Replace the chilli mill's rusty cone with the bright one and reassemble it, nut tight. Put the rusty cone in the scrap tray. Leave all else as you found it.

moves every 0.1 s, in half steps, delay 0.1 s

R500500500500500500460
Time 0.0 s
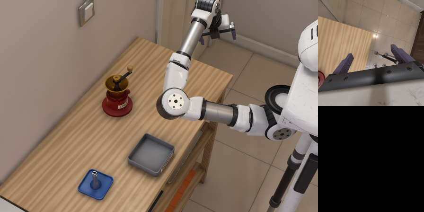C549 R573796590530590531595470495110e526783495

R487500497500502500460
R465502491500504500460
R439504482496512503500
R417506474493524506460
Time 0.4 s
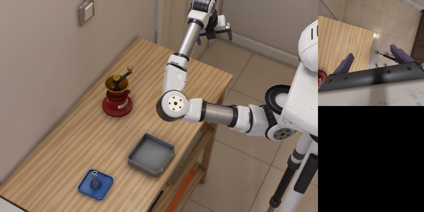C549 R570796589531590531595470494107e526784494

R404508469492534510460
R397508466490542512465e505476487
R393508465491548514500e512442481
R393508465493550516500e518428480
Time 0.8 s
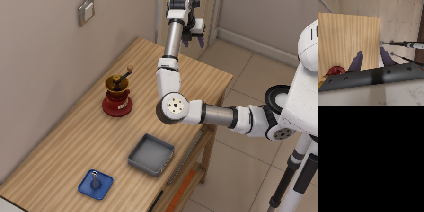C549 R550798583531593519593475473050e526784492

R393510467495550517500e518438488
R391512467495548517500e512460500
R391512467496548519500e509468506
R392514469498550519500e506482507
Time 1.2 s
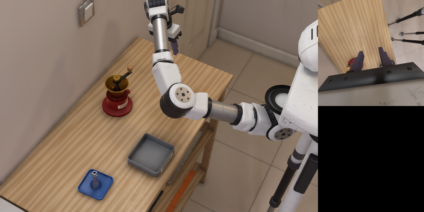C549 R524800575523597503577484439044e529772489

R392514471502552518500
R392516471502552518500
R392520471504550518500
R392522473506550517500
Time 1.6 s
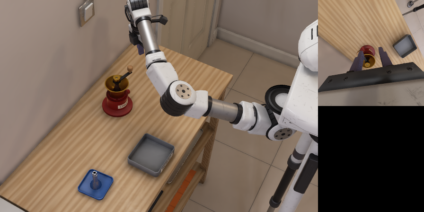C549 R501803568511599498551492414044e530772491

R399528476505544515500
R408536478505534513500
R432540485504520509500
R464538493
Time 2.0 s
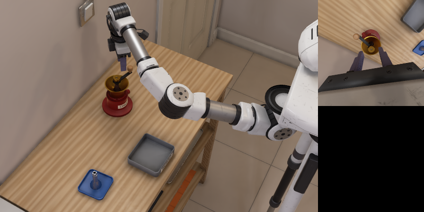C549 R481809563501600500524499403044e528775492

R487528499500502502500
R496514501
hold
hold
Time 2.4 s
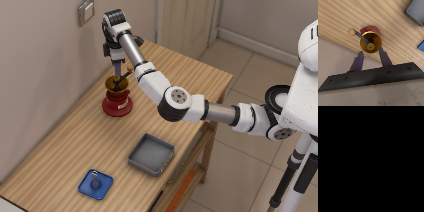C549 R478814563500600500523500403044e528778491

R500500500500502500500
R500506500500508500500
R500516500500516500500
R498524500500522500500
R498528502500528500500
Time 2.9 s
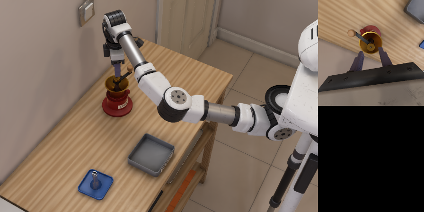C549 R478815563500600500519500402044e527779491

R498530502500530500500
R500530500500530500500
R500526500500526500500
R500522500500522500500
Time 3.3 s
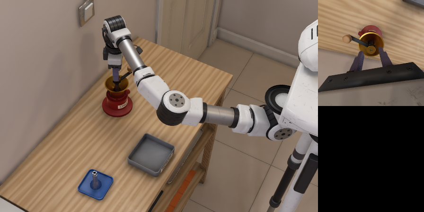C549 R477821563500600500495500400044e527783490

R498516502500516500500
R498512502500510500500
R500508500500508500500
R500508500500510500500
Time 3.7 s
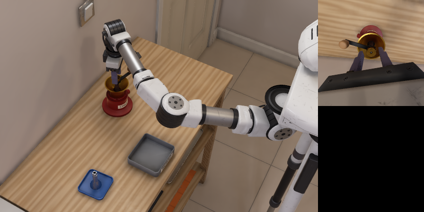C549 R477825563500600500483500401044e526785490

R500506500500520500500
R500502500500528500460
R500500500500522500460
R500500500500512500460
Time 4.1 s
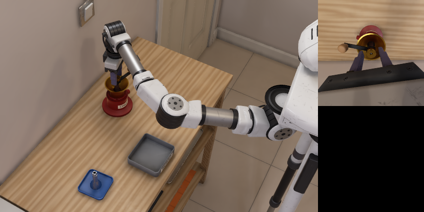C549 R477826563500600500469500405044e526785490

hold
hold
R500498500500500500471
hold
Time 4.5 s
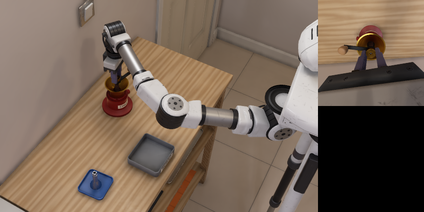C549 R477826563500600500464500407026e526786490

hold
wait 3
R500498500500456500500
R502498500500412500500
R502498500500392500500
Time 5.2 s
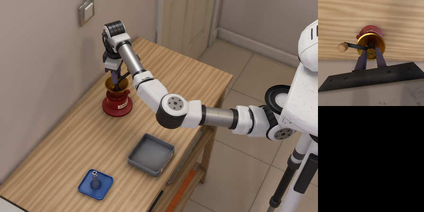C549 R477826563500600500485500401025e526785490

R502498500500392500500
R502498502500392500500
R502498502500394500500
R502498502498394500500
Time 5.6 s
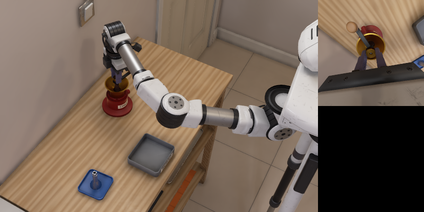C549 R477826563500600500560500420025e526784489

R502498502498392500500
R502498502500392500500
R502498502500394500500
R500498502498394500500
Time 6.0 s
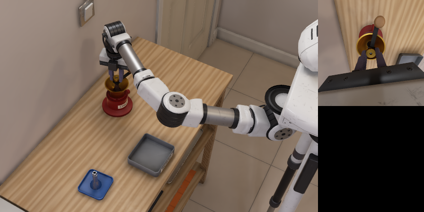C549 R477826563500600500597500477025e527782489

R500498502500392500500
R501498504500392502500
R501498504500394502500
R501498504500394500500
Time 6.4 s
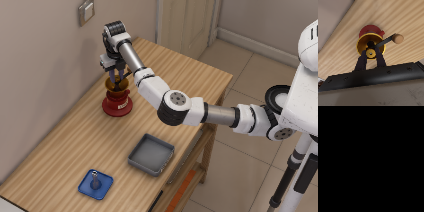C549 R477826563500600500579500561025e527780489

R500498502500392500500
R498498502498392502500e502494502
R498498502498394502500
R498498502498394502500
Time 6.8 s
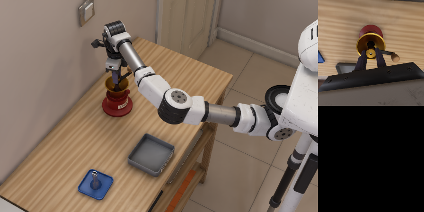C549 R477826563500600500512500599025e528779489

R498498502498392502500
R498498502498392502500
R498498502498392500500
R498498500498394500500
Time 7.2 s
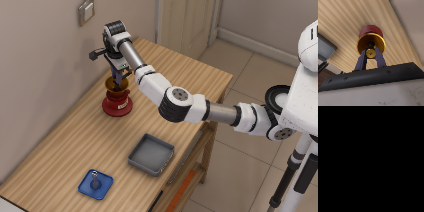C549 R477826563500600500446500584025e528777489

R498498500498394500500
R498498500498392500500
R498498500498400500512
R498498500500438500500
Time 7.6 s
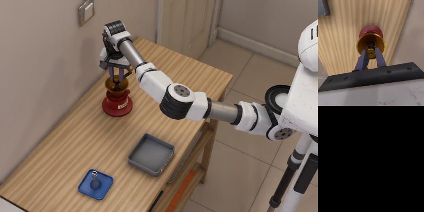C549 R477826563500600500402500521025e529774490

R500498500500488500500
R500498500498546500500
R500500498498588500500
R500502498500608500500
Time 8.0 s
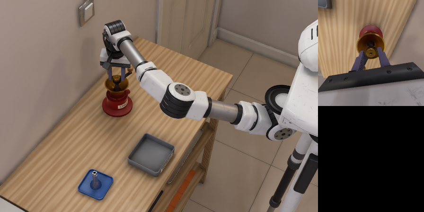C549 R477826563500600500401500517037e529773490

R500500500500612500500
R500500500500612500500
R500500500500612498500
R500502498500612498500
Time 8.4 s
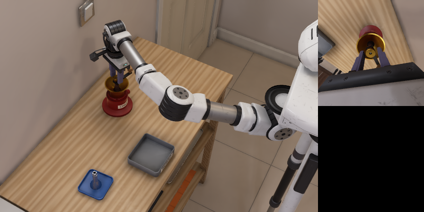C549 R477826563500600500445500584037e529775489

R500500500502612500500
R500500500502612500500
R500500500500612500500
R500500502500612500500
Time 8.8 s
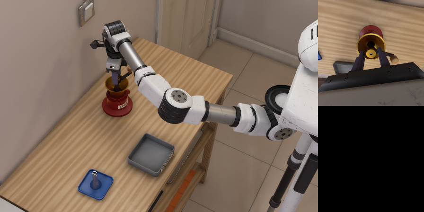C549 R477826563500600500525500597037e528778489

R500500500500610500500
R500500500500610500500
R500500500500612500500
R500500500500612500500
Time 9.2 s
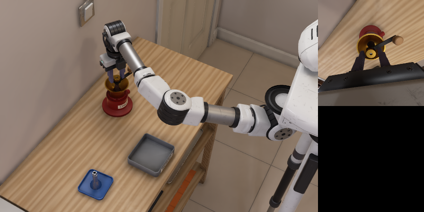C549 R477826563500600500588500548037e527780489

R500502500500612498500
R500500500500612498500
R500500502500612500500
R500500500500612500500
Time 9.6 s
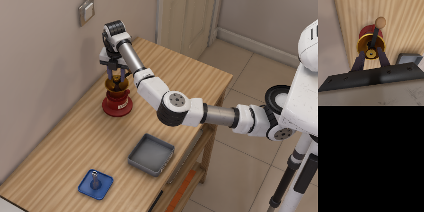C549 R477826563500600500595500467037e527782490

R500500500500612500500
R500500500500612498500
R502500500500612498500
R500500500502612500500
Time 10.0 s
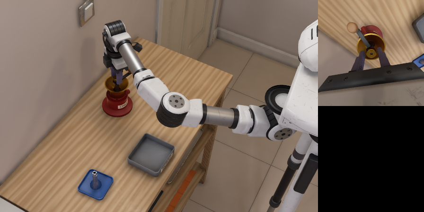C549 R477826563500600500540500408037e527783490

R500500500502612500500
R500500500500610500500
R500500500500604500463
R500500500500568500500
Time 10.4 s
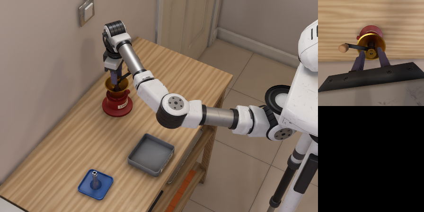C549 R477826563500600500460500408037e526785489

R500500500500528500500
hold
hold
hold
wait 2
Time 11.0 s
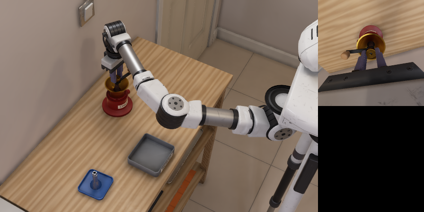C549 R477826563500600500442500419026e526785489

R500500500500454500500
R500500500500408500500e498502502
R500500500500388500500
R500500502500388500500
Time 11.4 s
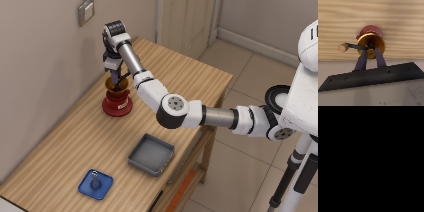C549 R477826563500600500481500402025e526785489

R502500502498388500500
R502500502498388500500
R502500502500388500500
R500500502500388500500
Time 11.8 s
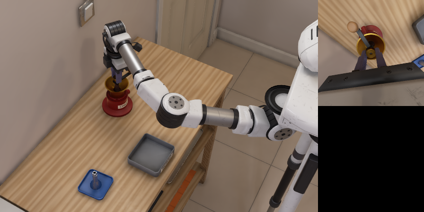C549 R477826563500600500560500420025e527784489

R500500502500388500500
R500500502500386500500
R500500502500386500500
R500500502500388500500
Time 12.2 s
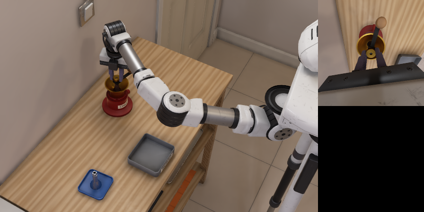C549 R477826563500600500600500491025e527782489

R500500502500388500500
R500500502500388500500
R500500502500388500500
R500500502498388500500
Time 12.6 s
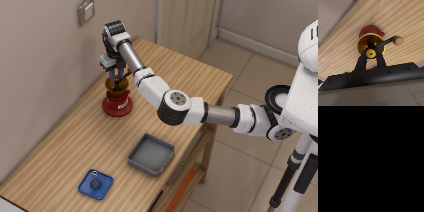C549 R477826563500600500581500559025e527780489

R500500502498386500500e501494504
R500500502498386500500
R498500502498388502500
R498500502498388500500
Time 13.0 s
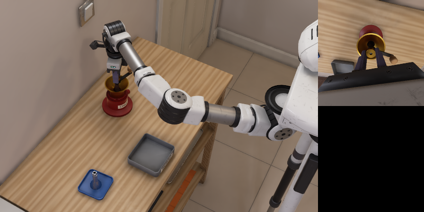C549 R477826563500600500500500600025e528779489

R498500502498388500500
R498498502498388500500
R498498500500388500500
R498498500500386500500
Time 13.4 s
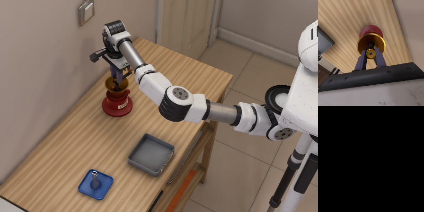C549 R477826563500600500427500568025e528776489

R498498500498386500500
R498498500498396500512
R498498500500436500500
R498498500500486500500
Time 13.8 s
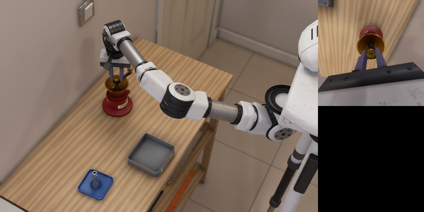C549 R477826563500600500400500504025e529773490

R500500500500544500500
R502502500500588500500
R500500500500608500500
R500500500500612500500
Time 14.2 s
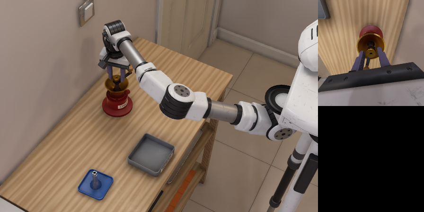C549 R477826563500600500404500526037e529774490

R500500500500612500500
R500500500500612500500
R500502500500612500500
R500502500500612500500
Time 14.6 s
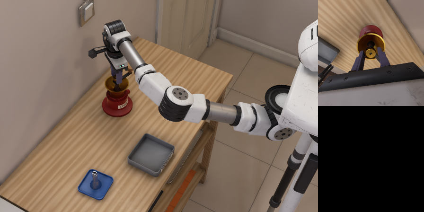C549 R477826563500600500454500589037e528776490

R500500500500612500500
R500500500500612500500
R500500500502612498500
R500500500500612498500
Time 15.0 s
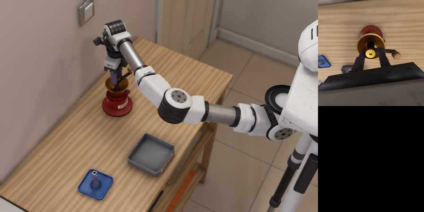C549 R477826563500600500544500590037e528779489

R500500500500612500500
R500500500502612500500
R500500500500610500500
R500500500500610500500
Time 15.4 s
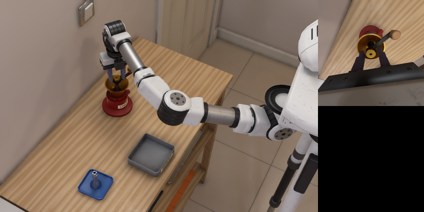C549 R477826563500600500593500538037e527781489

R500500502500612500500
R500500500500612498500
R500500500500612498500
R500500500500612500500
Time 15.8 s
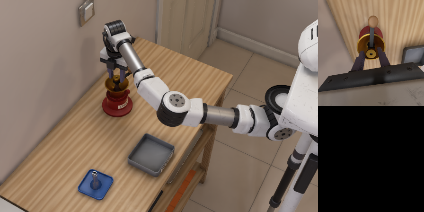C549 R477826563500600500591500458037e527782489

R500500500500612500500
R500500500500612500500
R500500500500612498500
R500500500500612498500
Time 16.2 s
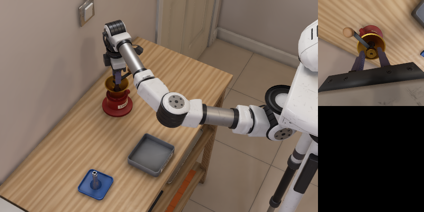C549 R477826563500600500520500402037e527784489

R500500500500612500500
R500500500500604500463
R500500500500568500500
R500500500500528500500
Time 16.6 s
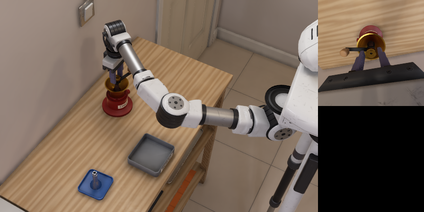C549 R477826563500600500446500416037e526785490

hold
hold
hold
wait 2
R500500500500454500500e498506502
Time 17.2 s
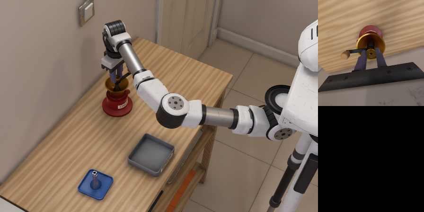C549 R477826563500600500442500419026e526785490

R500500500500408500500
R500500500500388500500
R500500500500388500500
R502500500500388500500
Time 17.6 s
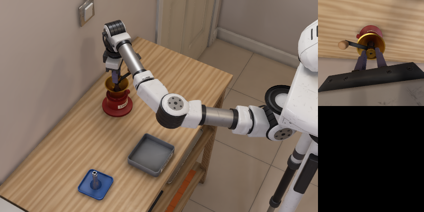C549 R477826563500600500491500400026e526785490

R502500502500388500500
R502500502500388500500
R500500502500388500500
R500500502500386500500
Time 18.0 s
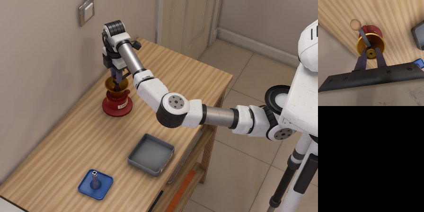C549 R477826563500600500568500426026e527784489

R500500502498386502500
R500500502498388502500
R500500502500388500500
R500500502500388502500
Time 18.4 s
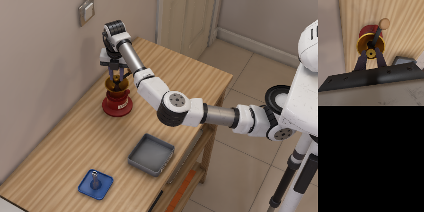C549 R477826563500600500600500490026e527782489

R500500502500388502500
R500500502500388500500
R500500502500386500500
R500500502500386502500
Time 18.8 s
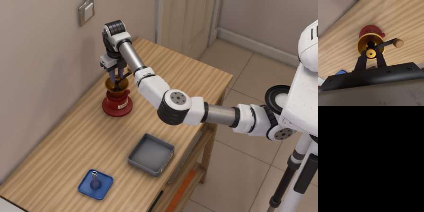C549 R477826563500600500574500567026e527780489

R500500502500388502500e502494498
R500500502500388500500
R500500502500388500500
R500500502500388500500
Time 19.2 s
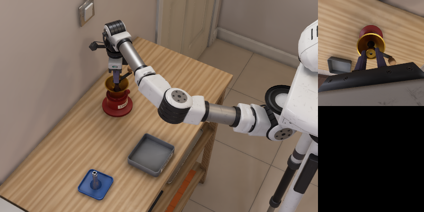C549 R477826563500600500490500600026e528778489

R498500502500388500500
R498500500500386500500
R498500500500386500500
R498498500498388500500
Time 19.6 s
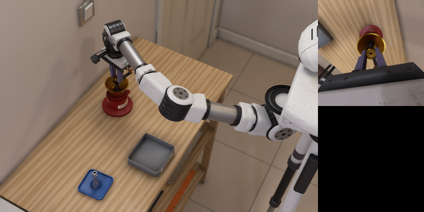C549 R477826563500600500420500560025e529775489

R498498500498396500512
R498498500500436500500
R500500500500486500500
R500500500500544500500
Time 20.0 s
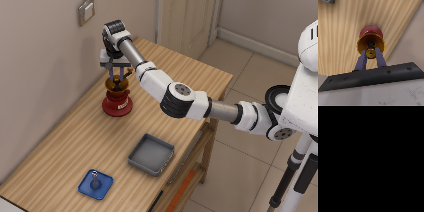C549 R477826563500600500400500495032e529773490

R500500500500588500500
R500500500500608500500
R500502500500612500500
R500502500500612500500
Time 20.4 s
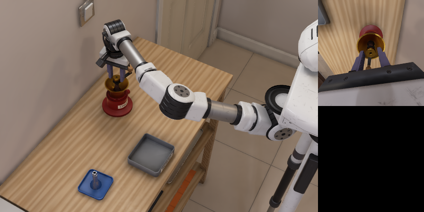C549 R477825563500600500411500546037e529774490

R500500500500612500500
R500500498500612500500
R500500500500612500500
R500500500500612500500
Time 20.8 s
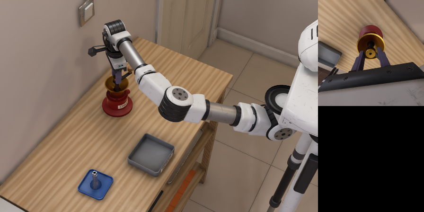C549 R477826563500600500474500596037e528777490

R500500500500612500500
R500500500502612498500
R500500500500612498500
R500500500500612500500
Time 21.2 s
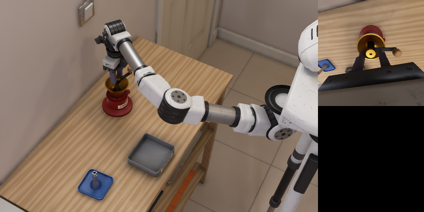C549 R477826563500600500553500585037e528779489

R502500500500612500500
R500502500500610500500
R500502500502610500500
R500500502502612498500
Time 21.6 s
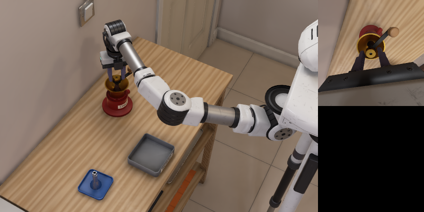C549 R477825563500600500596500528037e527781489

R500498500500612498500
R500500500500612500500
R500500500500612500500
R500500500500612500500
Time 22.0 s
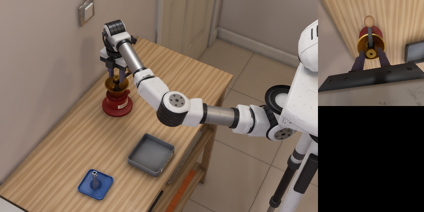C549 R477825563500600500586500449037e527783489

R500500500500612500500
R500502500500612500500
R500500500500612500500
R500500500500612500500
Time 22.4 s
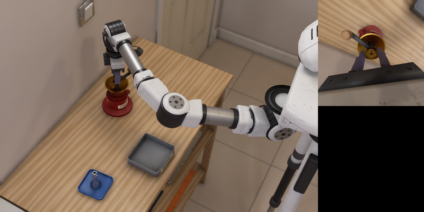C549 R477826563500600500510500401037e527784489

R500500500500604498463
R500500500500568498500
R500500500500528500500
R500500500
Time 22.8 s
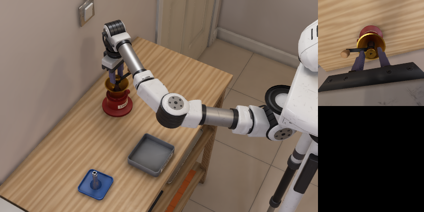C549 R477826563500600500444500417036e526785490

hold
hold
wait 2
R500500500500454500500e498504502
R500500500500408500500
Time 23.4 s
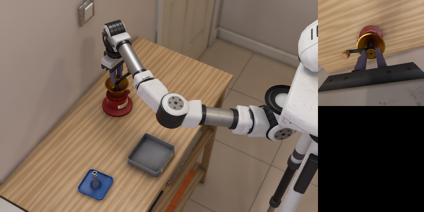C549 R477826563500600500442500419026e526785490

R500500500500388500500
R502500500500388500500
R502500500500388500500
R502500502498388500500
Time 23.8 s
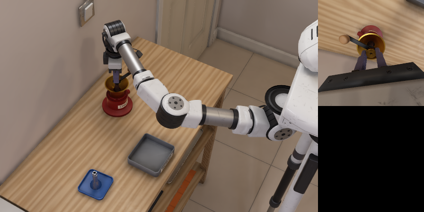C549 R477826563500600500502500400026e526785489

R502500502498388500500
R502500502500388500500
R502500502500386500500
R502500502500386500500
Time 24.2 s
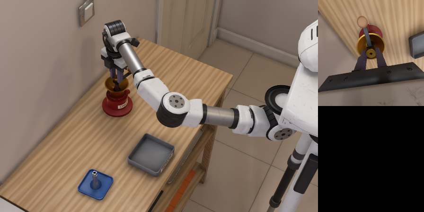C549 R477826563500600500575500434026e527783489

R500500502500388500500
R500500502500388500500e500498500
R500500502500388500500
R500500502500388502500
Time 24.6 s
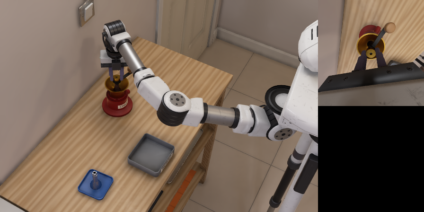C549 R477826563500600500598500521026e527782489

R500500502498388502500
R500498502498388500500
R500498502500388500500
R500498502500386502500
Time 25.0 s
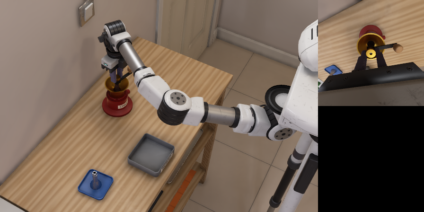C549 R477826563500600500550500586026e527780489

R498498502498386500500
R498498502498388500500
R498498502500388502500
R498498502500388502500
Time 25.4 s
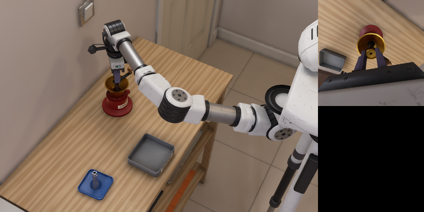C549 R477825563500600500470500595026e528777489

R498498500500388500500
R498498500500386500500
R498498500500386502500
R498498500498396502511
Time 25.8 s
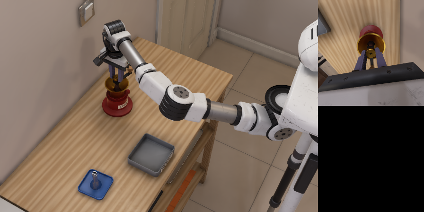C549 R477825563500600500409500542026e529774490

R498498500500436500500e500498502
R498498500500486500500
R500498500500544500500
R502502500500588500500
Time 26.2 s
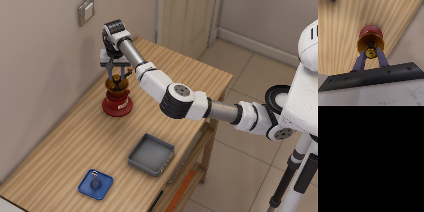C549 R477825563500600500400500496037e529773490

R500502500500608500500
R500500500500612500500
R500500500500612500500
R500502500500612500500
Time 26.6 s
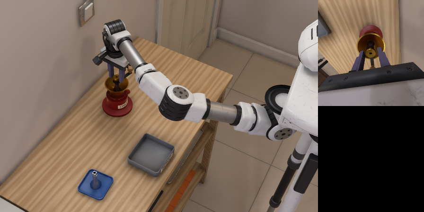C549 R477825563500600500422500563037e528776490

R500500500500612500500
R500500500500612500500
R500500500500612498500
R500500500500612498500
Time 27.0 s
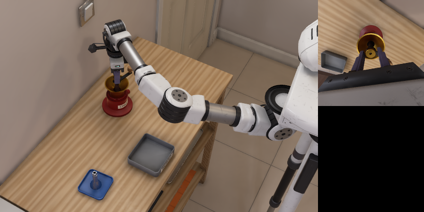C549 R477825563500600500494500600037e528778489

R500500500502612500500
R500500500502612500500
R500500500500612500500
R500502500500612500500
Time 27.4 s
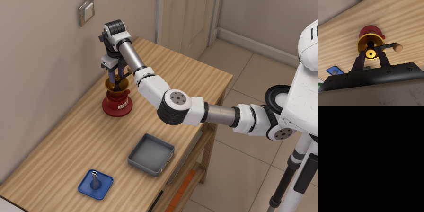C549 R477825563500600500569500572037e527780489

R500500500500612500500
R500500500500610500500
R500500500500610500500
R500500500500612498500
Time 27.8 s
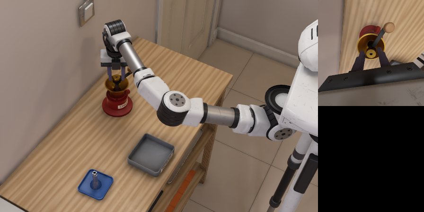C549 R477825563500600500600500498037e527782489

R500500500500612498500
R500500500500612500500
R500500500500612500500
R500500500500612500500
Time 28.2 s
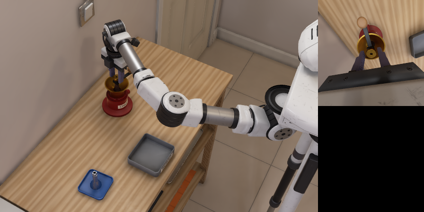C549 R477825563500600500566500425037e527783489

R500500500500612500500
R500500500500612498500
R500500500500612498500
R500500502500604500463
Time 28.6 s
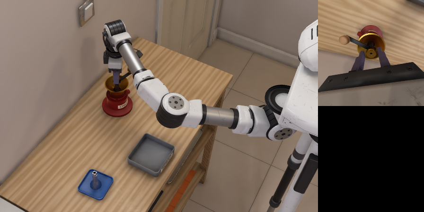C549 R477825563500600500500500400037e526784490

R500500500500568500500
R500500500500528500500
hold
hold
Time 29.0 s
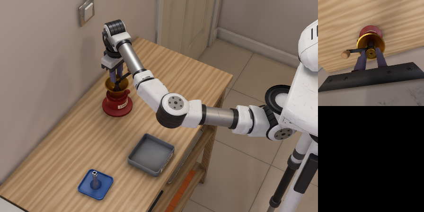C549 R477825563500600500442500419027e526785490

hold
hold
R500500500500454500500
R500500500500408500500e500504500
R500500500500388500500
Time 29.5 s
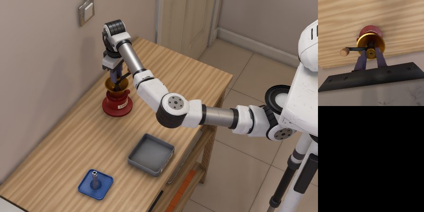C549 R477825563500600500452500412026e526785490

R500500500500388500500
R500500502500388502500
R500500502500388500500
R500500502500388500500
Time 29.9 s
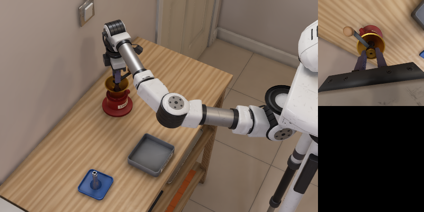C549 R477825563500600500542500409026e526784490

R502498502500386500500
R500498502500386500500
R500498502498388500500
R500498502498388500500
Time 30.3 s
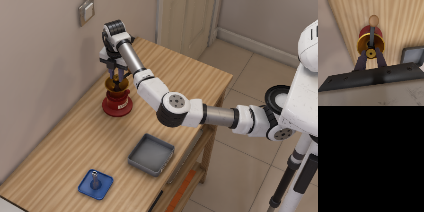C549 R477825563500600500592500460026e527783489

R500498502500388502500
R500498502500388502500
R500498502500388502500
R500498502500388502500
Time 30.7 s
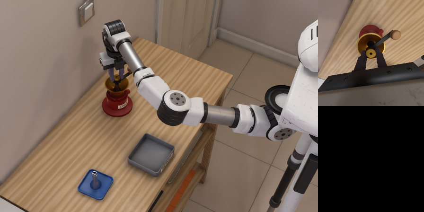C549 R477825563500600500587500550026e527781489

R500498502500386500500
R500496502498386500500e502494502
R500496502498388502500
R500496502498388502500
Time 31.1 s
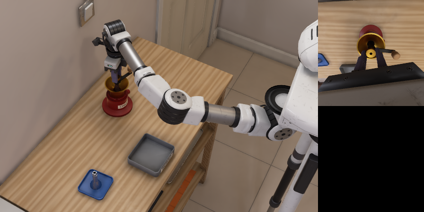C549 R477825563500600500521500598026e528779489

R500496502498388500500
R498498500500388500500
R498500500500388502500
R500498500500388502500
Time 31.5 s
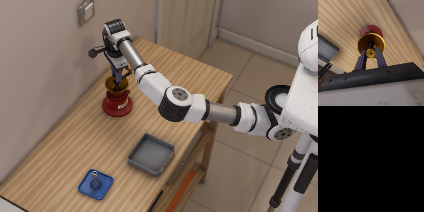C549 R477825563500600500442500581026e528777490

R500498500500388500500
R498500500500386500500
R498500500500394500500
R500498500500434500500
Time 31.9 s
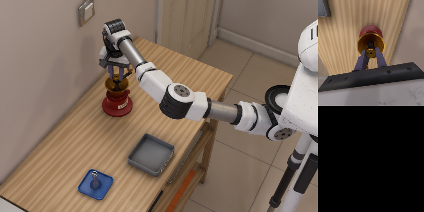C549 R477825563500600500402500522026e529774490

R500498500500476500500
R500500500
hold
R500498500
R500486500
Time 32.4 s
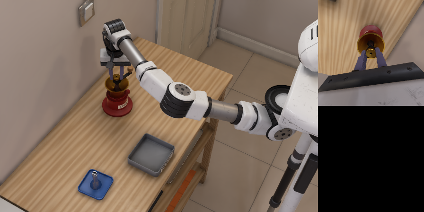C549 R477825563500600500400500493026e529773490

R502474500
R507466496
R516468489500502500500
R540486475500506500500
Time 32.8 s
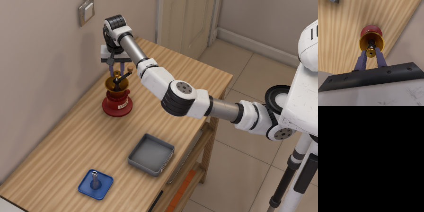C549 R478820563500600500400500493026e530770490

R562508463500510500500
R576530454500516500500e514504418
R578550453500520498500
R577566456500520498500
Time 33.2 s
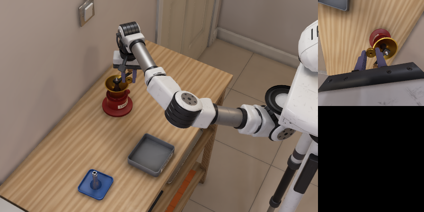C549 R491822555499600500400499502026e533768477

R571574459500520498500
R562580463500520498500
R555588468502518498500
R544596475502518498500
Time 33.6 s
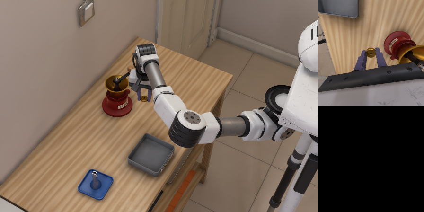C549 R506839546499600500401500517026e536773463

R533596481500518500500
R518586490500512500500
R509570496
R504546497
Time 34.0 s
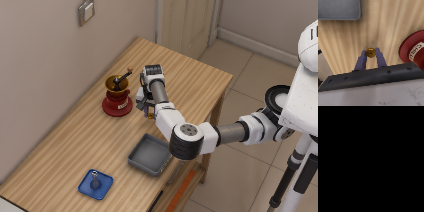C549 R511856543500600500404500527026e536781457

R500528500
R500512500
hold
hold
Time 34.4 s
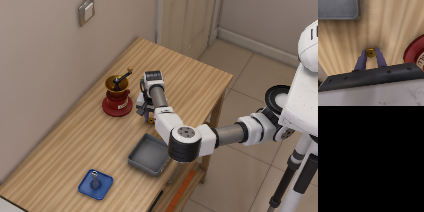C549 R512863543500600500404500527026e535785458

R500502500
R500504500
hold
hold
R500500500
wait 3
R500500500500500500520
hold
hold
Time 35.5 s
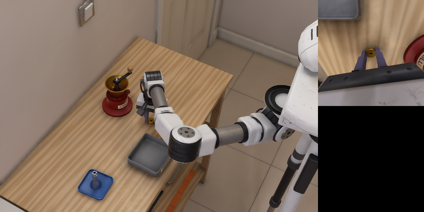C549 R512863543500600500404500527026e535785457

hold
hold
hold
R500494500
R500474500
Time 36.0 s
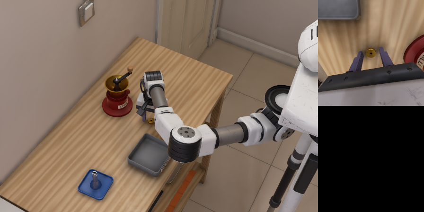C549 R512863543500600500404500527046e535785457

R496450501496504501497
R489424504490508502500
R482408510485514505500
R470404514479520508500
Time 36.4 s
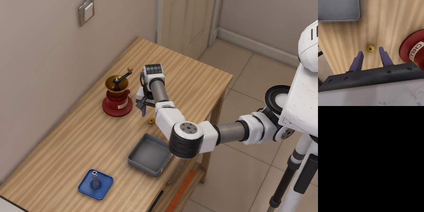C549 R511853543499600497404500529043e535779459

R459406521477522509500
R451410529475524509500
R443416532476524511500
R436422536476524513500
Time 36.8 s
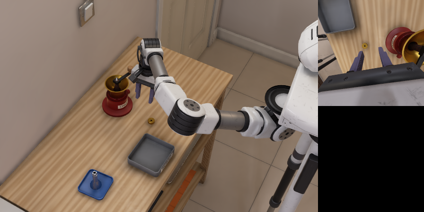C549 R503833547491598482410500544043e535767472

R430428539477524515500
R426436546477524517500
R426450546481522516500
R433474542486516513500
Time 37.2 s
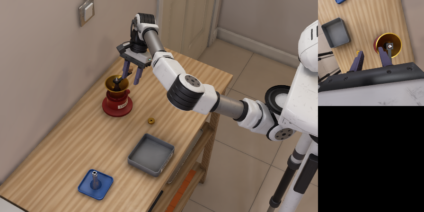C549 R488818556477592469420500559043e534760490

R448498533491510508500
R471520518495506505500
R487528507
R496518501
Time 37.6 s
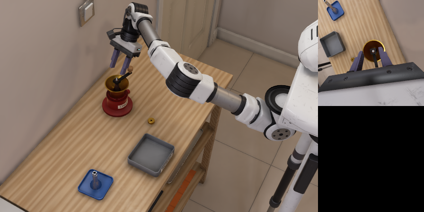C549 R478815563469588464425501566043e534762502

hold
hold
R500516498500498500500
R500534498500496500500
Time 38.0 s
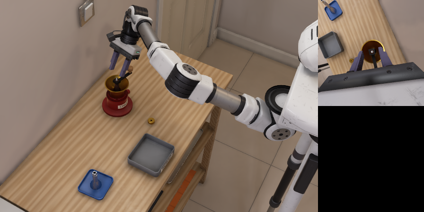C549 R477818563468588464425500566043e533763502

R500546500500494500500
R502544500
R500534500500498500500
R500524498
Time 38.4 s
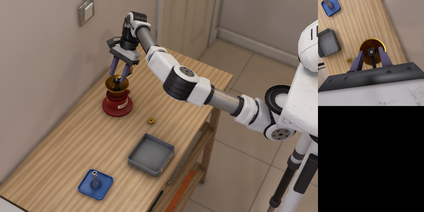C549 R477826563470588463423500564043e532767503

R500514500
hold
hold
R500498500500500500460
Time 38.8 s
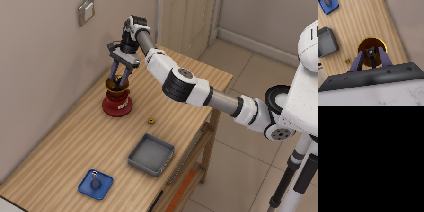C549 R477829563470588463423500564043e531768503

R500498500500500500460
R500500500500500500460
hold
R500500500500500500466
hold
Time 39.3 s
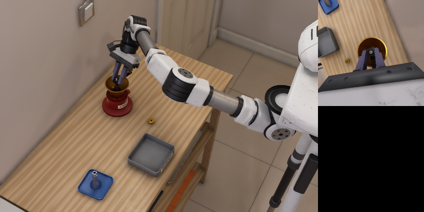C549 R477829563470588463423500564022e531768503

hold
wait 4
R500498500507500494500
R500494500511498492500
R500478500509498494500
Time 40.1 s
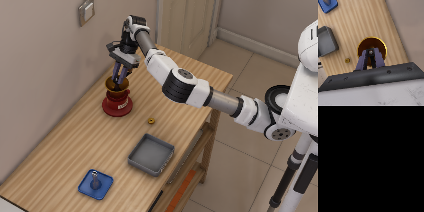C549 R477829563472590466423500563021e531768502

R500460502504500497500
R501452506500502500500
R506456517500506500500
R509480543500518500500
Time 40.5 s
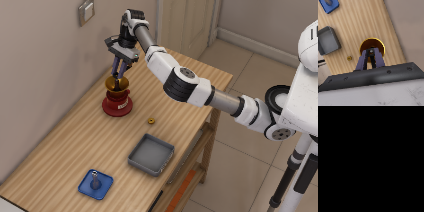C549 R477822563473591468423500563021e532766501

R514506567500532500500
R517534580500546500500
R515552585500554500500
R515566583500558500500
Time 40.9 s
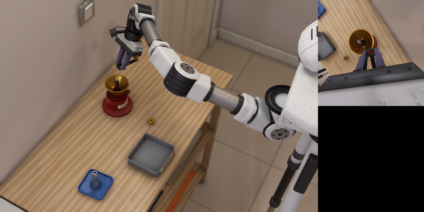C549 R480824578466591476443500582021e532767507

R516574576502560500500
R514582567502562500500
R512586557502560500500
R510592547502558500500
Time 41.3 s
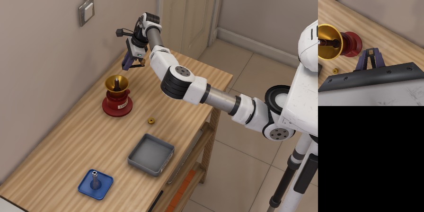C549 R483840594459591493483500599021e530774511

R510596537500552500500
R506584519500534500500
R502568508502516500500
R500546502
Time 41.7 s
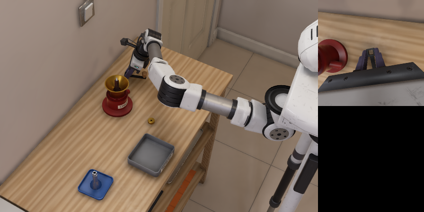C549 R485859600459591506514500599021e528785511

R500528500
R500512498
hold
hold
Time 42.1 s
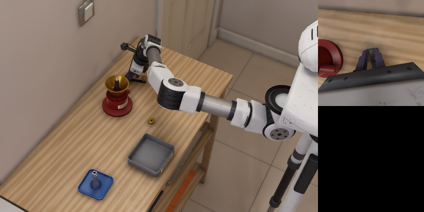C549 R485863600459591507515500599021e527788511

R500504498
R500502498500500500523
hold
hold
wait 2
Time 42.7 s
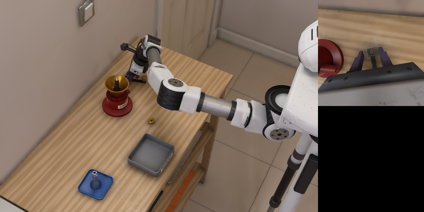C549 R485863600459591507515499599044e527788510

hold
R500498502
R500482502
R498456500498500500540
R498426498498500500540
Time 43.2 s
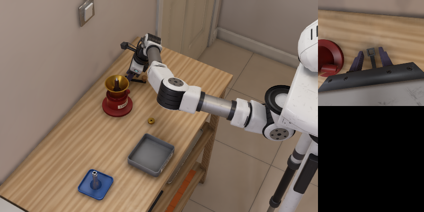C549 R485861600459591507516500599044e527787510

R500404498500500500540
R498394492500506502540
R495392485501512504540
R490398469501514504534
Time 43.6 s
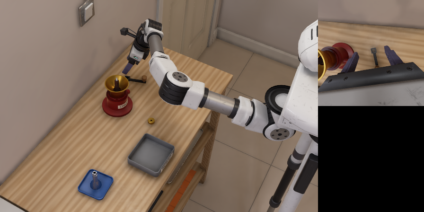C549 R485840599458590508519500598083e529778508

R487404456501516504500e508462439
R485418438501518504500e502490420
R480432422503518504500e503498407
R475452409503518504500e510496400
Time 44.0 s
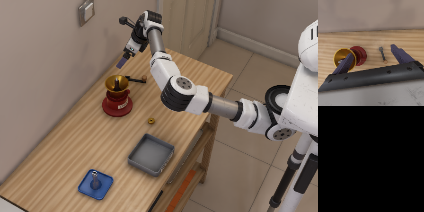C549 R482821588456589514531500595110e530770495

R476470405501516506500e516498399
R479500408501514504500e516510407
R482524420500512502500
R488536449502508502500
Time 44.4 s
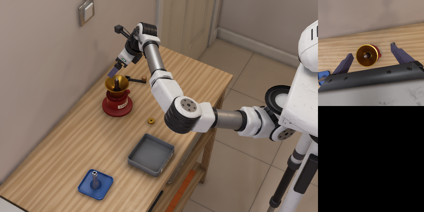C549 R477817569455587520542500591110e533771474

R493536477
R499524494
R500510500
hold
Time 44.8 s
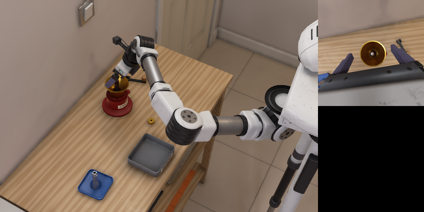C549 R476823564455587522544500590110e534775466

hold
R500518500
R500534500
R500546500
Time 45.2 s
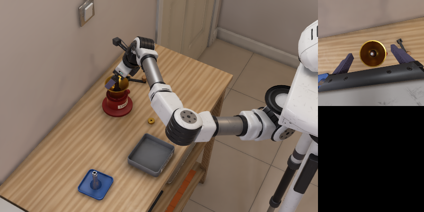C549 R476825564455587522544500590110e534775466

R500546500
R500536500
R500524500
R500512500
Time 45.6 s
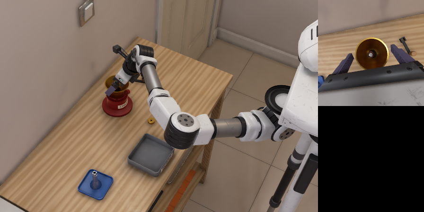C549 R476833564455587522544499590110e533779466

R500504500
hold
R500500500500500500460
R500500500500500500460
R500500500500500500460
hold
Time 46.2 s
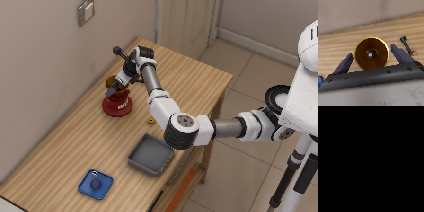C549 R476835564455587522544500590110e532780466

R500500500500500500460
R500500500500500500460
R500500500500500500490
R500500500500500500490
R500500500500500500490
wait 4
R500478500
R500454500
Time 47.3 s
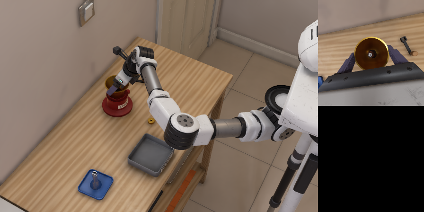C549 R476835564455587522544500590091e532780466

R498428500
R502416500
R502410500
R502416500
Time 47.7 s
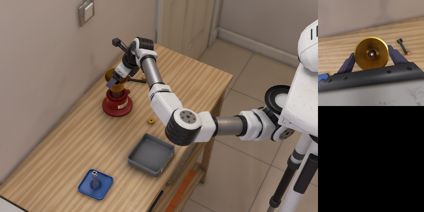C549 R476823564456587522544500590091e534775466

R511432502
R528454507500502500500e500496502
R553482511500504500500e496518493
R575510515500508502500e498518488
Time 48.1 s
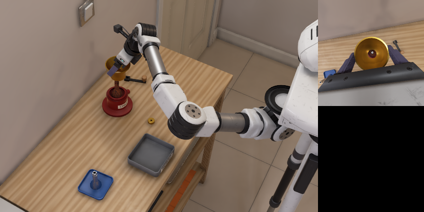C549 R477810564455587522544500590091e535770467

R585534517500510502500e501512485
R588548519500510500500e500512488
R583560518500510498500e498514492
R575568515500510500500
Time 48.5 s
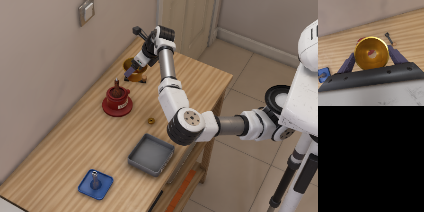C549 R495815568456586525550500587091e535773464

R566578513500512500500
R560582512500512498500
R547588509500510498500
R534590505500508500500
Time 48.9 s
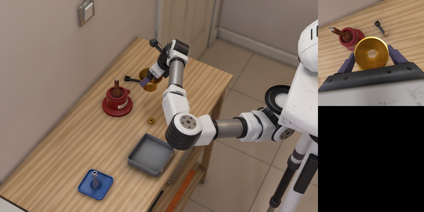C549 R510832571459587528557500582091e533779464

R521578502500506500500
R510560500
R504538499
R502522500
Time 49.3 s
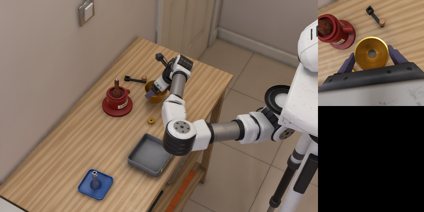C549 R514850572460587530560500580091e531787465

R502508500
hold
hold
R502500500
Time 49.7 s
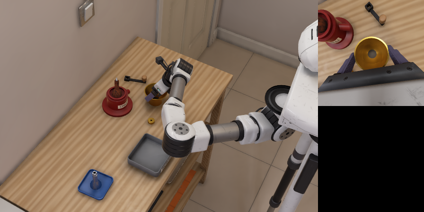C549 R514852572460587530560500580091e531789465

R500502500500500500519
hold
hold
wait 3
R500496500
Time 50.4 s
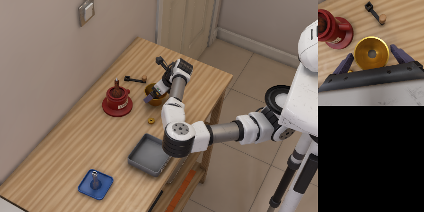C549 R514853572460587530560500580110e531789465

R500480500
R498460498
R480440494500494500500
R462426492500486500460
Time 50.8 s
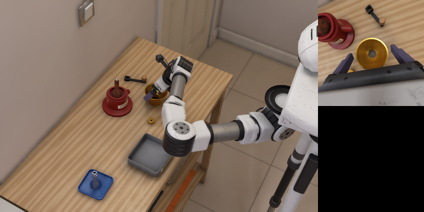C549 R514848572460587530560500580110e531787465

R442422487500480502460
R429426484500478502460
R421430484500476502500
R417436482500474502460
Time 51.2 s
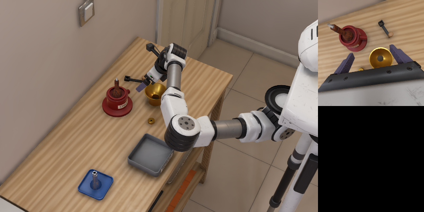C549 R503833569456586525549500587097e533779464

R414442481500476502460
R414450481500476502471
R423470483501480504500
R436492487500488502500
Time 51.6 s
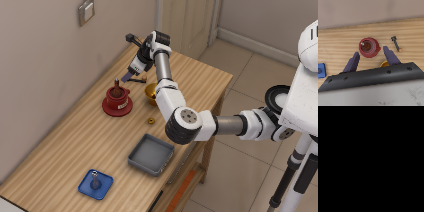C549 R487821566452586518535500594070e533774468

R460512492500494502500
R483524495
R496520499
hold
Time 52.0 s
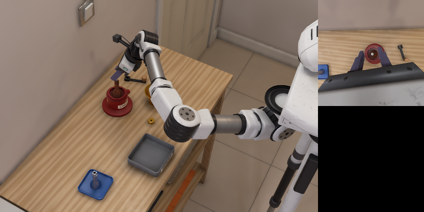C549 R476821564450585514527500596040e532776469

hold
hold
R500518500
R502540500
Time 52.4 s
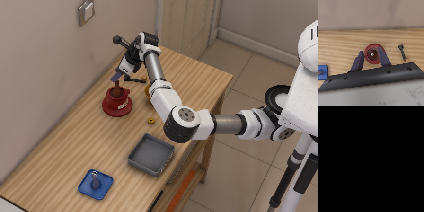C549 R475822564449585514527500596040e532776469

R502556500
R502558500
R500546500
R500530500
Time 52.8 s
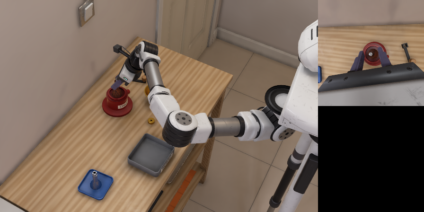C549 R476834563449585514527500596040e531781469

R502514500
hold
R500500500
R500500500500500500460
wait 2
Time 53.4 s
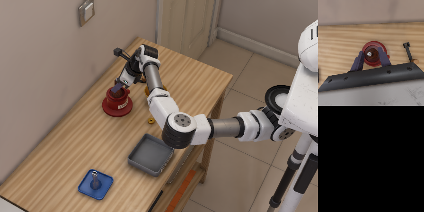C549 R476836564449585514527500596040e531783469

hold
hold
hold
hold
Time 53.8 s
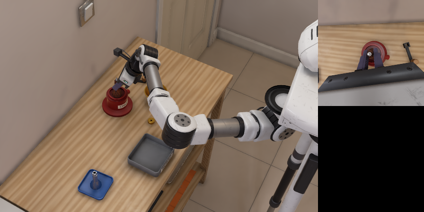C549 R476836563449585514527500596016e531783469

hold
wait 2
R500478500
R500454500
R500434500
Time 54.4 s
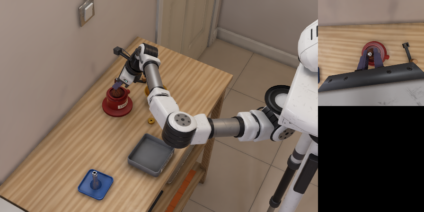C549 R476833563449585514527500596016e531782469

R498428500
R498424500
R500426500
R503436493
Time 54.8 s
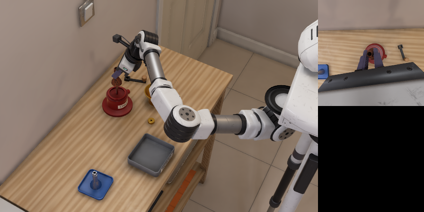C549 R476820563450585514527500596016e533775469

R509450482
R524474456500496500500
R537496431500494500500
R545514413500492500500
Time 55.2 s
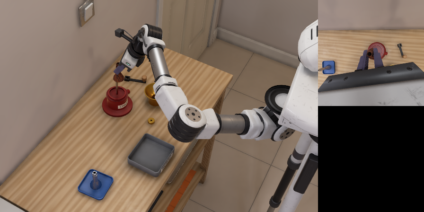C549 R478810559449585514526500597016e536770466

R548526406500490500500
R550536404500490498500
R550542406500490498500
R549546408500490498500
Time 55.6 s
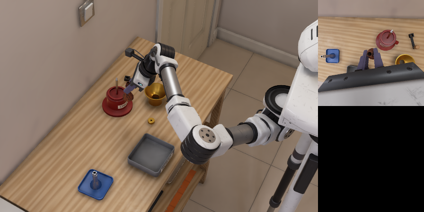C549 R489816537448585510519500598016e545771447

R549550408500490500500
R547552411500490500500
R547556413500488500500
R546560415500488498500
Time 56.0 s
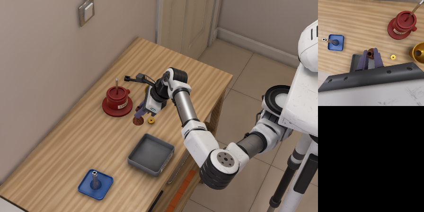C549 R499827518447585506512500599016e557776431

R543564422500490498500
R532566438
R522568457500496500500
R512568479
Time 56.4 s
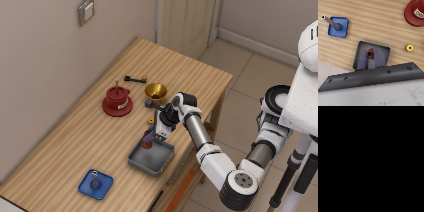C549 R507841503447585503506500600016e571784419

R505562493
R502546500
R502528502
R502512502
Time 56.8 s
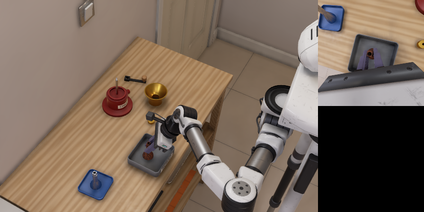C549 R508853501447585503505500600016e573791416

R500504500
hold
hold
R500500500
hold
hold
hold
R500500500500500500524
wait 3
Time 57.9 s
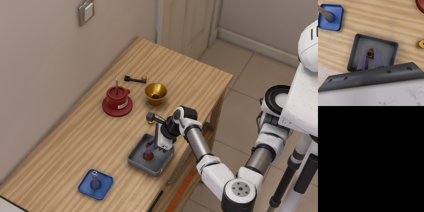C549 R508853501447585503505500600016e573792416

hold
hold
hold
hold
R500492500
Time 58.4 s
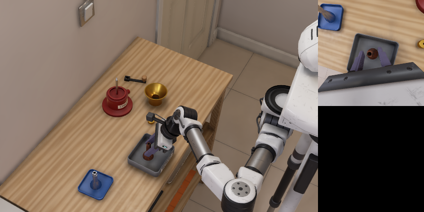C549 R508853501447585503505500600040e572792417

R500474500
R498454498
R495438497
R483434487
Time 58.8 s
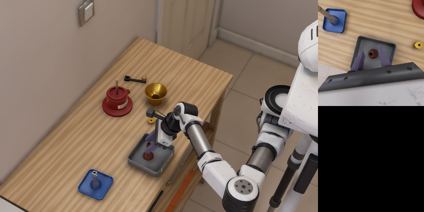C549 R508846501447585503505500600040e573789416

R457440470
R433450454500498500500
R419462445
R415472442500496500500
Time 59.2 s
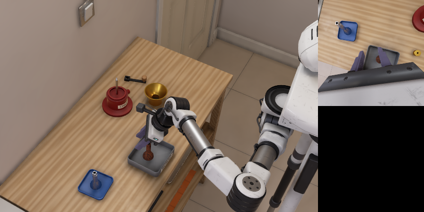C549 R498834494447585502504500600040e576784416

R412482439500496500500
R412490439
R412498439500498500500
R414508440498496500500
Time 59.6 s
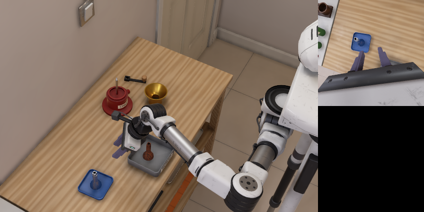C549 R479830481448585501502500600040e574784417

R419520445
R436532456500498502500
R462538473500498502500
R485534489
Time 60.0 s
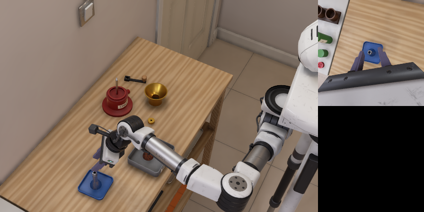C549 R463835470448585500500499600040e569788419

R498520498
hold
hold
R500520498
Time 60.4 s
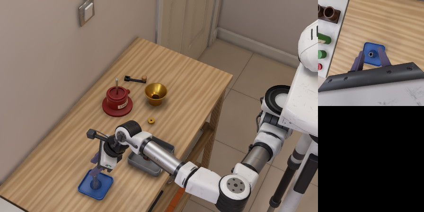C549 R462839470447585500500500600040e568791419

R499540496
R501556496
R501558496
R502546498
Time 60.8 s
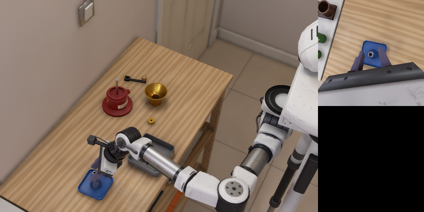C549 R462846469448585500500500600040e568795419

R500530498
R500514500
hold
hold
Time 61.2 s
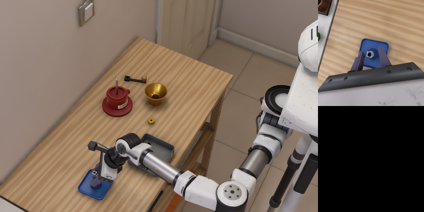C549 R462853469447585500500500600040e568798419

R500500500500500500460
hold
hold
hold
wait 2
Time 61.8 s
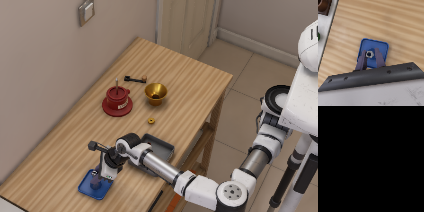C549 R462853469447585500500500600017e568798419

hold
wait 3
R500480500
R501458506
R504440528500502500500
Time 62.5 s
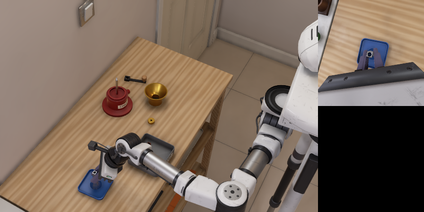C549 R462852469447585500500500600016e568798419

R507434556
R510434580500506502500
R513436593500508502500
R514442597500510502500
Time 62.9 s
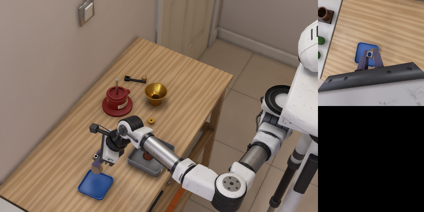C549 R464839479447585501502500600016e565791421

R513446602500510502500
R513448602500510502500
R513450603500510502500
R515452603500510502500
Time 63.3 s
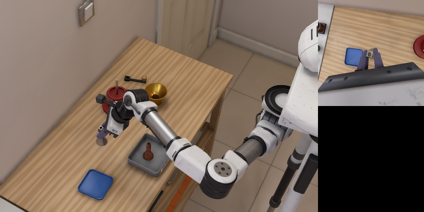C549 R467828498446584505508500600016e557783429

R515456605500510502500
R514456605500510502500
R514458607500510502500
R516460607500510502500
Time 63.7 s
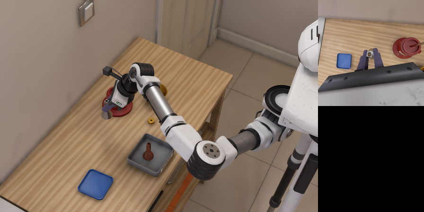C549 R470817523446584509516500599016e548777440

R514464609501510504500
R514468609501510504500
R516474607500510502500
R515488595
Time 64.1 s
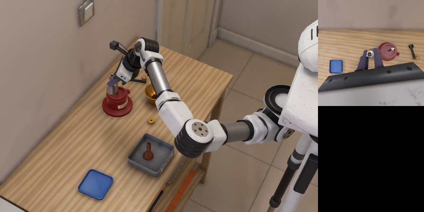C549 R473810547445583513523500597016e539772456

R512502577500504502500
R505516546
R502526518
R501520504
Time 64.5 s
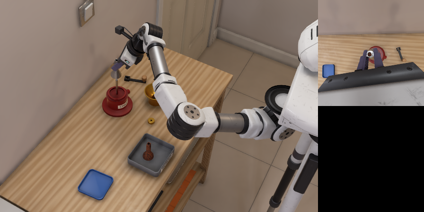C549 R476810563445582515527500596016e535771468

hold
hold
hold
R502504498
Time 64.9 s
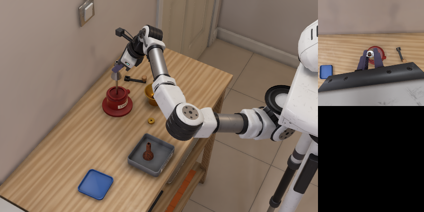C549 R476812564445582515527500596016e534772468

R502508498
R502510498
R502510500
R502510500
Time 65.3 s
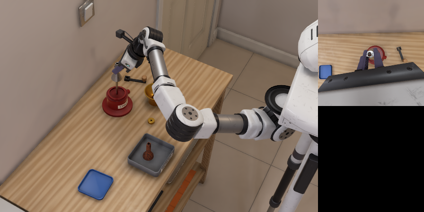C549 R476814563445582515527500596016e534772468

R502510500
R502510500
R500508500
R500506500
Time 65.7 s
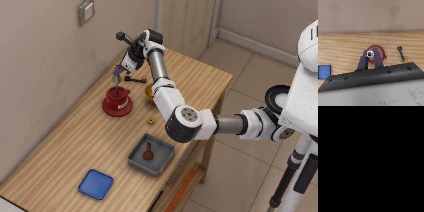C549 R477816563445582515527500596016e534774467

hold
R500502502
R499502504
R496502501500500498500
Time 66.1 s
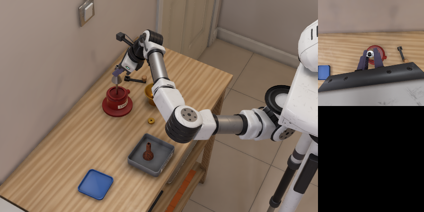C549 R476817563445582515527500596016e534774467

R493500497
R495500497
R498502498
R500504498
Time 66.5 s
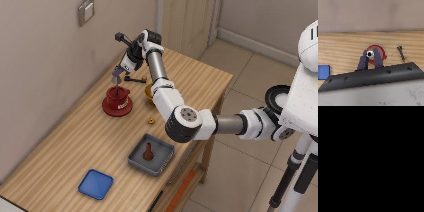C549 R476818563446583515527500596016e533774468

R502504500
R502502500
hold
hold
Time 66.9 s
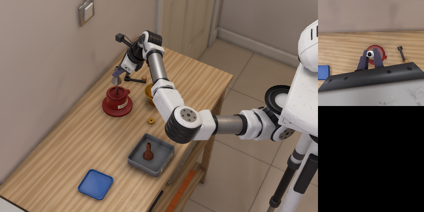C549 R476819563445582515527500596016e533775468

R500506500500500498500
R498512500499500494500
R498518500498500492500
R498520500499500494500
R500534500
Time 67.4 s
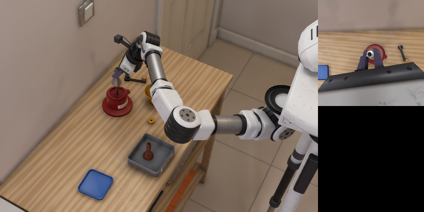C549 R476821563448584515527500596016e533776468

R500548500
R502556500
R500554500
R500542500
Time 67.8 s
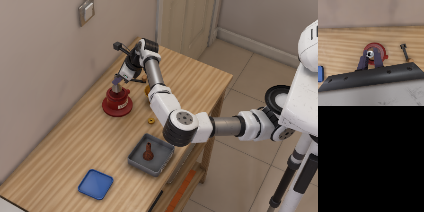C549 R476830563449585515527500596016e532780468

R502528500
R502512500
hold
hold
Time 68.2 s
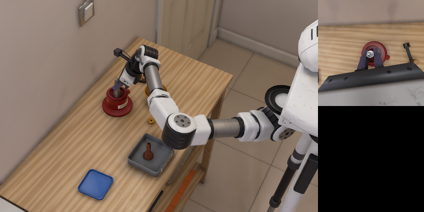C549 R476837563449585515527500596016e531783468

hold
R500502500500500498524
hold
hold
hold
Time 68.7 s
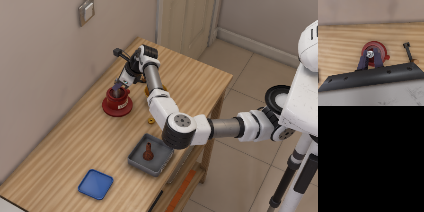C549 R476837563449585514527500596018e531783468

hold
hold
R500496500
R500478500
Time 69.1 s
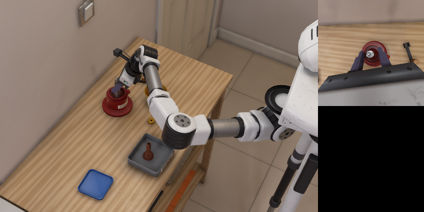C549 R476837563450585514527500596040e531783468

R500456500500500500540
R502438500500500500540
R508432500500502500540
R530446506498506500540
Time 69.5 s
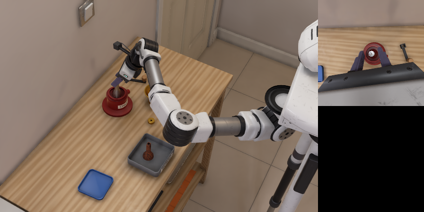C549 R476829563450585515527499596040e532779468

R556470513500512498540
R582496520500520498540
R599518523500526498539
R603536524500530498500
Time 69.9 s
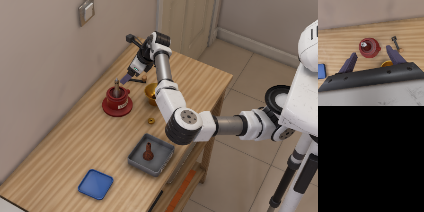C549 R490822566452585520538500593093e534775467

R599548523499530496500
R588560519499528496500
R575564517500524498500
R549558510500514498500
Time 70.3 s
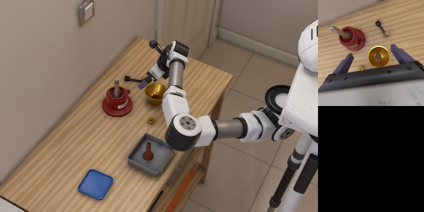C549 R510833571458586529556500583110e533779464

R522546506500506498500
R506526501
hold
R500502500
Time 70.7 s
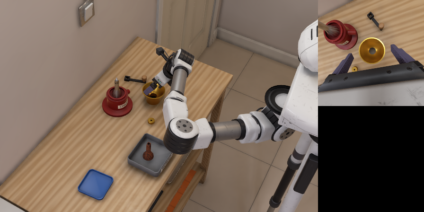C549 R514841572460587530560500580110e532783464

hold
hold
R485504507
R469510517
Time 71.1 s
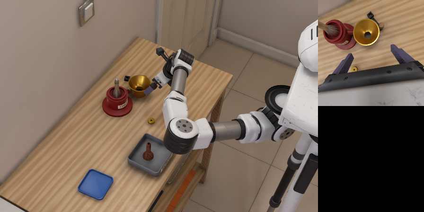C549 R514841572460587530560500580110e532784464

R455516528
R448518533
R449518531
R460516525
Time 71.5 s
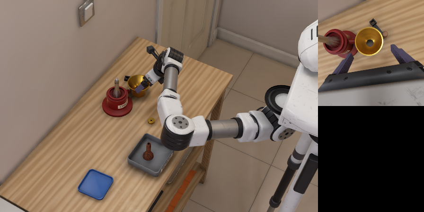C549 R504844578461587530560500580110e530786469

R479522515
R493532504
R500530500
R500522500
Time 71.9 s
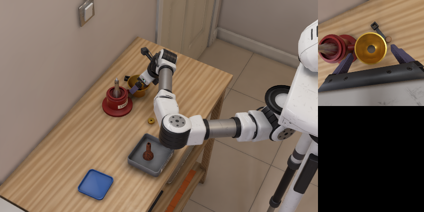C549 R500850580460587530560500580110e528790473

R500512500
R500504500
hold
R500500500500500500460
R500500500500500500460
R500500500500500500460
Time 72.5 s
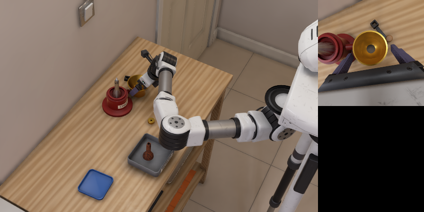C549 R500852580460587530560500580110e528791473

hold
R500500500500500500460
R500500500500500500460
R500500500500500500490
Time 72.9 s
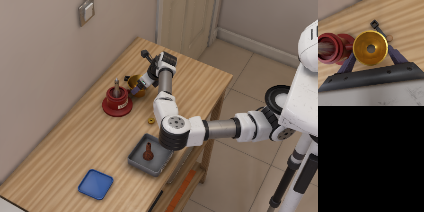C549 R500852580460587530560500580091e528791473

R500500500500500500490
R500500500500500500490
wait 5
R500500500500500500516
hold
hold
hold
hold
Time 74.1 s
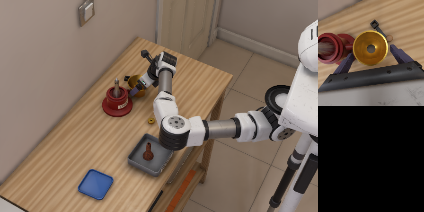C549 R500852580460587530560500580107e528791473

hold
R500500500500494500500
R498500502500480500500
R495500503498470500500
R493500504498466500500
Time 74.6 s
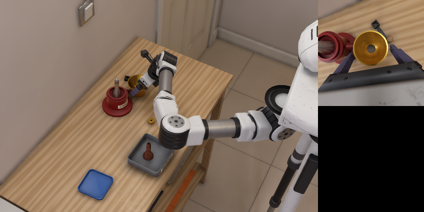C549 R500852581459587528555499584107e528791475

R493498504500466502500
R491500504500466502500
R489500504500466500500e495492536
R489500506500468500500
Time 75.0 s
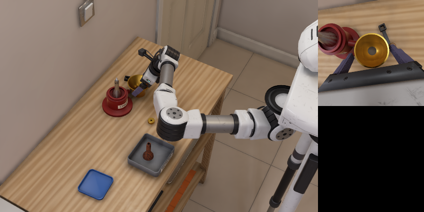C549 R498852581452586516532500595107e526790482

R493500504500476500500
R496500503500488500500
hold
hold
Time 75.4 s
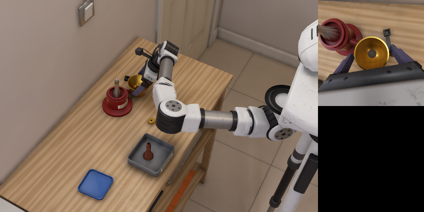C549 R497852582451587508515500599107e526790488

R500500500500500500460
R500500500500500500460
R500500500500500500460
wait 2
R500500500500500500460
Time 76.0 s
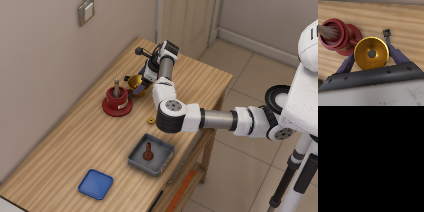C549 R496852582451587508515500599097e526790488

R500500500500500500490
R500500500500500500490
R500500500500500500490
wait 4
R500478500
R500452500
R500420500
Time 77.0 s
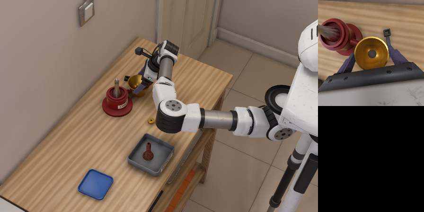C549 R497851582451587508515500599091e526789488

R500398498
R490390492500508500500
R480392484500516500500
R468400472500520502500
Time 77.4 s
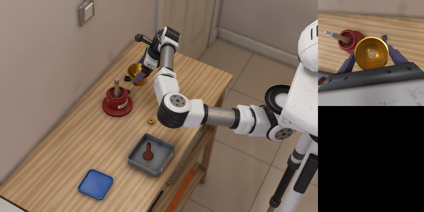C549 R496832582451587509517500599091e528780486

R460406463500520502500
R450416455500520500500
R445426450500522500500
R444448446500520502500
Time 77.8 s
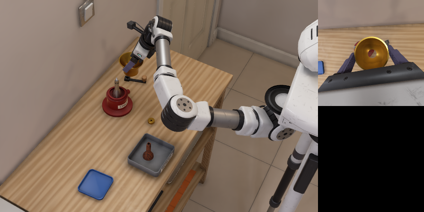C549 R488813574453587516532500595091e531774477

R449470451500516502500
R464506465500510500500
R480536482
R492556491500502502500
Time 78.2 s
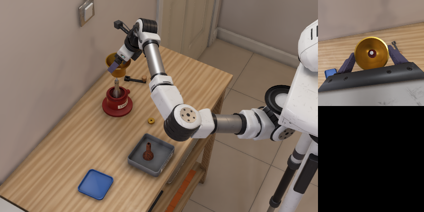C549 R477807565456587521543500590091e533775469

R500562498
R502564500
R502564500
R502554498
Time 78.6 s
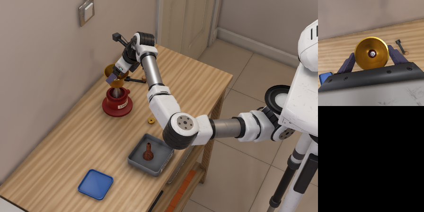C549 R476821564455587522544500590091e532782466

R502540500
R502518500
R504504499
hold
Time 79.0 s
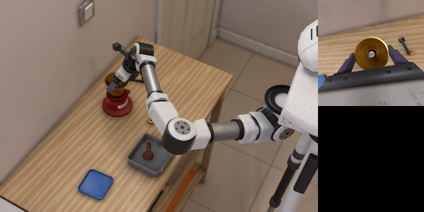C549 R475830564455587522544500590091e531786466

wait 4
R502494500
hold
hold
hold
R502498500
R502502500
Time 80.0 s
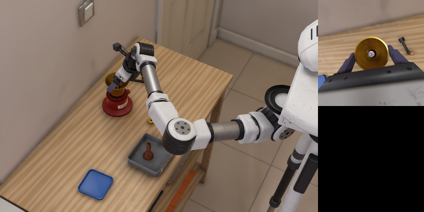C549 R476830564455587522544500590091e531786465

R502506500
R502504500
R502502500
hold
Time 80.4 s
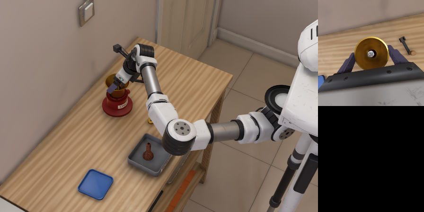C549 R476832564455587522544500590091e531787465

R500502500
R500504500
R502502500
hold
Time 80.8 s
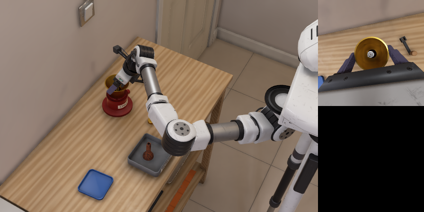C549 R476834564455587522544500590091e531788465

hold
hold
R500502500
R502508500
hold
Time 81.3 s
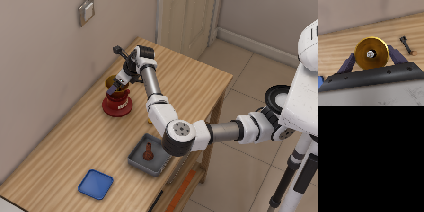C549 R476834564455587522544500590091e531788465

hold
hold
R502500500
R500502500500500498519
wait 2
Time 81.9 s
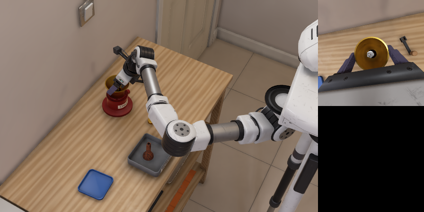C549 R476834564455587522544500590091e531788465

hold
R500500500500500500500
hold
R500496500
R500482498
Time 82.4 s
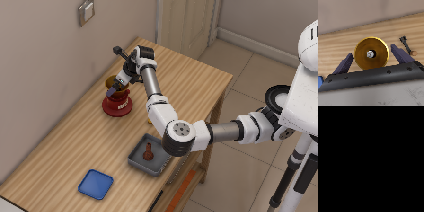C549 R476835564455587522544500590110e531788465

R500464498
R500442500
R502430508500500500460
R508436527500496498460
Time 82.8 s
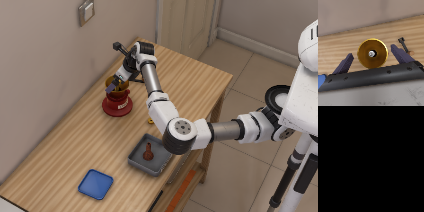C549 R476827564455587522544500590110e531785466

R512450551498490498460
R518470576497486496500
R521490592497484495460
R522512596497482495460
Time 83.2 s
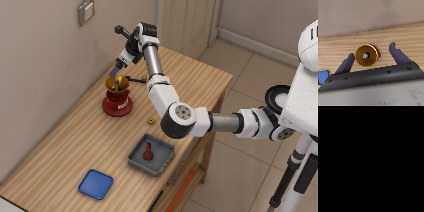C549 R478816574456588518538500592093e530778477

R523530591499480496465
R521550581499482496500
R518568568499482496500
R514584548499484496500
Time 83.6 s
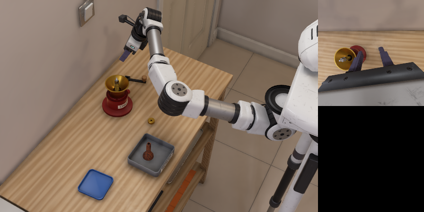C549 R483821591457589512527500596047e528778499

R508594531499486496500
R505596513
R501590504
R500570498
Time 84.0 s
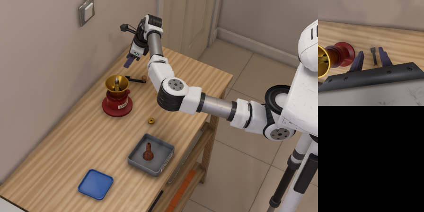C549 R485842601459591506515500599044e527787508

R500546500
R502522500
hold
R500500500
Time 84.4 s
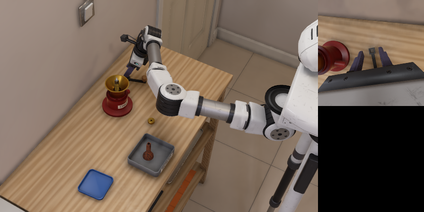C549 R485852600459591506516500599044e526792508

hold
R500502500
R500516500
R498530498
R498538498
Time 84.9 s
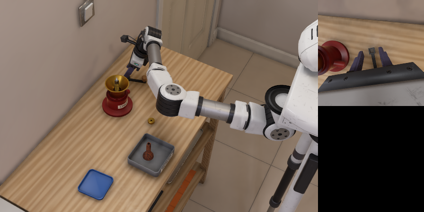C549 R485854600459591507516500599044e526793508

R498538500
R500530500
R500522500
R500512500
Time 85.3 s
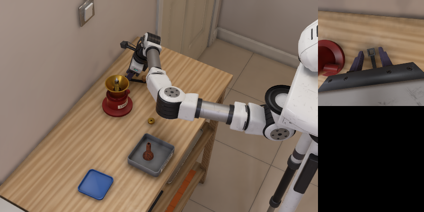C549 R485861600459591507516500599044e526797509

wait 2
R500498500500500500460
R500498500500500500460
R500500500500500500460
R500500500
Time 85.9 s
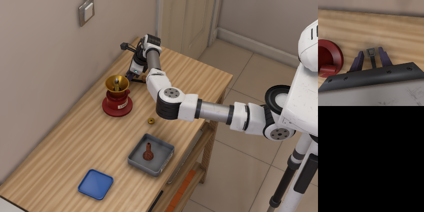C549 R485863600459591507516500599044e526798509

R500500500500500500463
hold
hold
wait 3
R500476500
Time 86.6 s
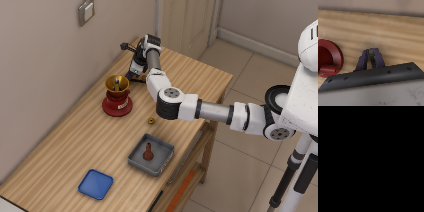C549 R485863600459591507516500599021e526798509

R499448496500496500500
R494422483498478502500
R491410467495458505500
R488406453493444506500
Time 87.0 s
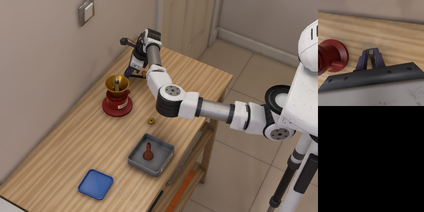C549 R484853599458591504509500600021e526792508

R488410443493438504500
R487416435493438504500
R485420429491436504500
R484426424490436502500
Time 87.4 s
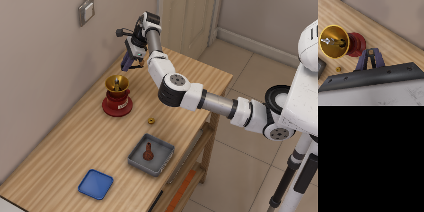C549 R482834587458589481467504594021e528782511

R485432419490438502500e513458503
R486446421492446502500e511462496
R485462429494458501500
R490494451496476499500
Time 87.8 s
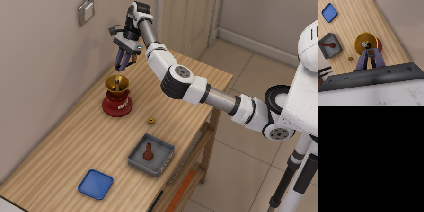C549 R479820571470587460430508571021e530774511

R495522475498490498500
R498534490
R500530498
R500518500
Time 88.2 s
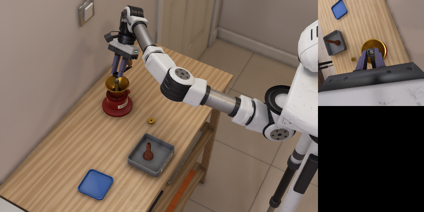C549 R477822564475586455422510562021e530774508

hold
hold
hold
R500502500
R500504498500498500500
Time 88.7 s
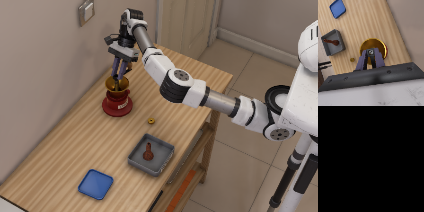C549 R477825564475586455422510562021e529776508

R500508498
R500508500
hold
R500502500
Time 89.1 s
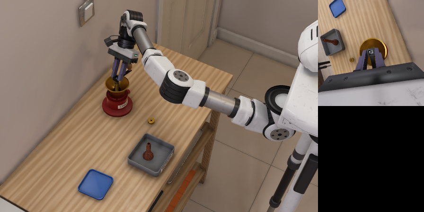C549 R477826564476586455422510561021e529776508

R497502496
R497502495
R499504494
R503504493
R503506495
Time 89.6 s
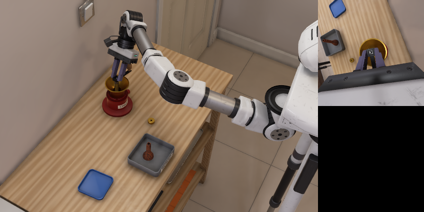C549 R477826563476586455422510562021e529776508

R502506498
R500506500
R500506502
R500504502500500500500
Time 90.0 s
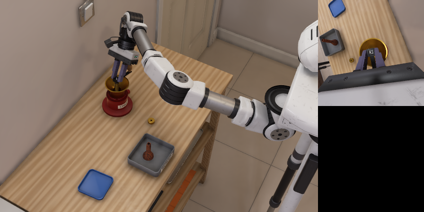C549 R477827563476586455422510561021e529777507

hold
hold
R500500500504500499500
R500502500506500501500
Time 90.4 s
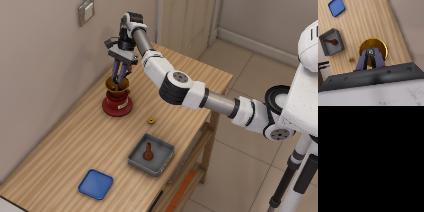C549 R477828563476586455422510561021e529777507

R500504500508500500500
R500504500508500500500
R500504500508500500500
R500502500508500500500
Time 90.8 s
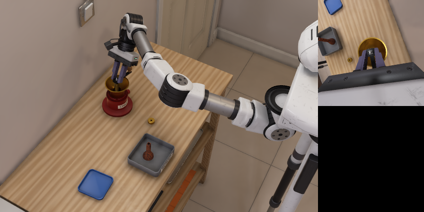C549 R477828563475588460422506562021e528777504

R500502500508500500500
R500504500506500501500
R500504500506500501500
R500504500506500501500
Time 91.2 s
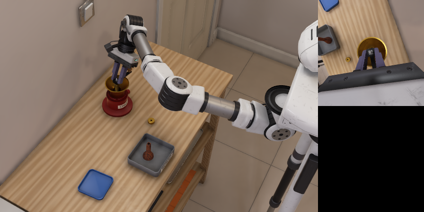C549 R477829563475590465422502562021e528777501

hold
R500504500502500500500
hold
hold
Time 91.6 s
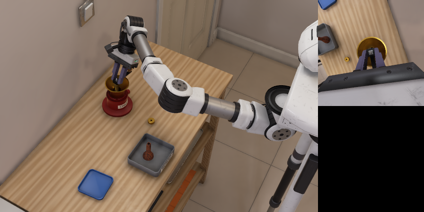C549 R477829563474591467422500562021e528777499

R500500500
hold
hold
hold
R500500500500500500523
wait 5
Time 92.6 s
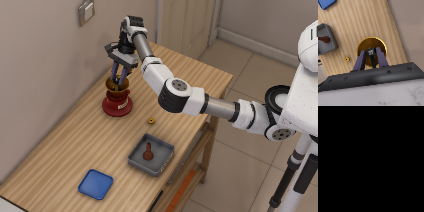C549 R477829563474591467422500562038e528777499

R500494500
R500476500
R502460498
R507452494
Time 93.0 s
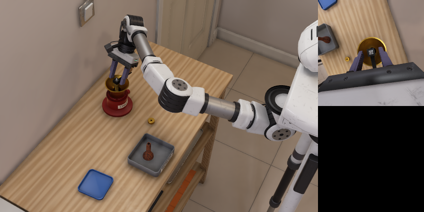C549 R477827563474591467422500562044e528776499

R520460486504496497500
R544480475509490494500
R564506462514484491500
R574528454518480488500
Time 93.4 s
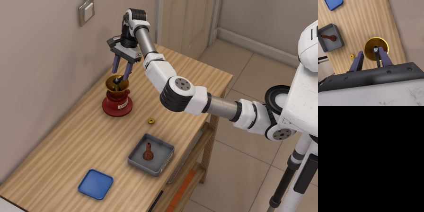C549 R480819561476592469421500561044e529772494

R578546453520476486500
R577556456521476485500e514514407
R571564459524476487500e518516409
R566572462524476487500e518534410
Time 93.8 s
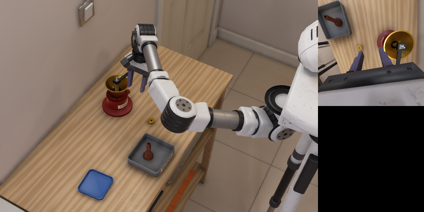C549 R496826551488597479412499548044e531775476

R559580469524476489500e516550421
R545584479521478492500e515556434
R532576485515484493500e511554453
R517558492509492496500
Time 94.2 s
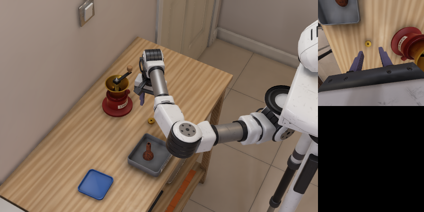C549 R510844543498600496405499530044e534784459

R505538497
R500518500
hold
hold
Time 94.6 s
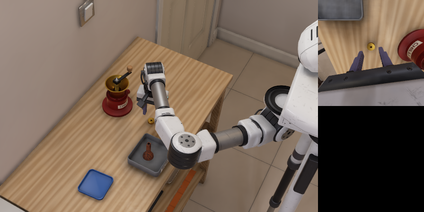C549 R512853542500600500404500527044e535790455

hold
R500516498
R500532498
R500540498
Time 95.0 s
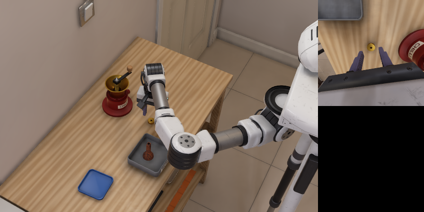C549 R512855542500600500404500527044e535790455

R500540500
R500532500
R500524500
R500512500
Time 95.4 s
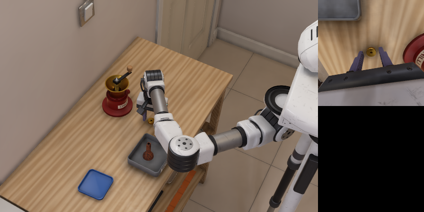C549 R512863542500600500404500527044e535794455

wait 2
R500500500500500500460
R500500500500500500460
R500500500500500500460
hold
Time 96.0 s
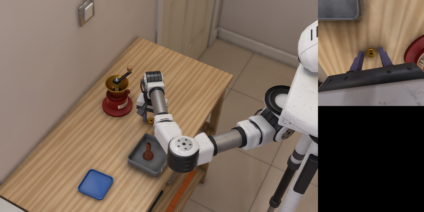C549 R512864542500600500404500527044e534795455

R500500500500500500460
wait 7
R498502500
hold
hold
R500480500
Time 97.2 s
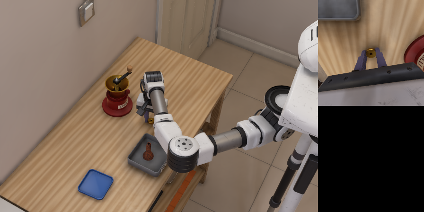C549 R512864542500600500404500527026e534795456

R498456500
R491428504498494500500
R484412510498490500500
R471404518496486501500
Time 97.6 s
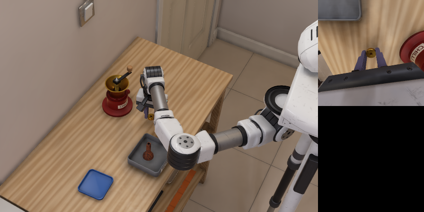C549 R511855543500600500403500525026e535790456

R460408523496482501500
R451414529496482501500e487460554
R444420534494482501500e484466562
R437426540494482501500
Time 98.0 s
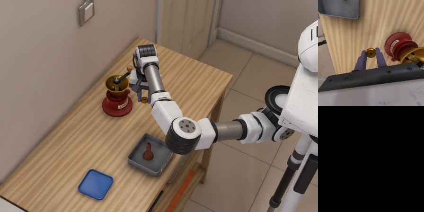C549 R503835547499600497401500514026e533780464

R431432543496480501500
R427444544496480501500
R426456546496482501500
R433480540496488501500
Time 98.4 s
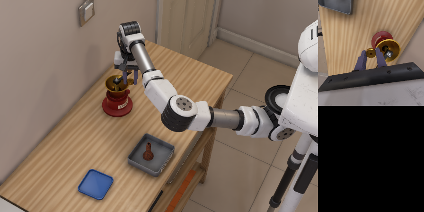C549 R489821556501600493400501499026e530774481

R445502532496492503500
R465522519
R485530507
R496524501
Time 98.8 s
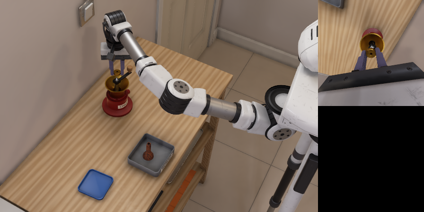C549 R477819563501600491400500492026e529775496

hold
hold
hold
R502502500
R502506502
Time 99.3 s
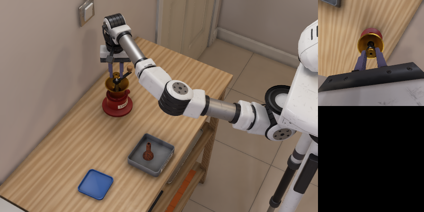C549 R477822563500600491400500493026e528776495

R502508502
R500506500
R500504500
R500506498
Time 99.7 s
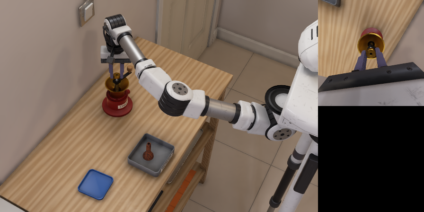C549 R477823564500600491400500493026e528776495

R498506498
R497506496
R499508494
R501508494
hold
R500510498
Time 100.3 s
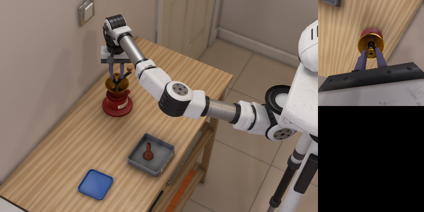C549 R477824563500600492400500493026e528776494

hold
R500500502
hold
hold
hold
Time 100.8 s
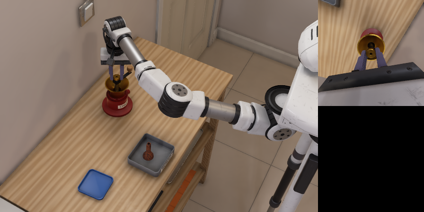C549 R477825563500600491400500493026e528777494

hold
R501498504
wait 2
R501502504510500500500
R500502502518500500500
R500504502515500501500
R501504504506508501500
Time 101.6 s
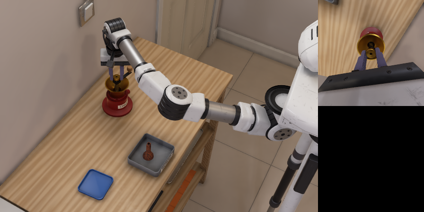C549 R477825563500600497400500492026e528778491

R501504504502546500500
R501504504502588500500
R501504504502610498500
R501504504502614498500
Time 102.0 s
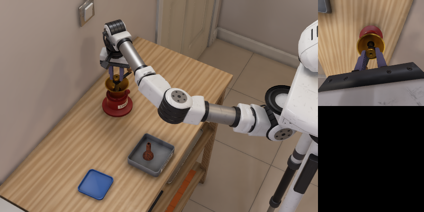C549 R477825563500600500403500525026e528779489

R501504504502614498500
R500504502500614500500
R498504502500614500500
R498504502502614500500
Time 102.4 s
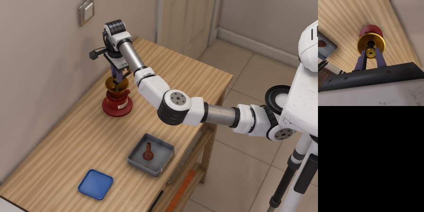C549 R478825563500600500453500588025e527781489

R499504504502614500500
R499504504500614498500e498518502
R499504504502614500500
R499504504502614498500
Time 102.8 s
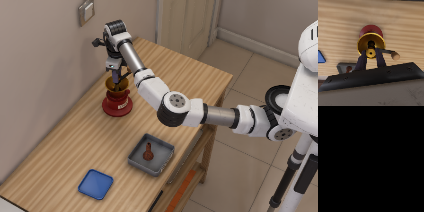C549 R478825563500600500533500594025e527783489

R499504506500614500500
R499504506502614500500
R501504506502614498500
R501504506502614498500
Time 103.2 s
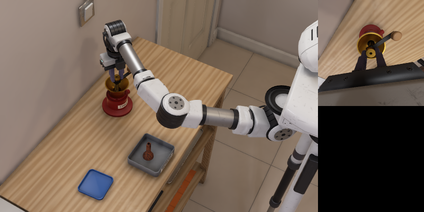C549 R477825563500600500592500539025e526785489

R502504508502616498500
R504504507502616498500
R504504507502614498500
R503504505502614498500
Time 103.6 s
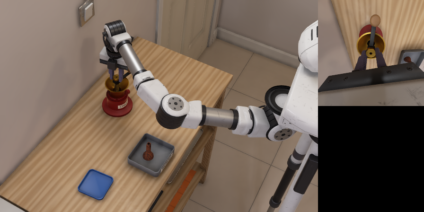C549 R477825563499600500591501458025e526785489

R505504505502616498500
R505504505500616498500
R505504505499614496500
R505504505499614496500
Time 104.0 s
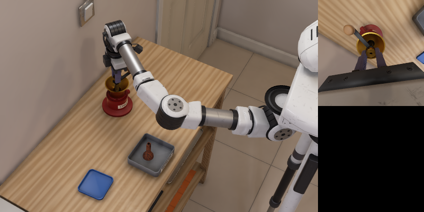C549 R477825563499600500530501405025e526786489

R505504503500614498500
R505506503500608498512
R505506503500568498500
R505504503500516498500
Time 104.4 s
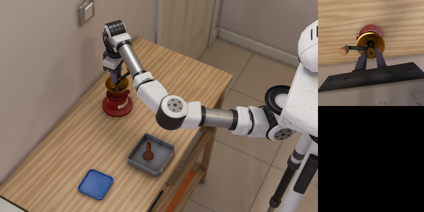C549 R477825563499600501452500412025e526787490

R505504503498456498500
R504504501498412498500e499506504
R502500500500392500500
R500500498500388500500
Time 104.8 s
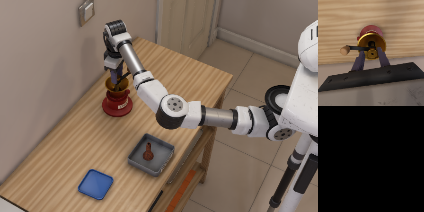C549 R478826564500600500473500404037e526787490

R500500498500388500500
R500500500500388500500
R500500500500388500500
R500500500500388500500
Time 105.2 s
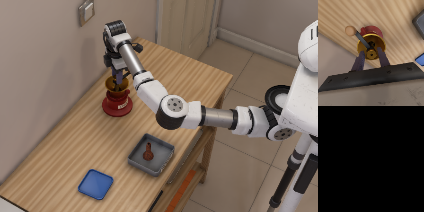C549 R477826563500600500552500415037e526787490

R500500500500388500500
R500500500500388500500
R500500500500388500500
R500500500498388500500
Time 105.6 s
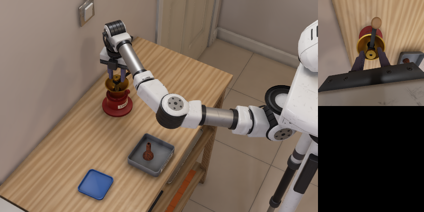C549 R477826563500600500596500471037e526785490

R500500500498390500500
R500500500500390502500
R498500500500388502500e500502498
R500500500500388500500
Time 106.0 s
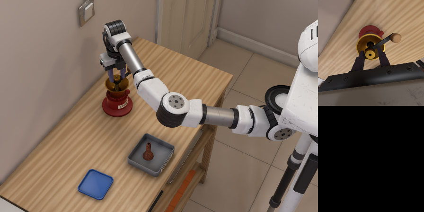C549 R478826564500600500581500559037e527784490

R500500500500388500500
R500500500498388500500
R500500500500388500500
R500500500500388502500
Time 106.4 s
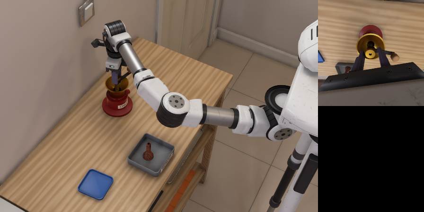C549 R477826563500600500511500599037e527783490

R500500498498388500500
R500500500500388500500
R500498502500388500500
R500498500500388500500
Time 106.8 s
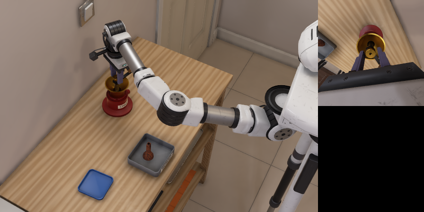C549 R477826564500600500434500575037e527781489

R500500500500388500500
R500502500500396500463
R500500500498434500500
R500500498498472500500
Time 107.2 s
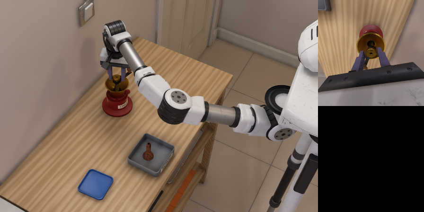C549 R477826564500600500400500504037e528779489

R500500500
hold
hold
hold
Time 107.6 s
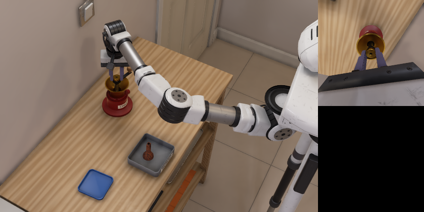C549 R477826563500600500400500492026e528778490

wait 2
R502500502502546500500
R500500502502592500500
R500502502500612498500
R500502502500614500500e496518501
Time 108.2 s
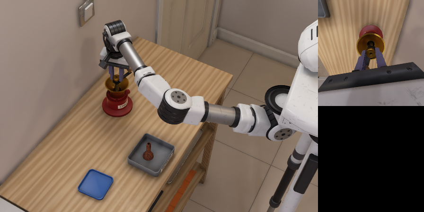C549 R477826563500600500406500534025e528779489

R500502502500614498500
R500502502500614498500
R500502502502614500500
R500502502502614500500
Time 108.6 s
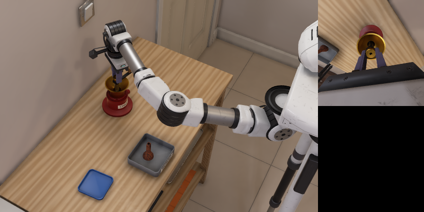C549 R478826563500600500462500592025e527782489

R501502504500614498500
R501502504500614498500
R501502504502614500500
R501502504502614500500
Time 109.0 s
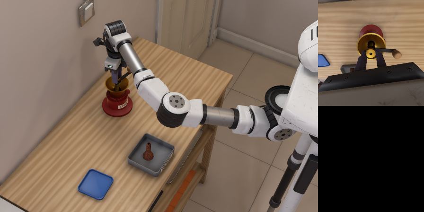C549 R478826563500600499542501591025e527783489

R501502504502614498500
R501502504502614498500
R501502506502616498500
R501502506502616498500
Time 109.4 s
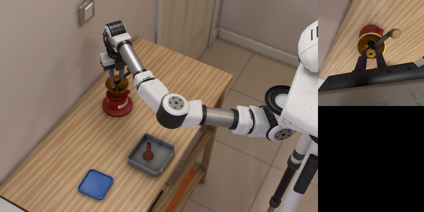C549 R477826563499600500592501540025e527784489

R501502506502614498500
R503502505500614498500
R503502505500614498500
R503502505499614496500
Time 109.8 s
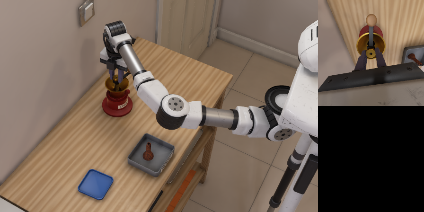C549 R477826563499600500586501449025e526785489

R503502505499614496500
R503502505500614498500
R503502505500614498500e497512507
R503502504500616498500
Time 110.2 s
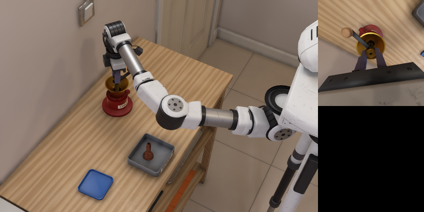C549 R477826563499600500521500402025e526786489

R505502503500616498500
R505502503500606498512
R505502503500566498500
R505502503500516498500
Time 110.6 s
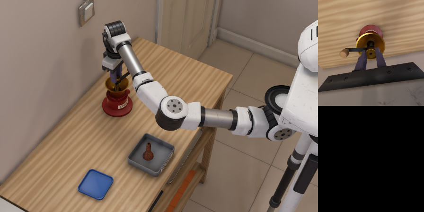C549 R477826563499600501452500412025e526788490

R502500502498456498500
R500500500498412500500
R500500500500392500500
R500498498500388500500
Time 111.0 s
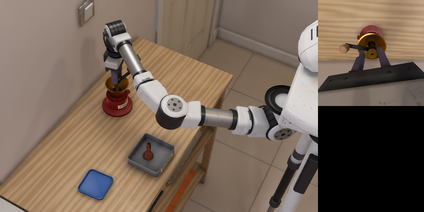C549 R477826564500600500482500402037e526787490

R500498498500388500500
R500500500500388500500
R500500500500388500500e498502502
R500500500500388502500
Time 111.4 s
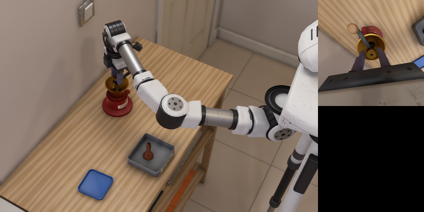C549 R477826563500600500561500421037e526786490

R500500500500388502500
R500500500500388500500
R500500500500388500500
R500500500500388500500
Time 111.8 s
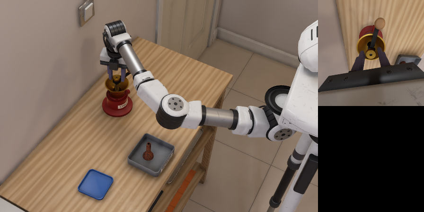C549 R477826563500600500600500491037e526786490

R500500500500388500500
R500500500500388500500
R500500500498388500500
R500500500498390500500
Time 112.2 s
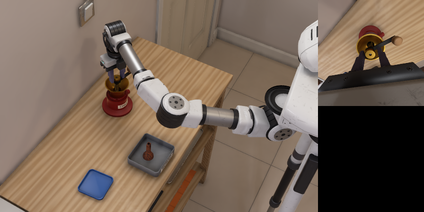C549 R477826564500600500580500559037e527784489

R500500500500390500500e500500500
R500500500500388502500
R500500500500388502500
R500500500500388500500
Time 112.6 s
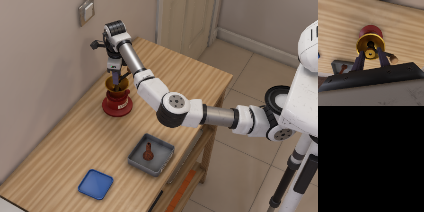C549 R477826563500600500511500599037e527783490

R500500500500388500500
R500500500500388500500
R500498500500388500500
R500500500500388500500
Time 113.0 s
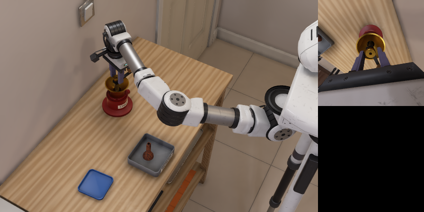C549 R477826564500600500427500568037e527781489

R500500500498388500500
R500500500498396500463
R500500500500432500500
R500500500500472500500
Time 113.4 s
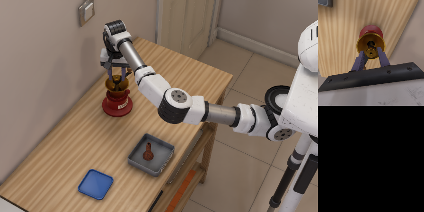C549 R477826564500600500400500498037e528779490

hold
hold
hold
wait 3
R502502502502546500500e495516497
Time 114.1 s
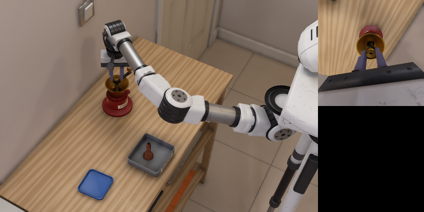C549 R477826563500600500400500492026e528778490

R502502502502592500500
R502502502500612498500
R500502502500614500500
R500502502500614500500
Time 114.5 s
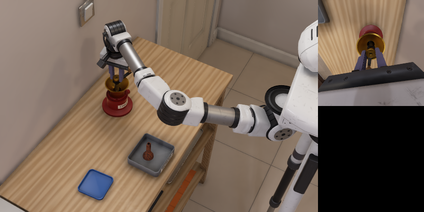C549 R477826563500600500410500543026e527781490

R500502502500614498500
R500502502502614498500
R500502502502614500500
R500502502502614500500
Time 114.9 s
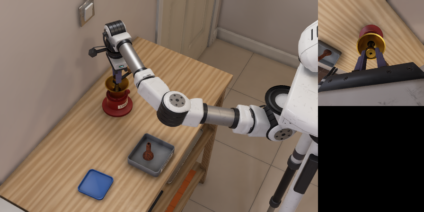C549 R478826563500600500472500596026e527783489

R501502504502614500500
R501502504502612500500
R501502504502612500500
R501502504502614500500
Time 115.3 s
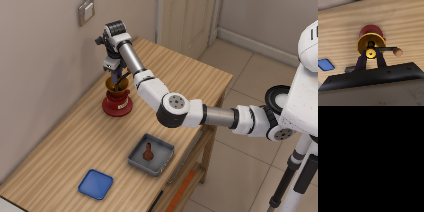C549 R478826563500600500543500590026e527784489

R501502504502614498500
R501502504500614498500
R501502504500614500500
R503502504502614498500
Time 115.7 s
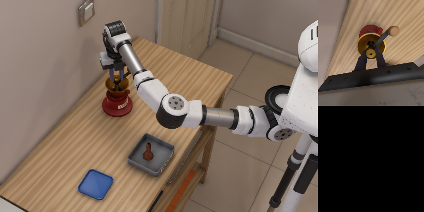C549 R477826563500600500596500529025e526785489

R503502504502614498500
R503502504502614498500
R503502504500614498500
R503502504500614498500e497512507
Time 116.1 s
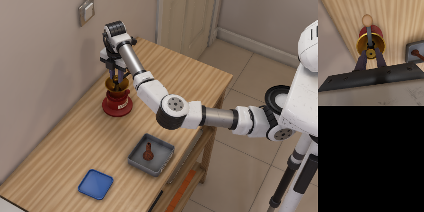C549 R477826563499600500580501440025e526786489

R503502504500614498500
R503502504500612498500
R503502504500612498500
R503502504500614498500
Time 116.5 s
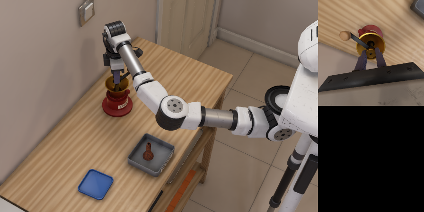C549 R477826563499600500510500400025e526787490

R503502504500606498512
R503502504500566498500
R503502504500514498500
R503502504500456500500
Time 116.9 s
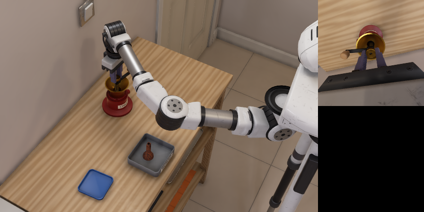C549 R477826563500600500444500417025e526788490

R502500500500412500500
R502498498500392500500
R500500500500388500500
R500500500500388500500e498502502
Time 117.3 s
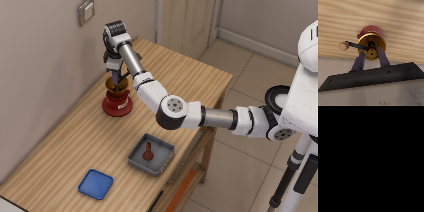C549 R477826564500600500483500402037e526787490

R500500500500388500500
R500500500500388500500
R500500500500388500500
R500500500500388500500
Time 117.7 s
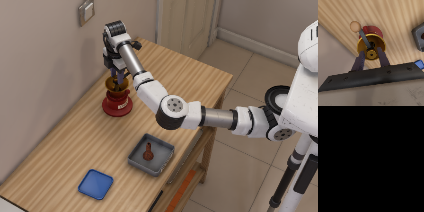C549 R477826563500600500569500427037e526787490

R500500500498388500500
R500500500498388500500
R500500500500388500500
R500500500500388502500
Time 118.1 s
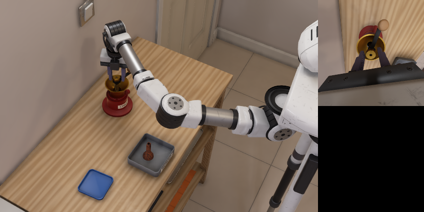C549 R477826564500600500600500501037e526785490

R500500500500388502500
R500500500500390500500
R500500500500390500500e500498500
R500500500500388500500
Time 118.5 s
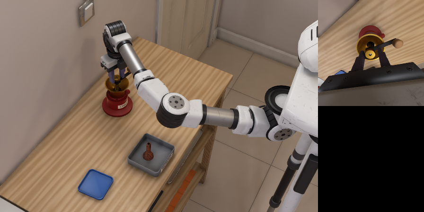C549 R477826564500600500567500574037e527784490

R500500500500388500500
R500500500498388500500
R500500500498388500500
R500500500500388502500
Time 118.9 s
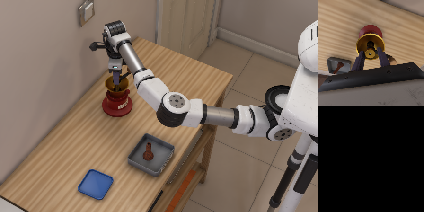C549 R477826564500600500491500600037e527783490

R500498498500388502500e500496498
R500498500500388500500
R500500500500388500500
R500500500500388500500
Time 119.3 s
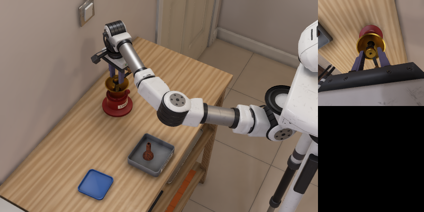C549 R477826563500600500420500560037e527782489

R500500500500396500463
R500500500500432500500
R500500500500472500500
hold
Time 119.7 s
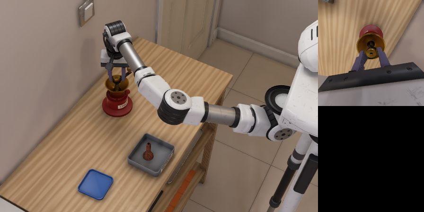C549 R477826564500600500400500495037e528780489

hold
hold
hold
hold
R502502502500546500500
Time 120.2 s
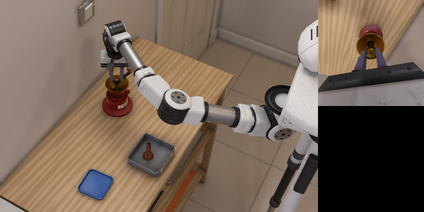C549 R477826564500600500400500492026e528779489

R502502502500594498500
R502502502500612498500
R502502502500614500500
R500502502500614500500
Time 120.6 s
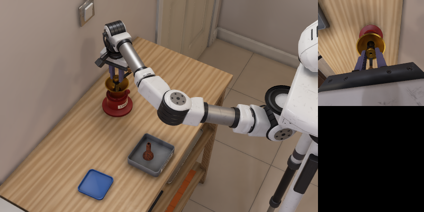C549 R477826563500600500415500553026e527781489

R500502502500614498500
R500502502500612500500
R500502502500612500500
R500502502502614500500
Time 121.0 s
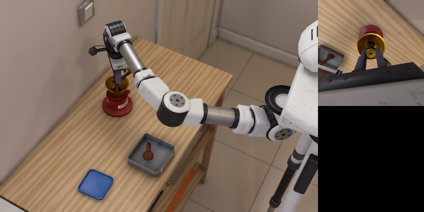C549 R478826563500600500482500598026e527782489

R501502504502614498500e496516503
R501502504500614498500
R501502504502614500500
R501502504502614500500
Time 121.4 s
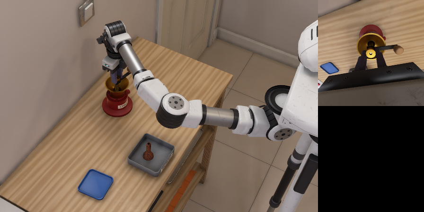C549 R477826563500600499561501579025e526784489

R501502504502614498500
R501502504502614498500
R501502504502614498500
R503502504502612498500
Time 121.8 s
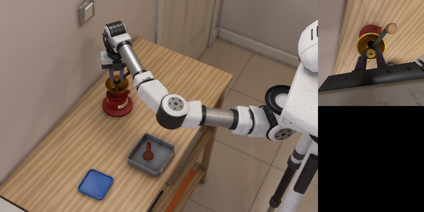C549 R477826563499600500600501508025e526785489

R503502504502612498500
R503502504500614498500
R503502504500614498500
R503502504500614498500
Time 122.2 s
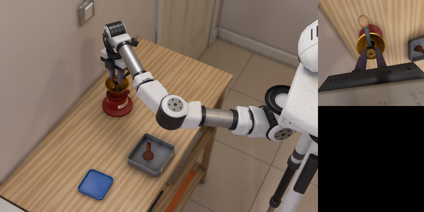C549 R477826563499600500574501432025e526786489

R503502504500614498500
R503502504500614498500
R503502504500614498500
R503502504500614498500e497514507
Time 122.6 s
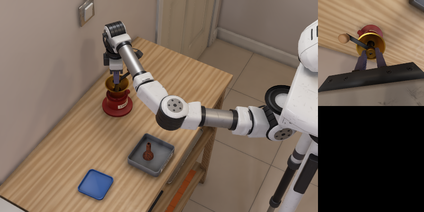C549 R477826563499600501499501400025e526787489

R503502504500606498512
R503502504500564498500
R503502504498514498500
R502502502498458498500
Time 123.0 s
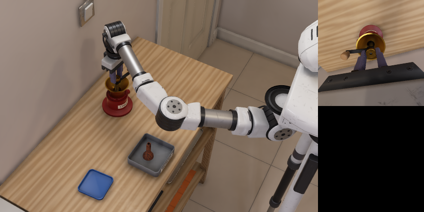C549 R477826563500600501444500417028e526789490

R502500500500416500500
R502498498500396502500
R500498500500392500500
R500500500500392500500
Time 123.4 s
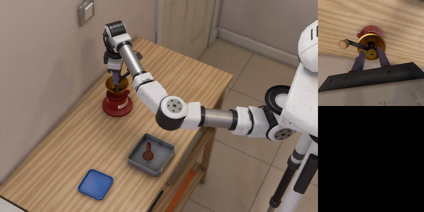C549 R477826563500600500501500400037e526788490

R500502500500392500500
R500500500500392500500
R500498500500394500500
R500500500500394500500
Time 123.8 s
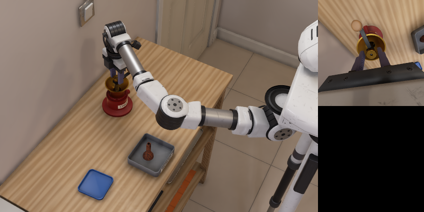C549 R477827563500600500572500431037e526787490

R500500500500392500500
R500500500498392500500
R500500500498392500500
R500500500500394502500e500502498
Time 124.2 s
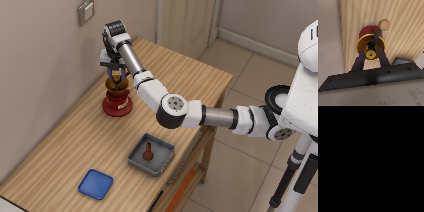C549 R477827563500600500600500503037e526786490

R500500500500394502500
R500500500500392500500
R500500500500392500500
R500500500500392500500
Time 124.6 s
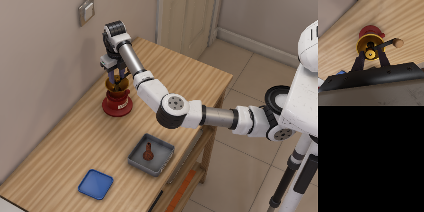C549 R477827563500600500575500566037e526785490

R500500500500392500500
R500500500498394500500
R500500500498394500500
R500500500500392502500
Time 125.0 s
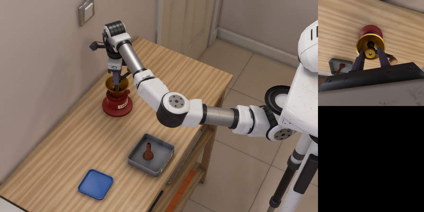C549 R477827563500600500496500600037e527784490

R500500500500392502500
R500500500500392500500
R500500500500400500463
R500500500500436500500
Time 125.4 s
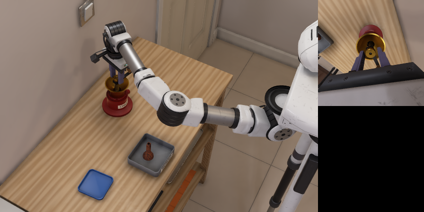C549 R477827564500600500426500567037e527782489

R500500500500474500500
hold
R500500500500498500500
hold
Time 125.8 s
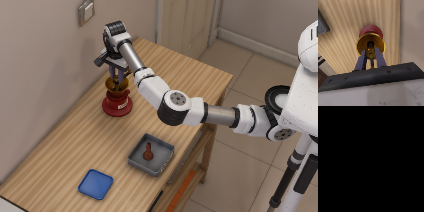C549 R477827564500600500414500551025e527781489

hold
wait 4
R500500498e498510498
Re498508498
hold
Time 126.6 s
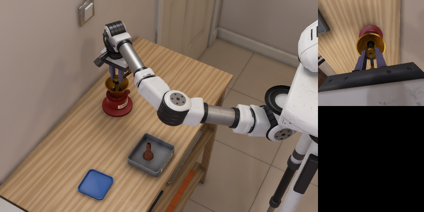C549 R477827564500600500414500550025e527782489

hold
hold
R500502500500542500500
R500502500500586500500
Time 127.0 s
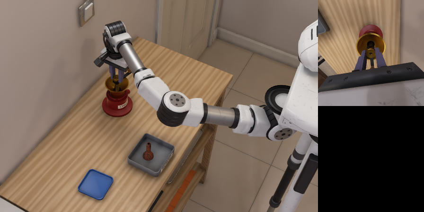C549 R477827564500600500415500553025e527782489

R500502500500602500500
R500502500500604500500
R500502500500604500500
R500502500500604500500
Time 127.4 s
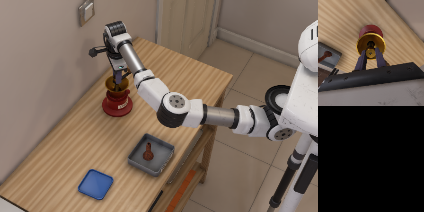C549 R478827563500600500474500597025e527783489

R500502500500604500500
R500502500500604498500
R500502502500602498500
R500502502500602500500
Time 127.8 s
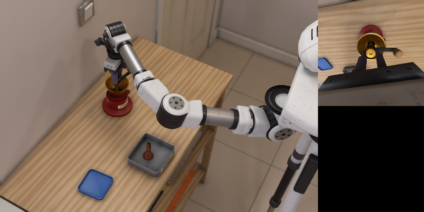C549 R478827563500600500540500592025e527784489

R500502502500604500500
R500502502500604498500
R500502502500604498500
R500502502500604498500
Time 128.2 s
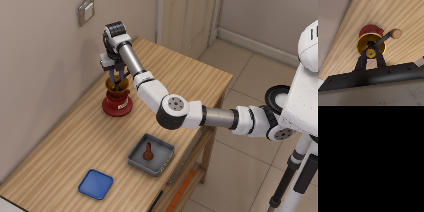C549 R477827563500600500595500530025e526785489

R501502504500604498500
R501502504500600498500
R501502504500584498500e499512504
R503502504500564498500
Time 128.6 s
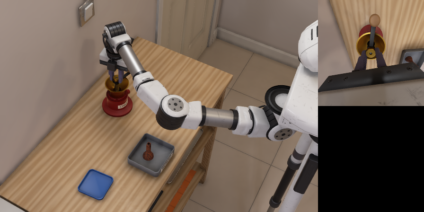C549 R477827563499600500594500466025e526786489

R503502504500554498500
R503502504500554498500
R503502504500554498500
R503502504500552498500
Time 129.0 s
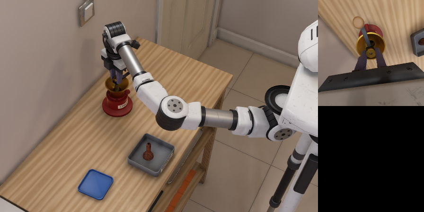C549 R477827563499600500567501426025e526787489

R503502504500540498500
R502502502500526498500
R500500500500490500500
hold
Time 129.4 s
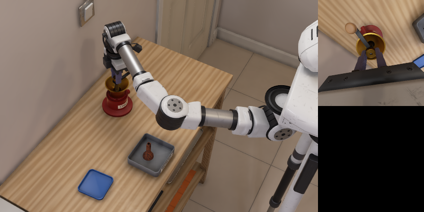C549 R477827563500600500550500413026e526787490

hold
hold
hold
R498500500500500500525
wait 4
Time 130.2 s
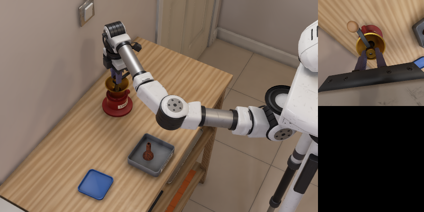C549 R477827563500600500555500417025e526787490

R500500500
hold
hold
R500490500
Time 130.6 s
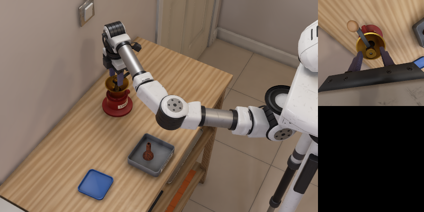C549 R477827563500600500555500417050e526787490

R500472500
R504454497500494502500e506470499
R511446494500488500500e511452494
R522444487500474500500e513452483
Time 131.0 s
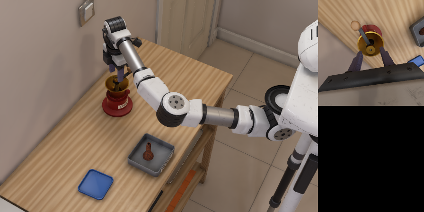C549 R477820562499600500558501418050e527784490

R535444483500458500500
R545448479500448500500
R550450477502446500500
R550452475502448498500
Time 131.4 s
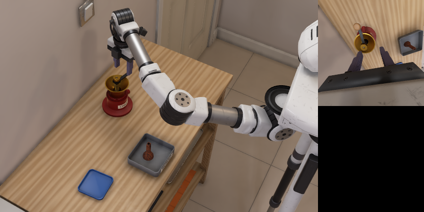C549 R484810559499600500577501436050e529775485

R548456476500450498500
R543462479500460498500
R536472485500474500500
R522482489500488500500
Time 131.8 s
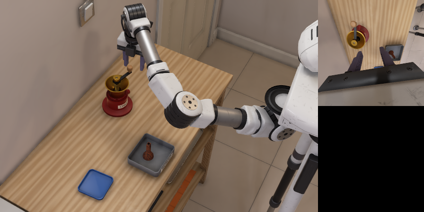C549 R495800554499600500595501469050e533768477

hold
hold
hold
hold
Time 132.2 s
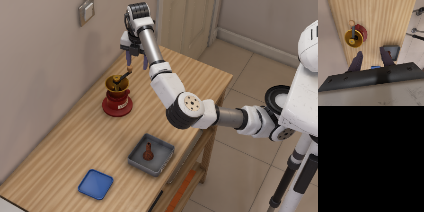C549 R497798553499600500596501472050e534767475

hold
hold
hold
hold
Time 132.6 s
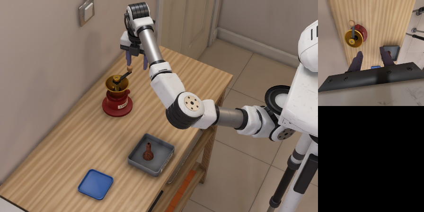C549 R497798553499600500596501472050e534767475

hold
hold
hold
hold
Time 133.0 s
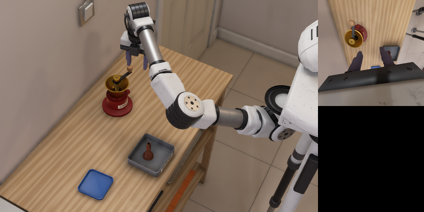C549 R497798553499600500596501472050e534767475

done
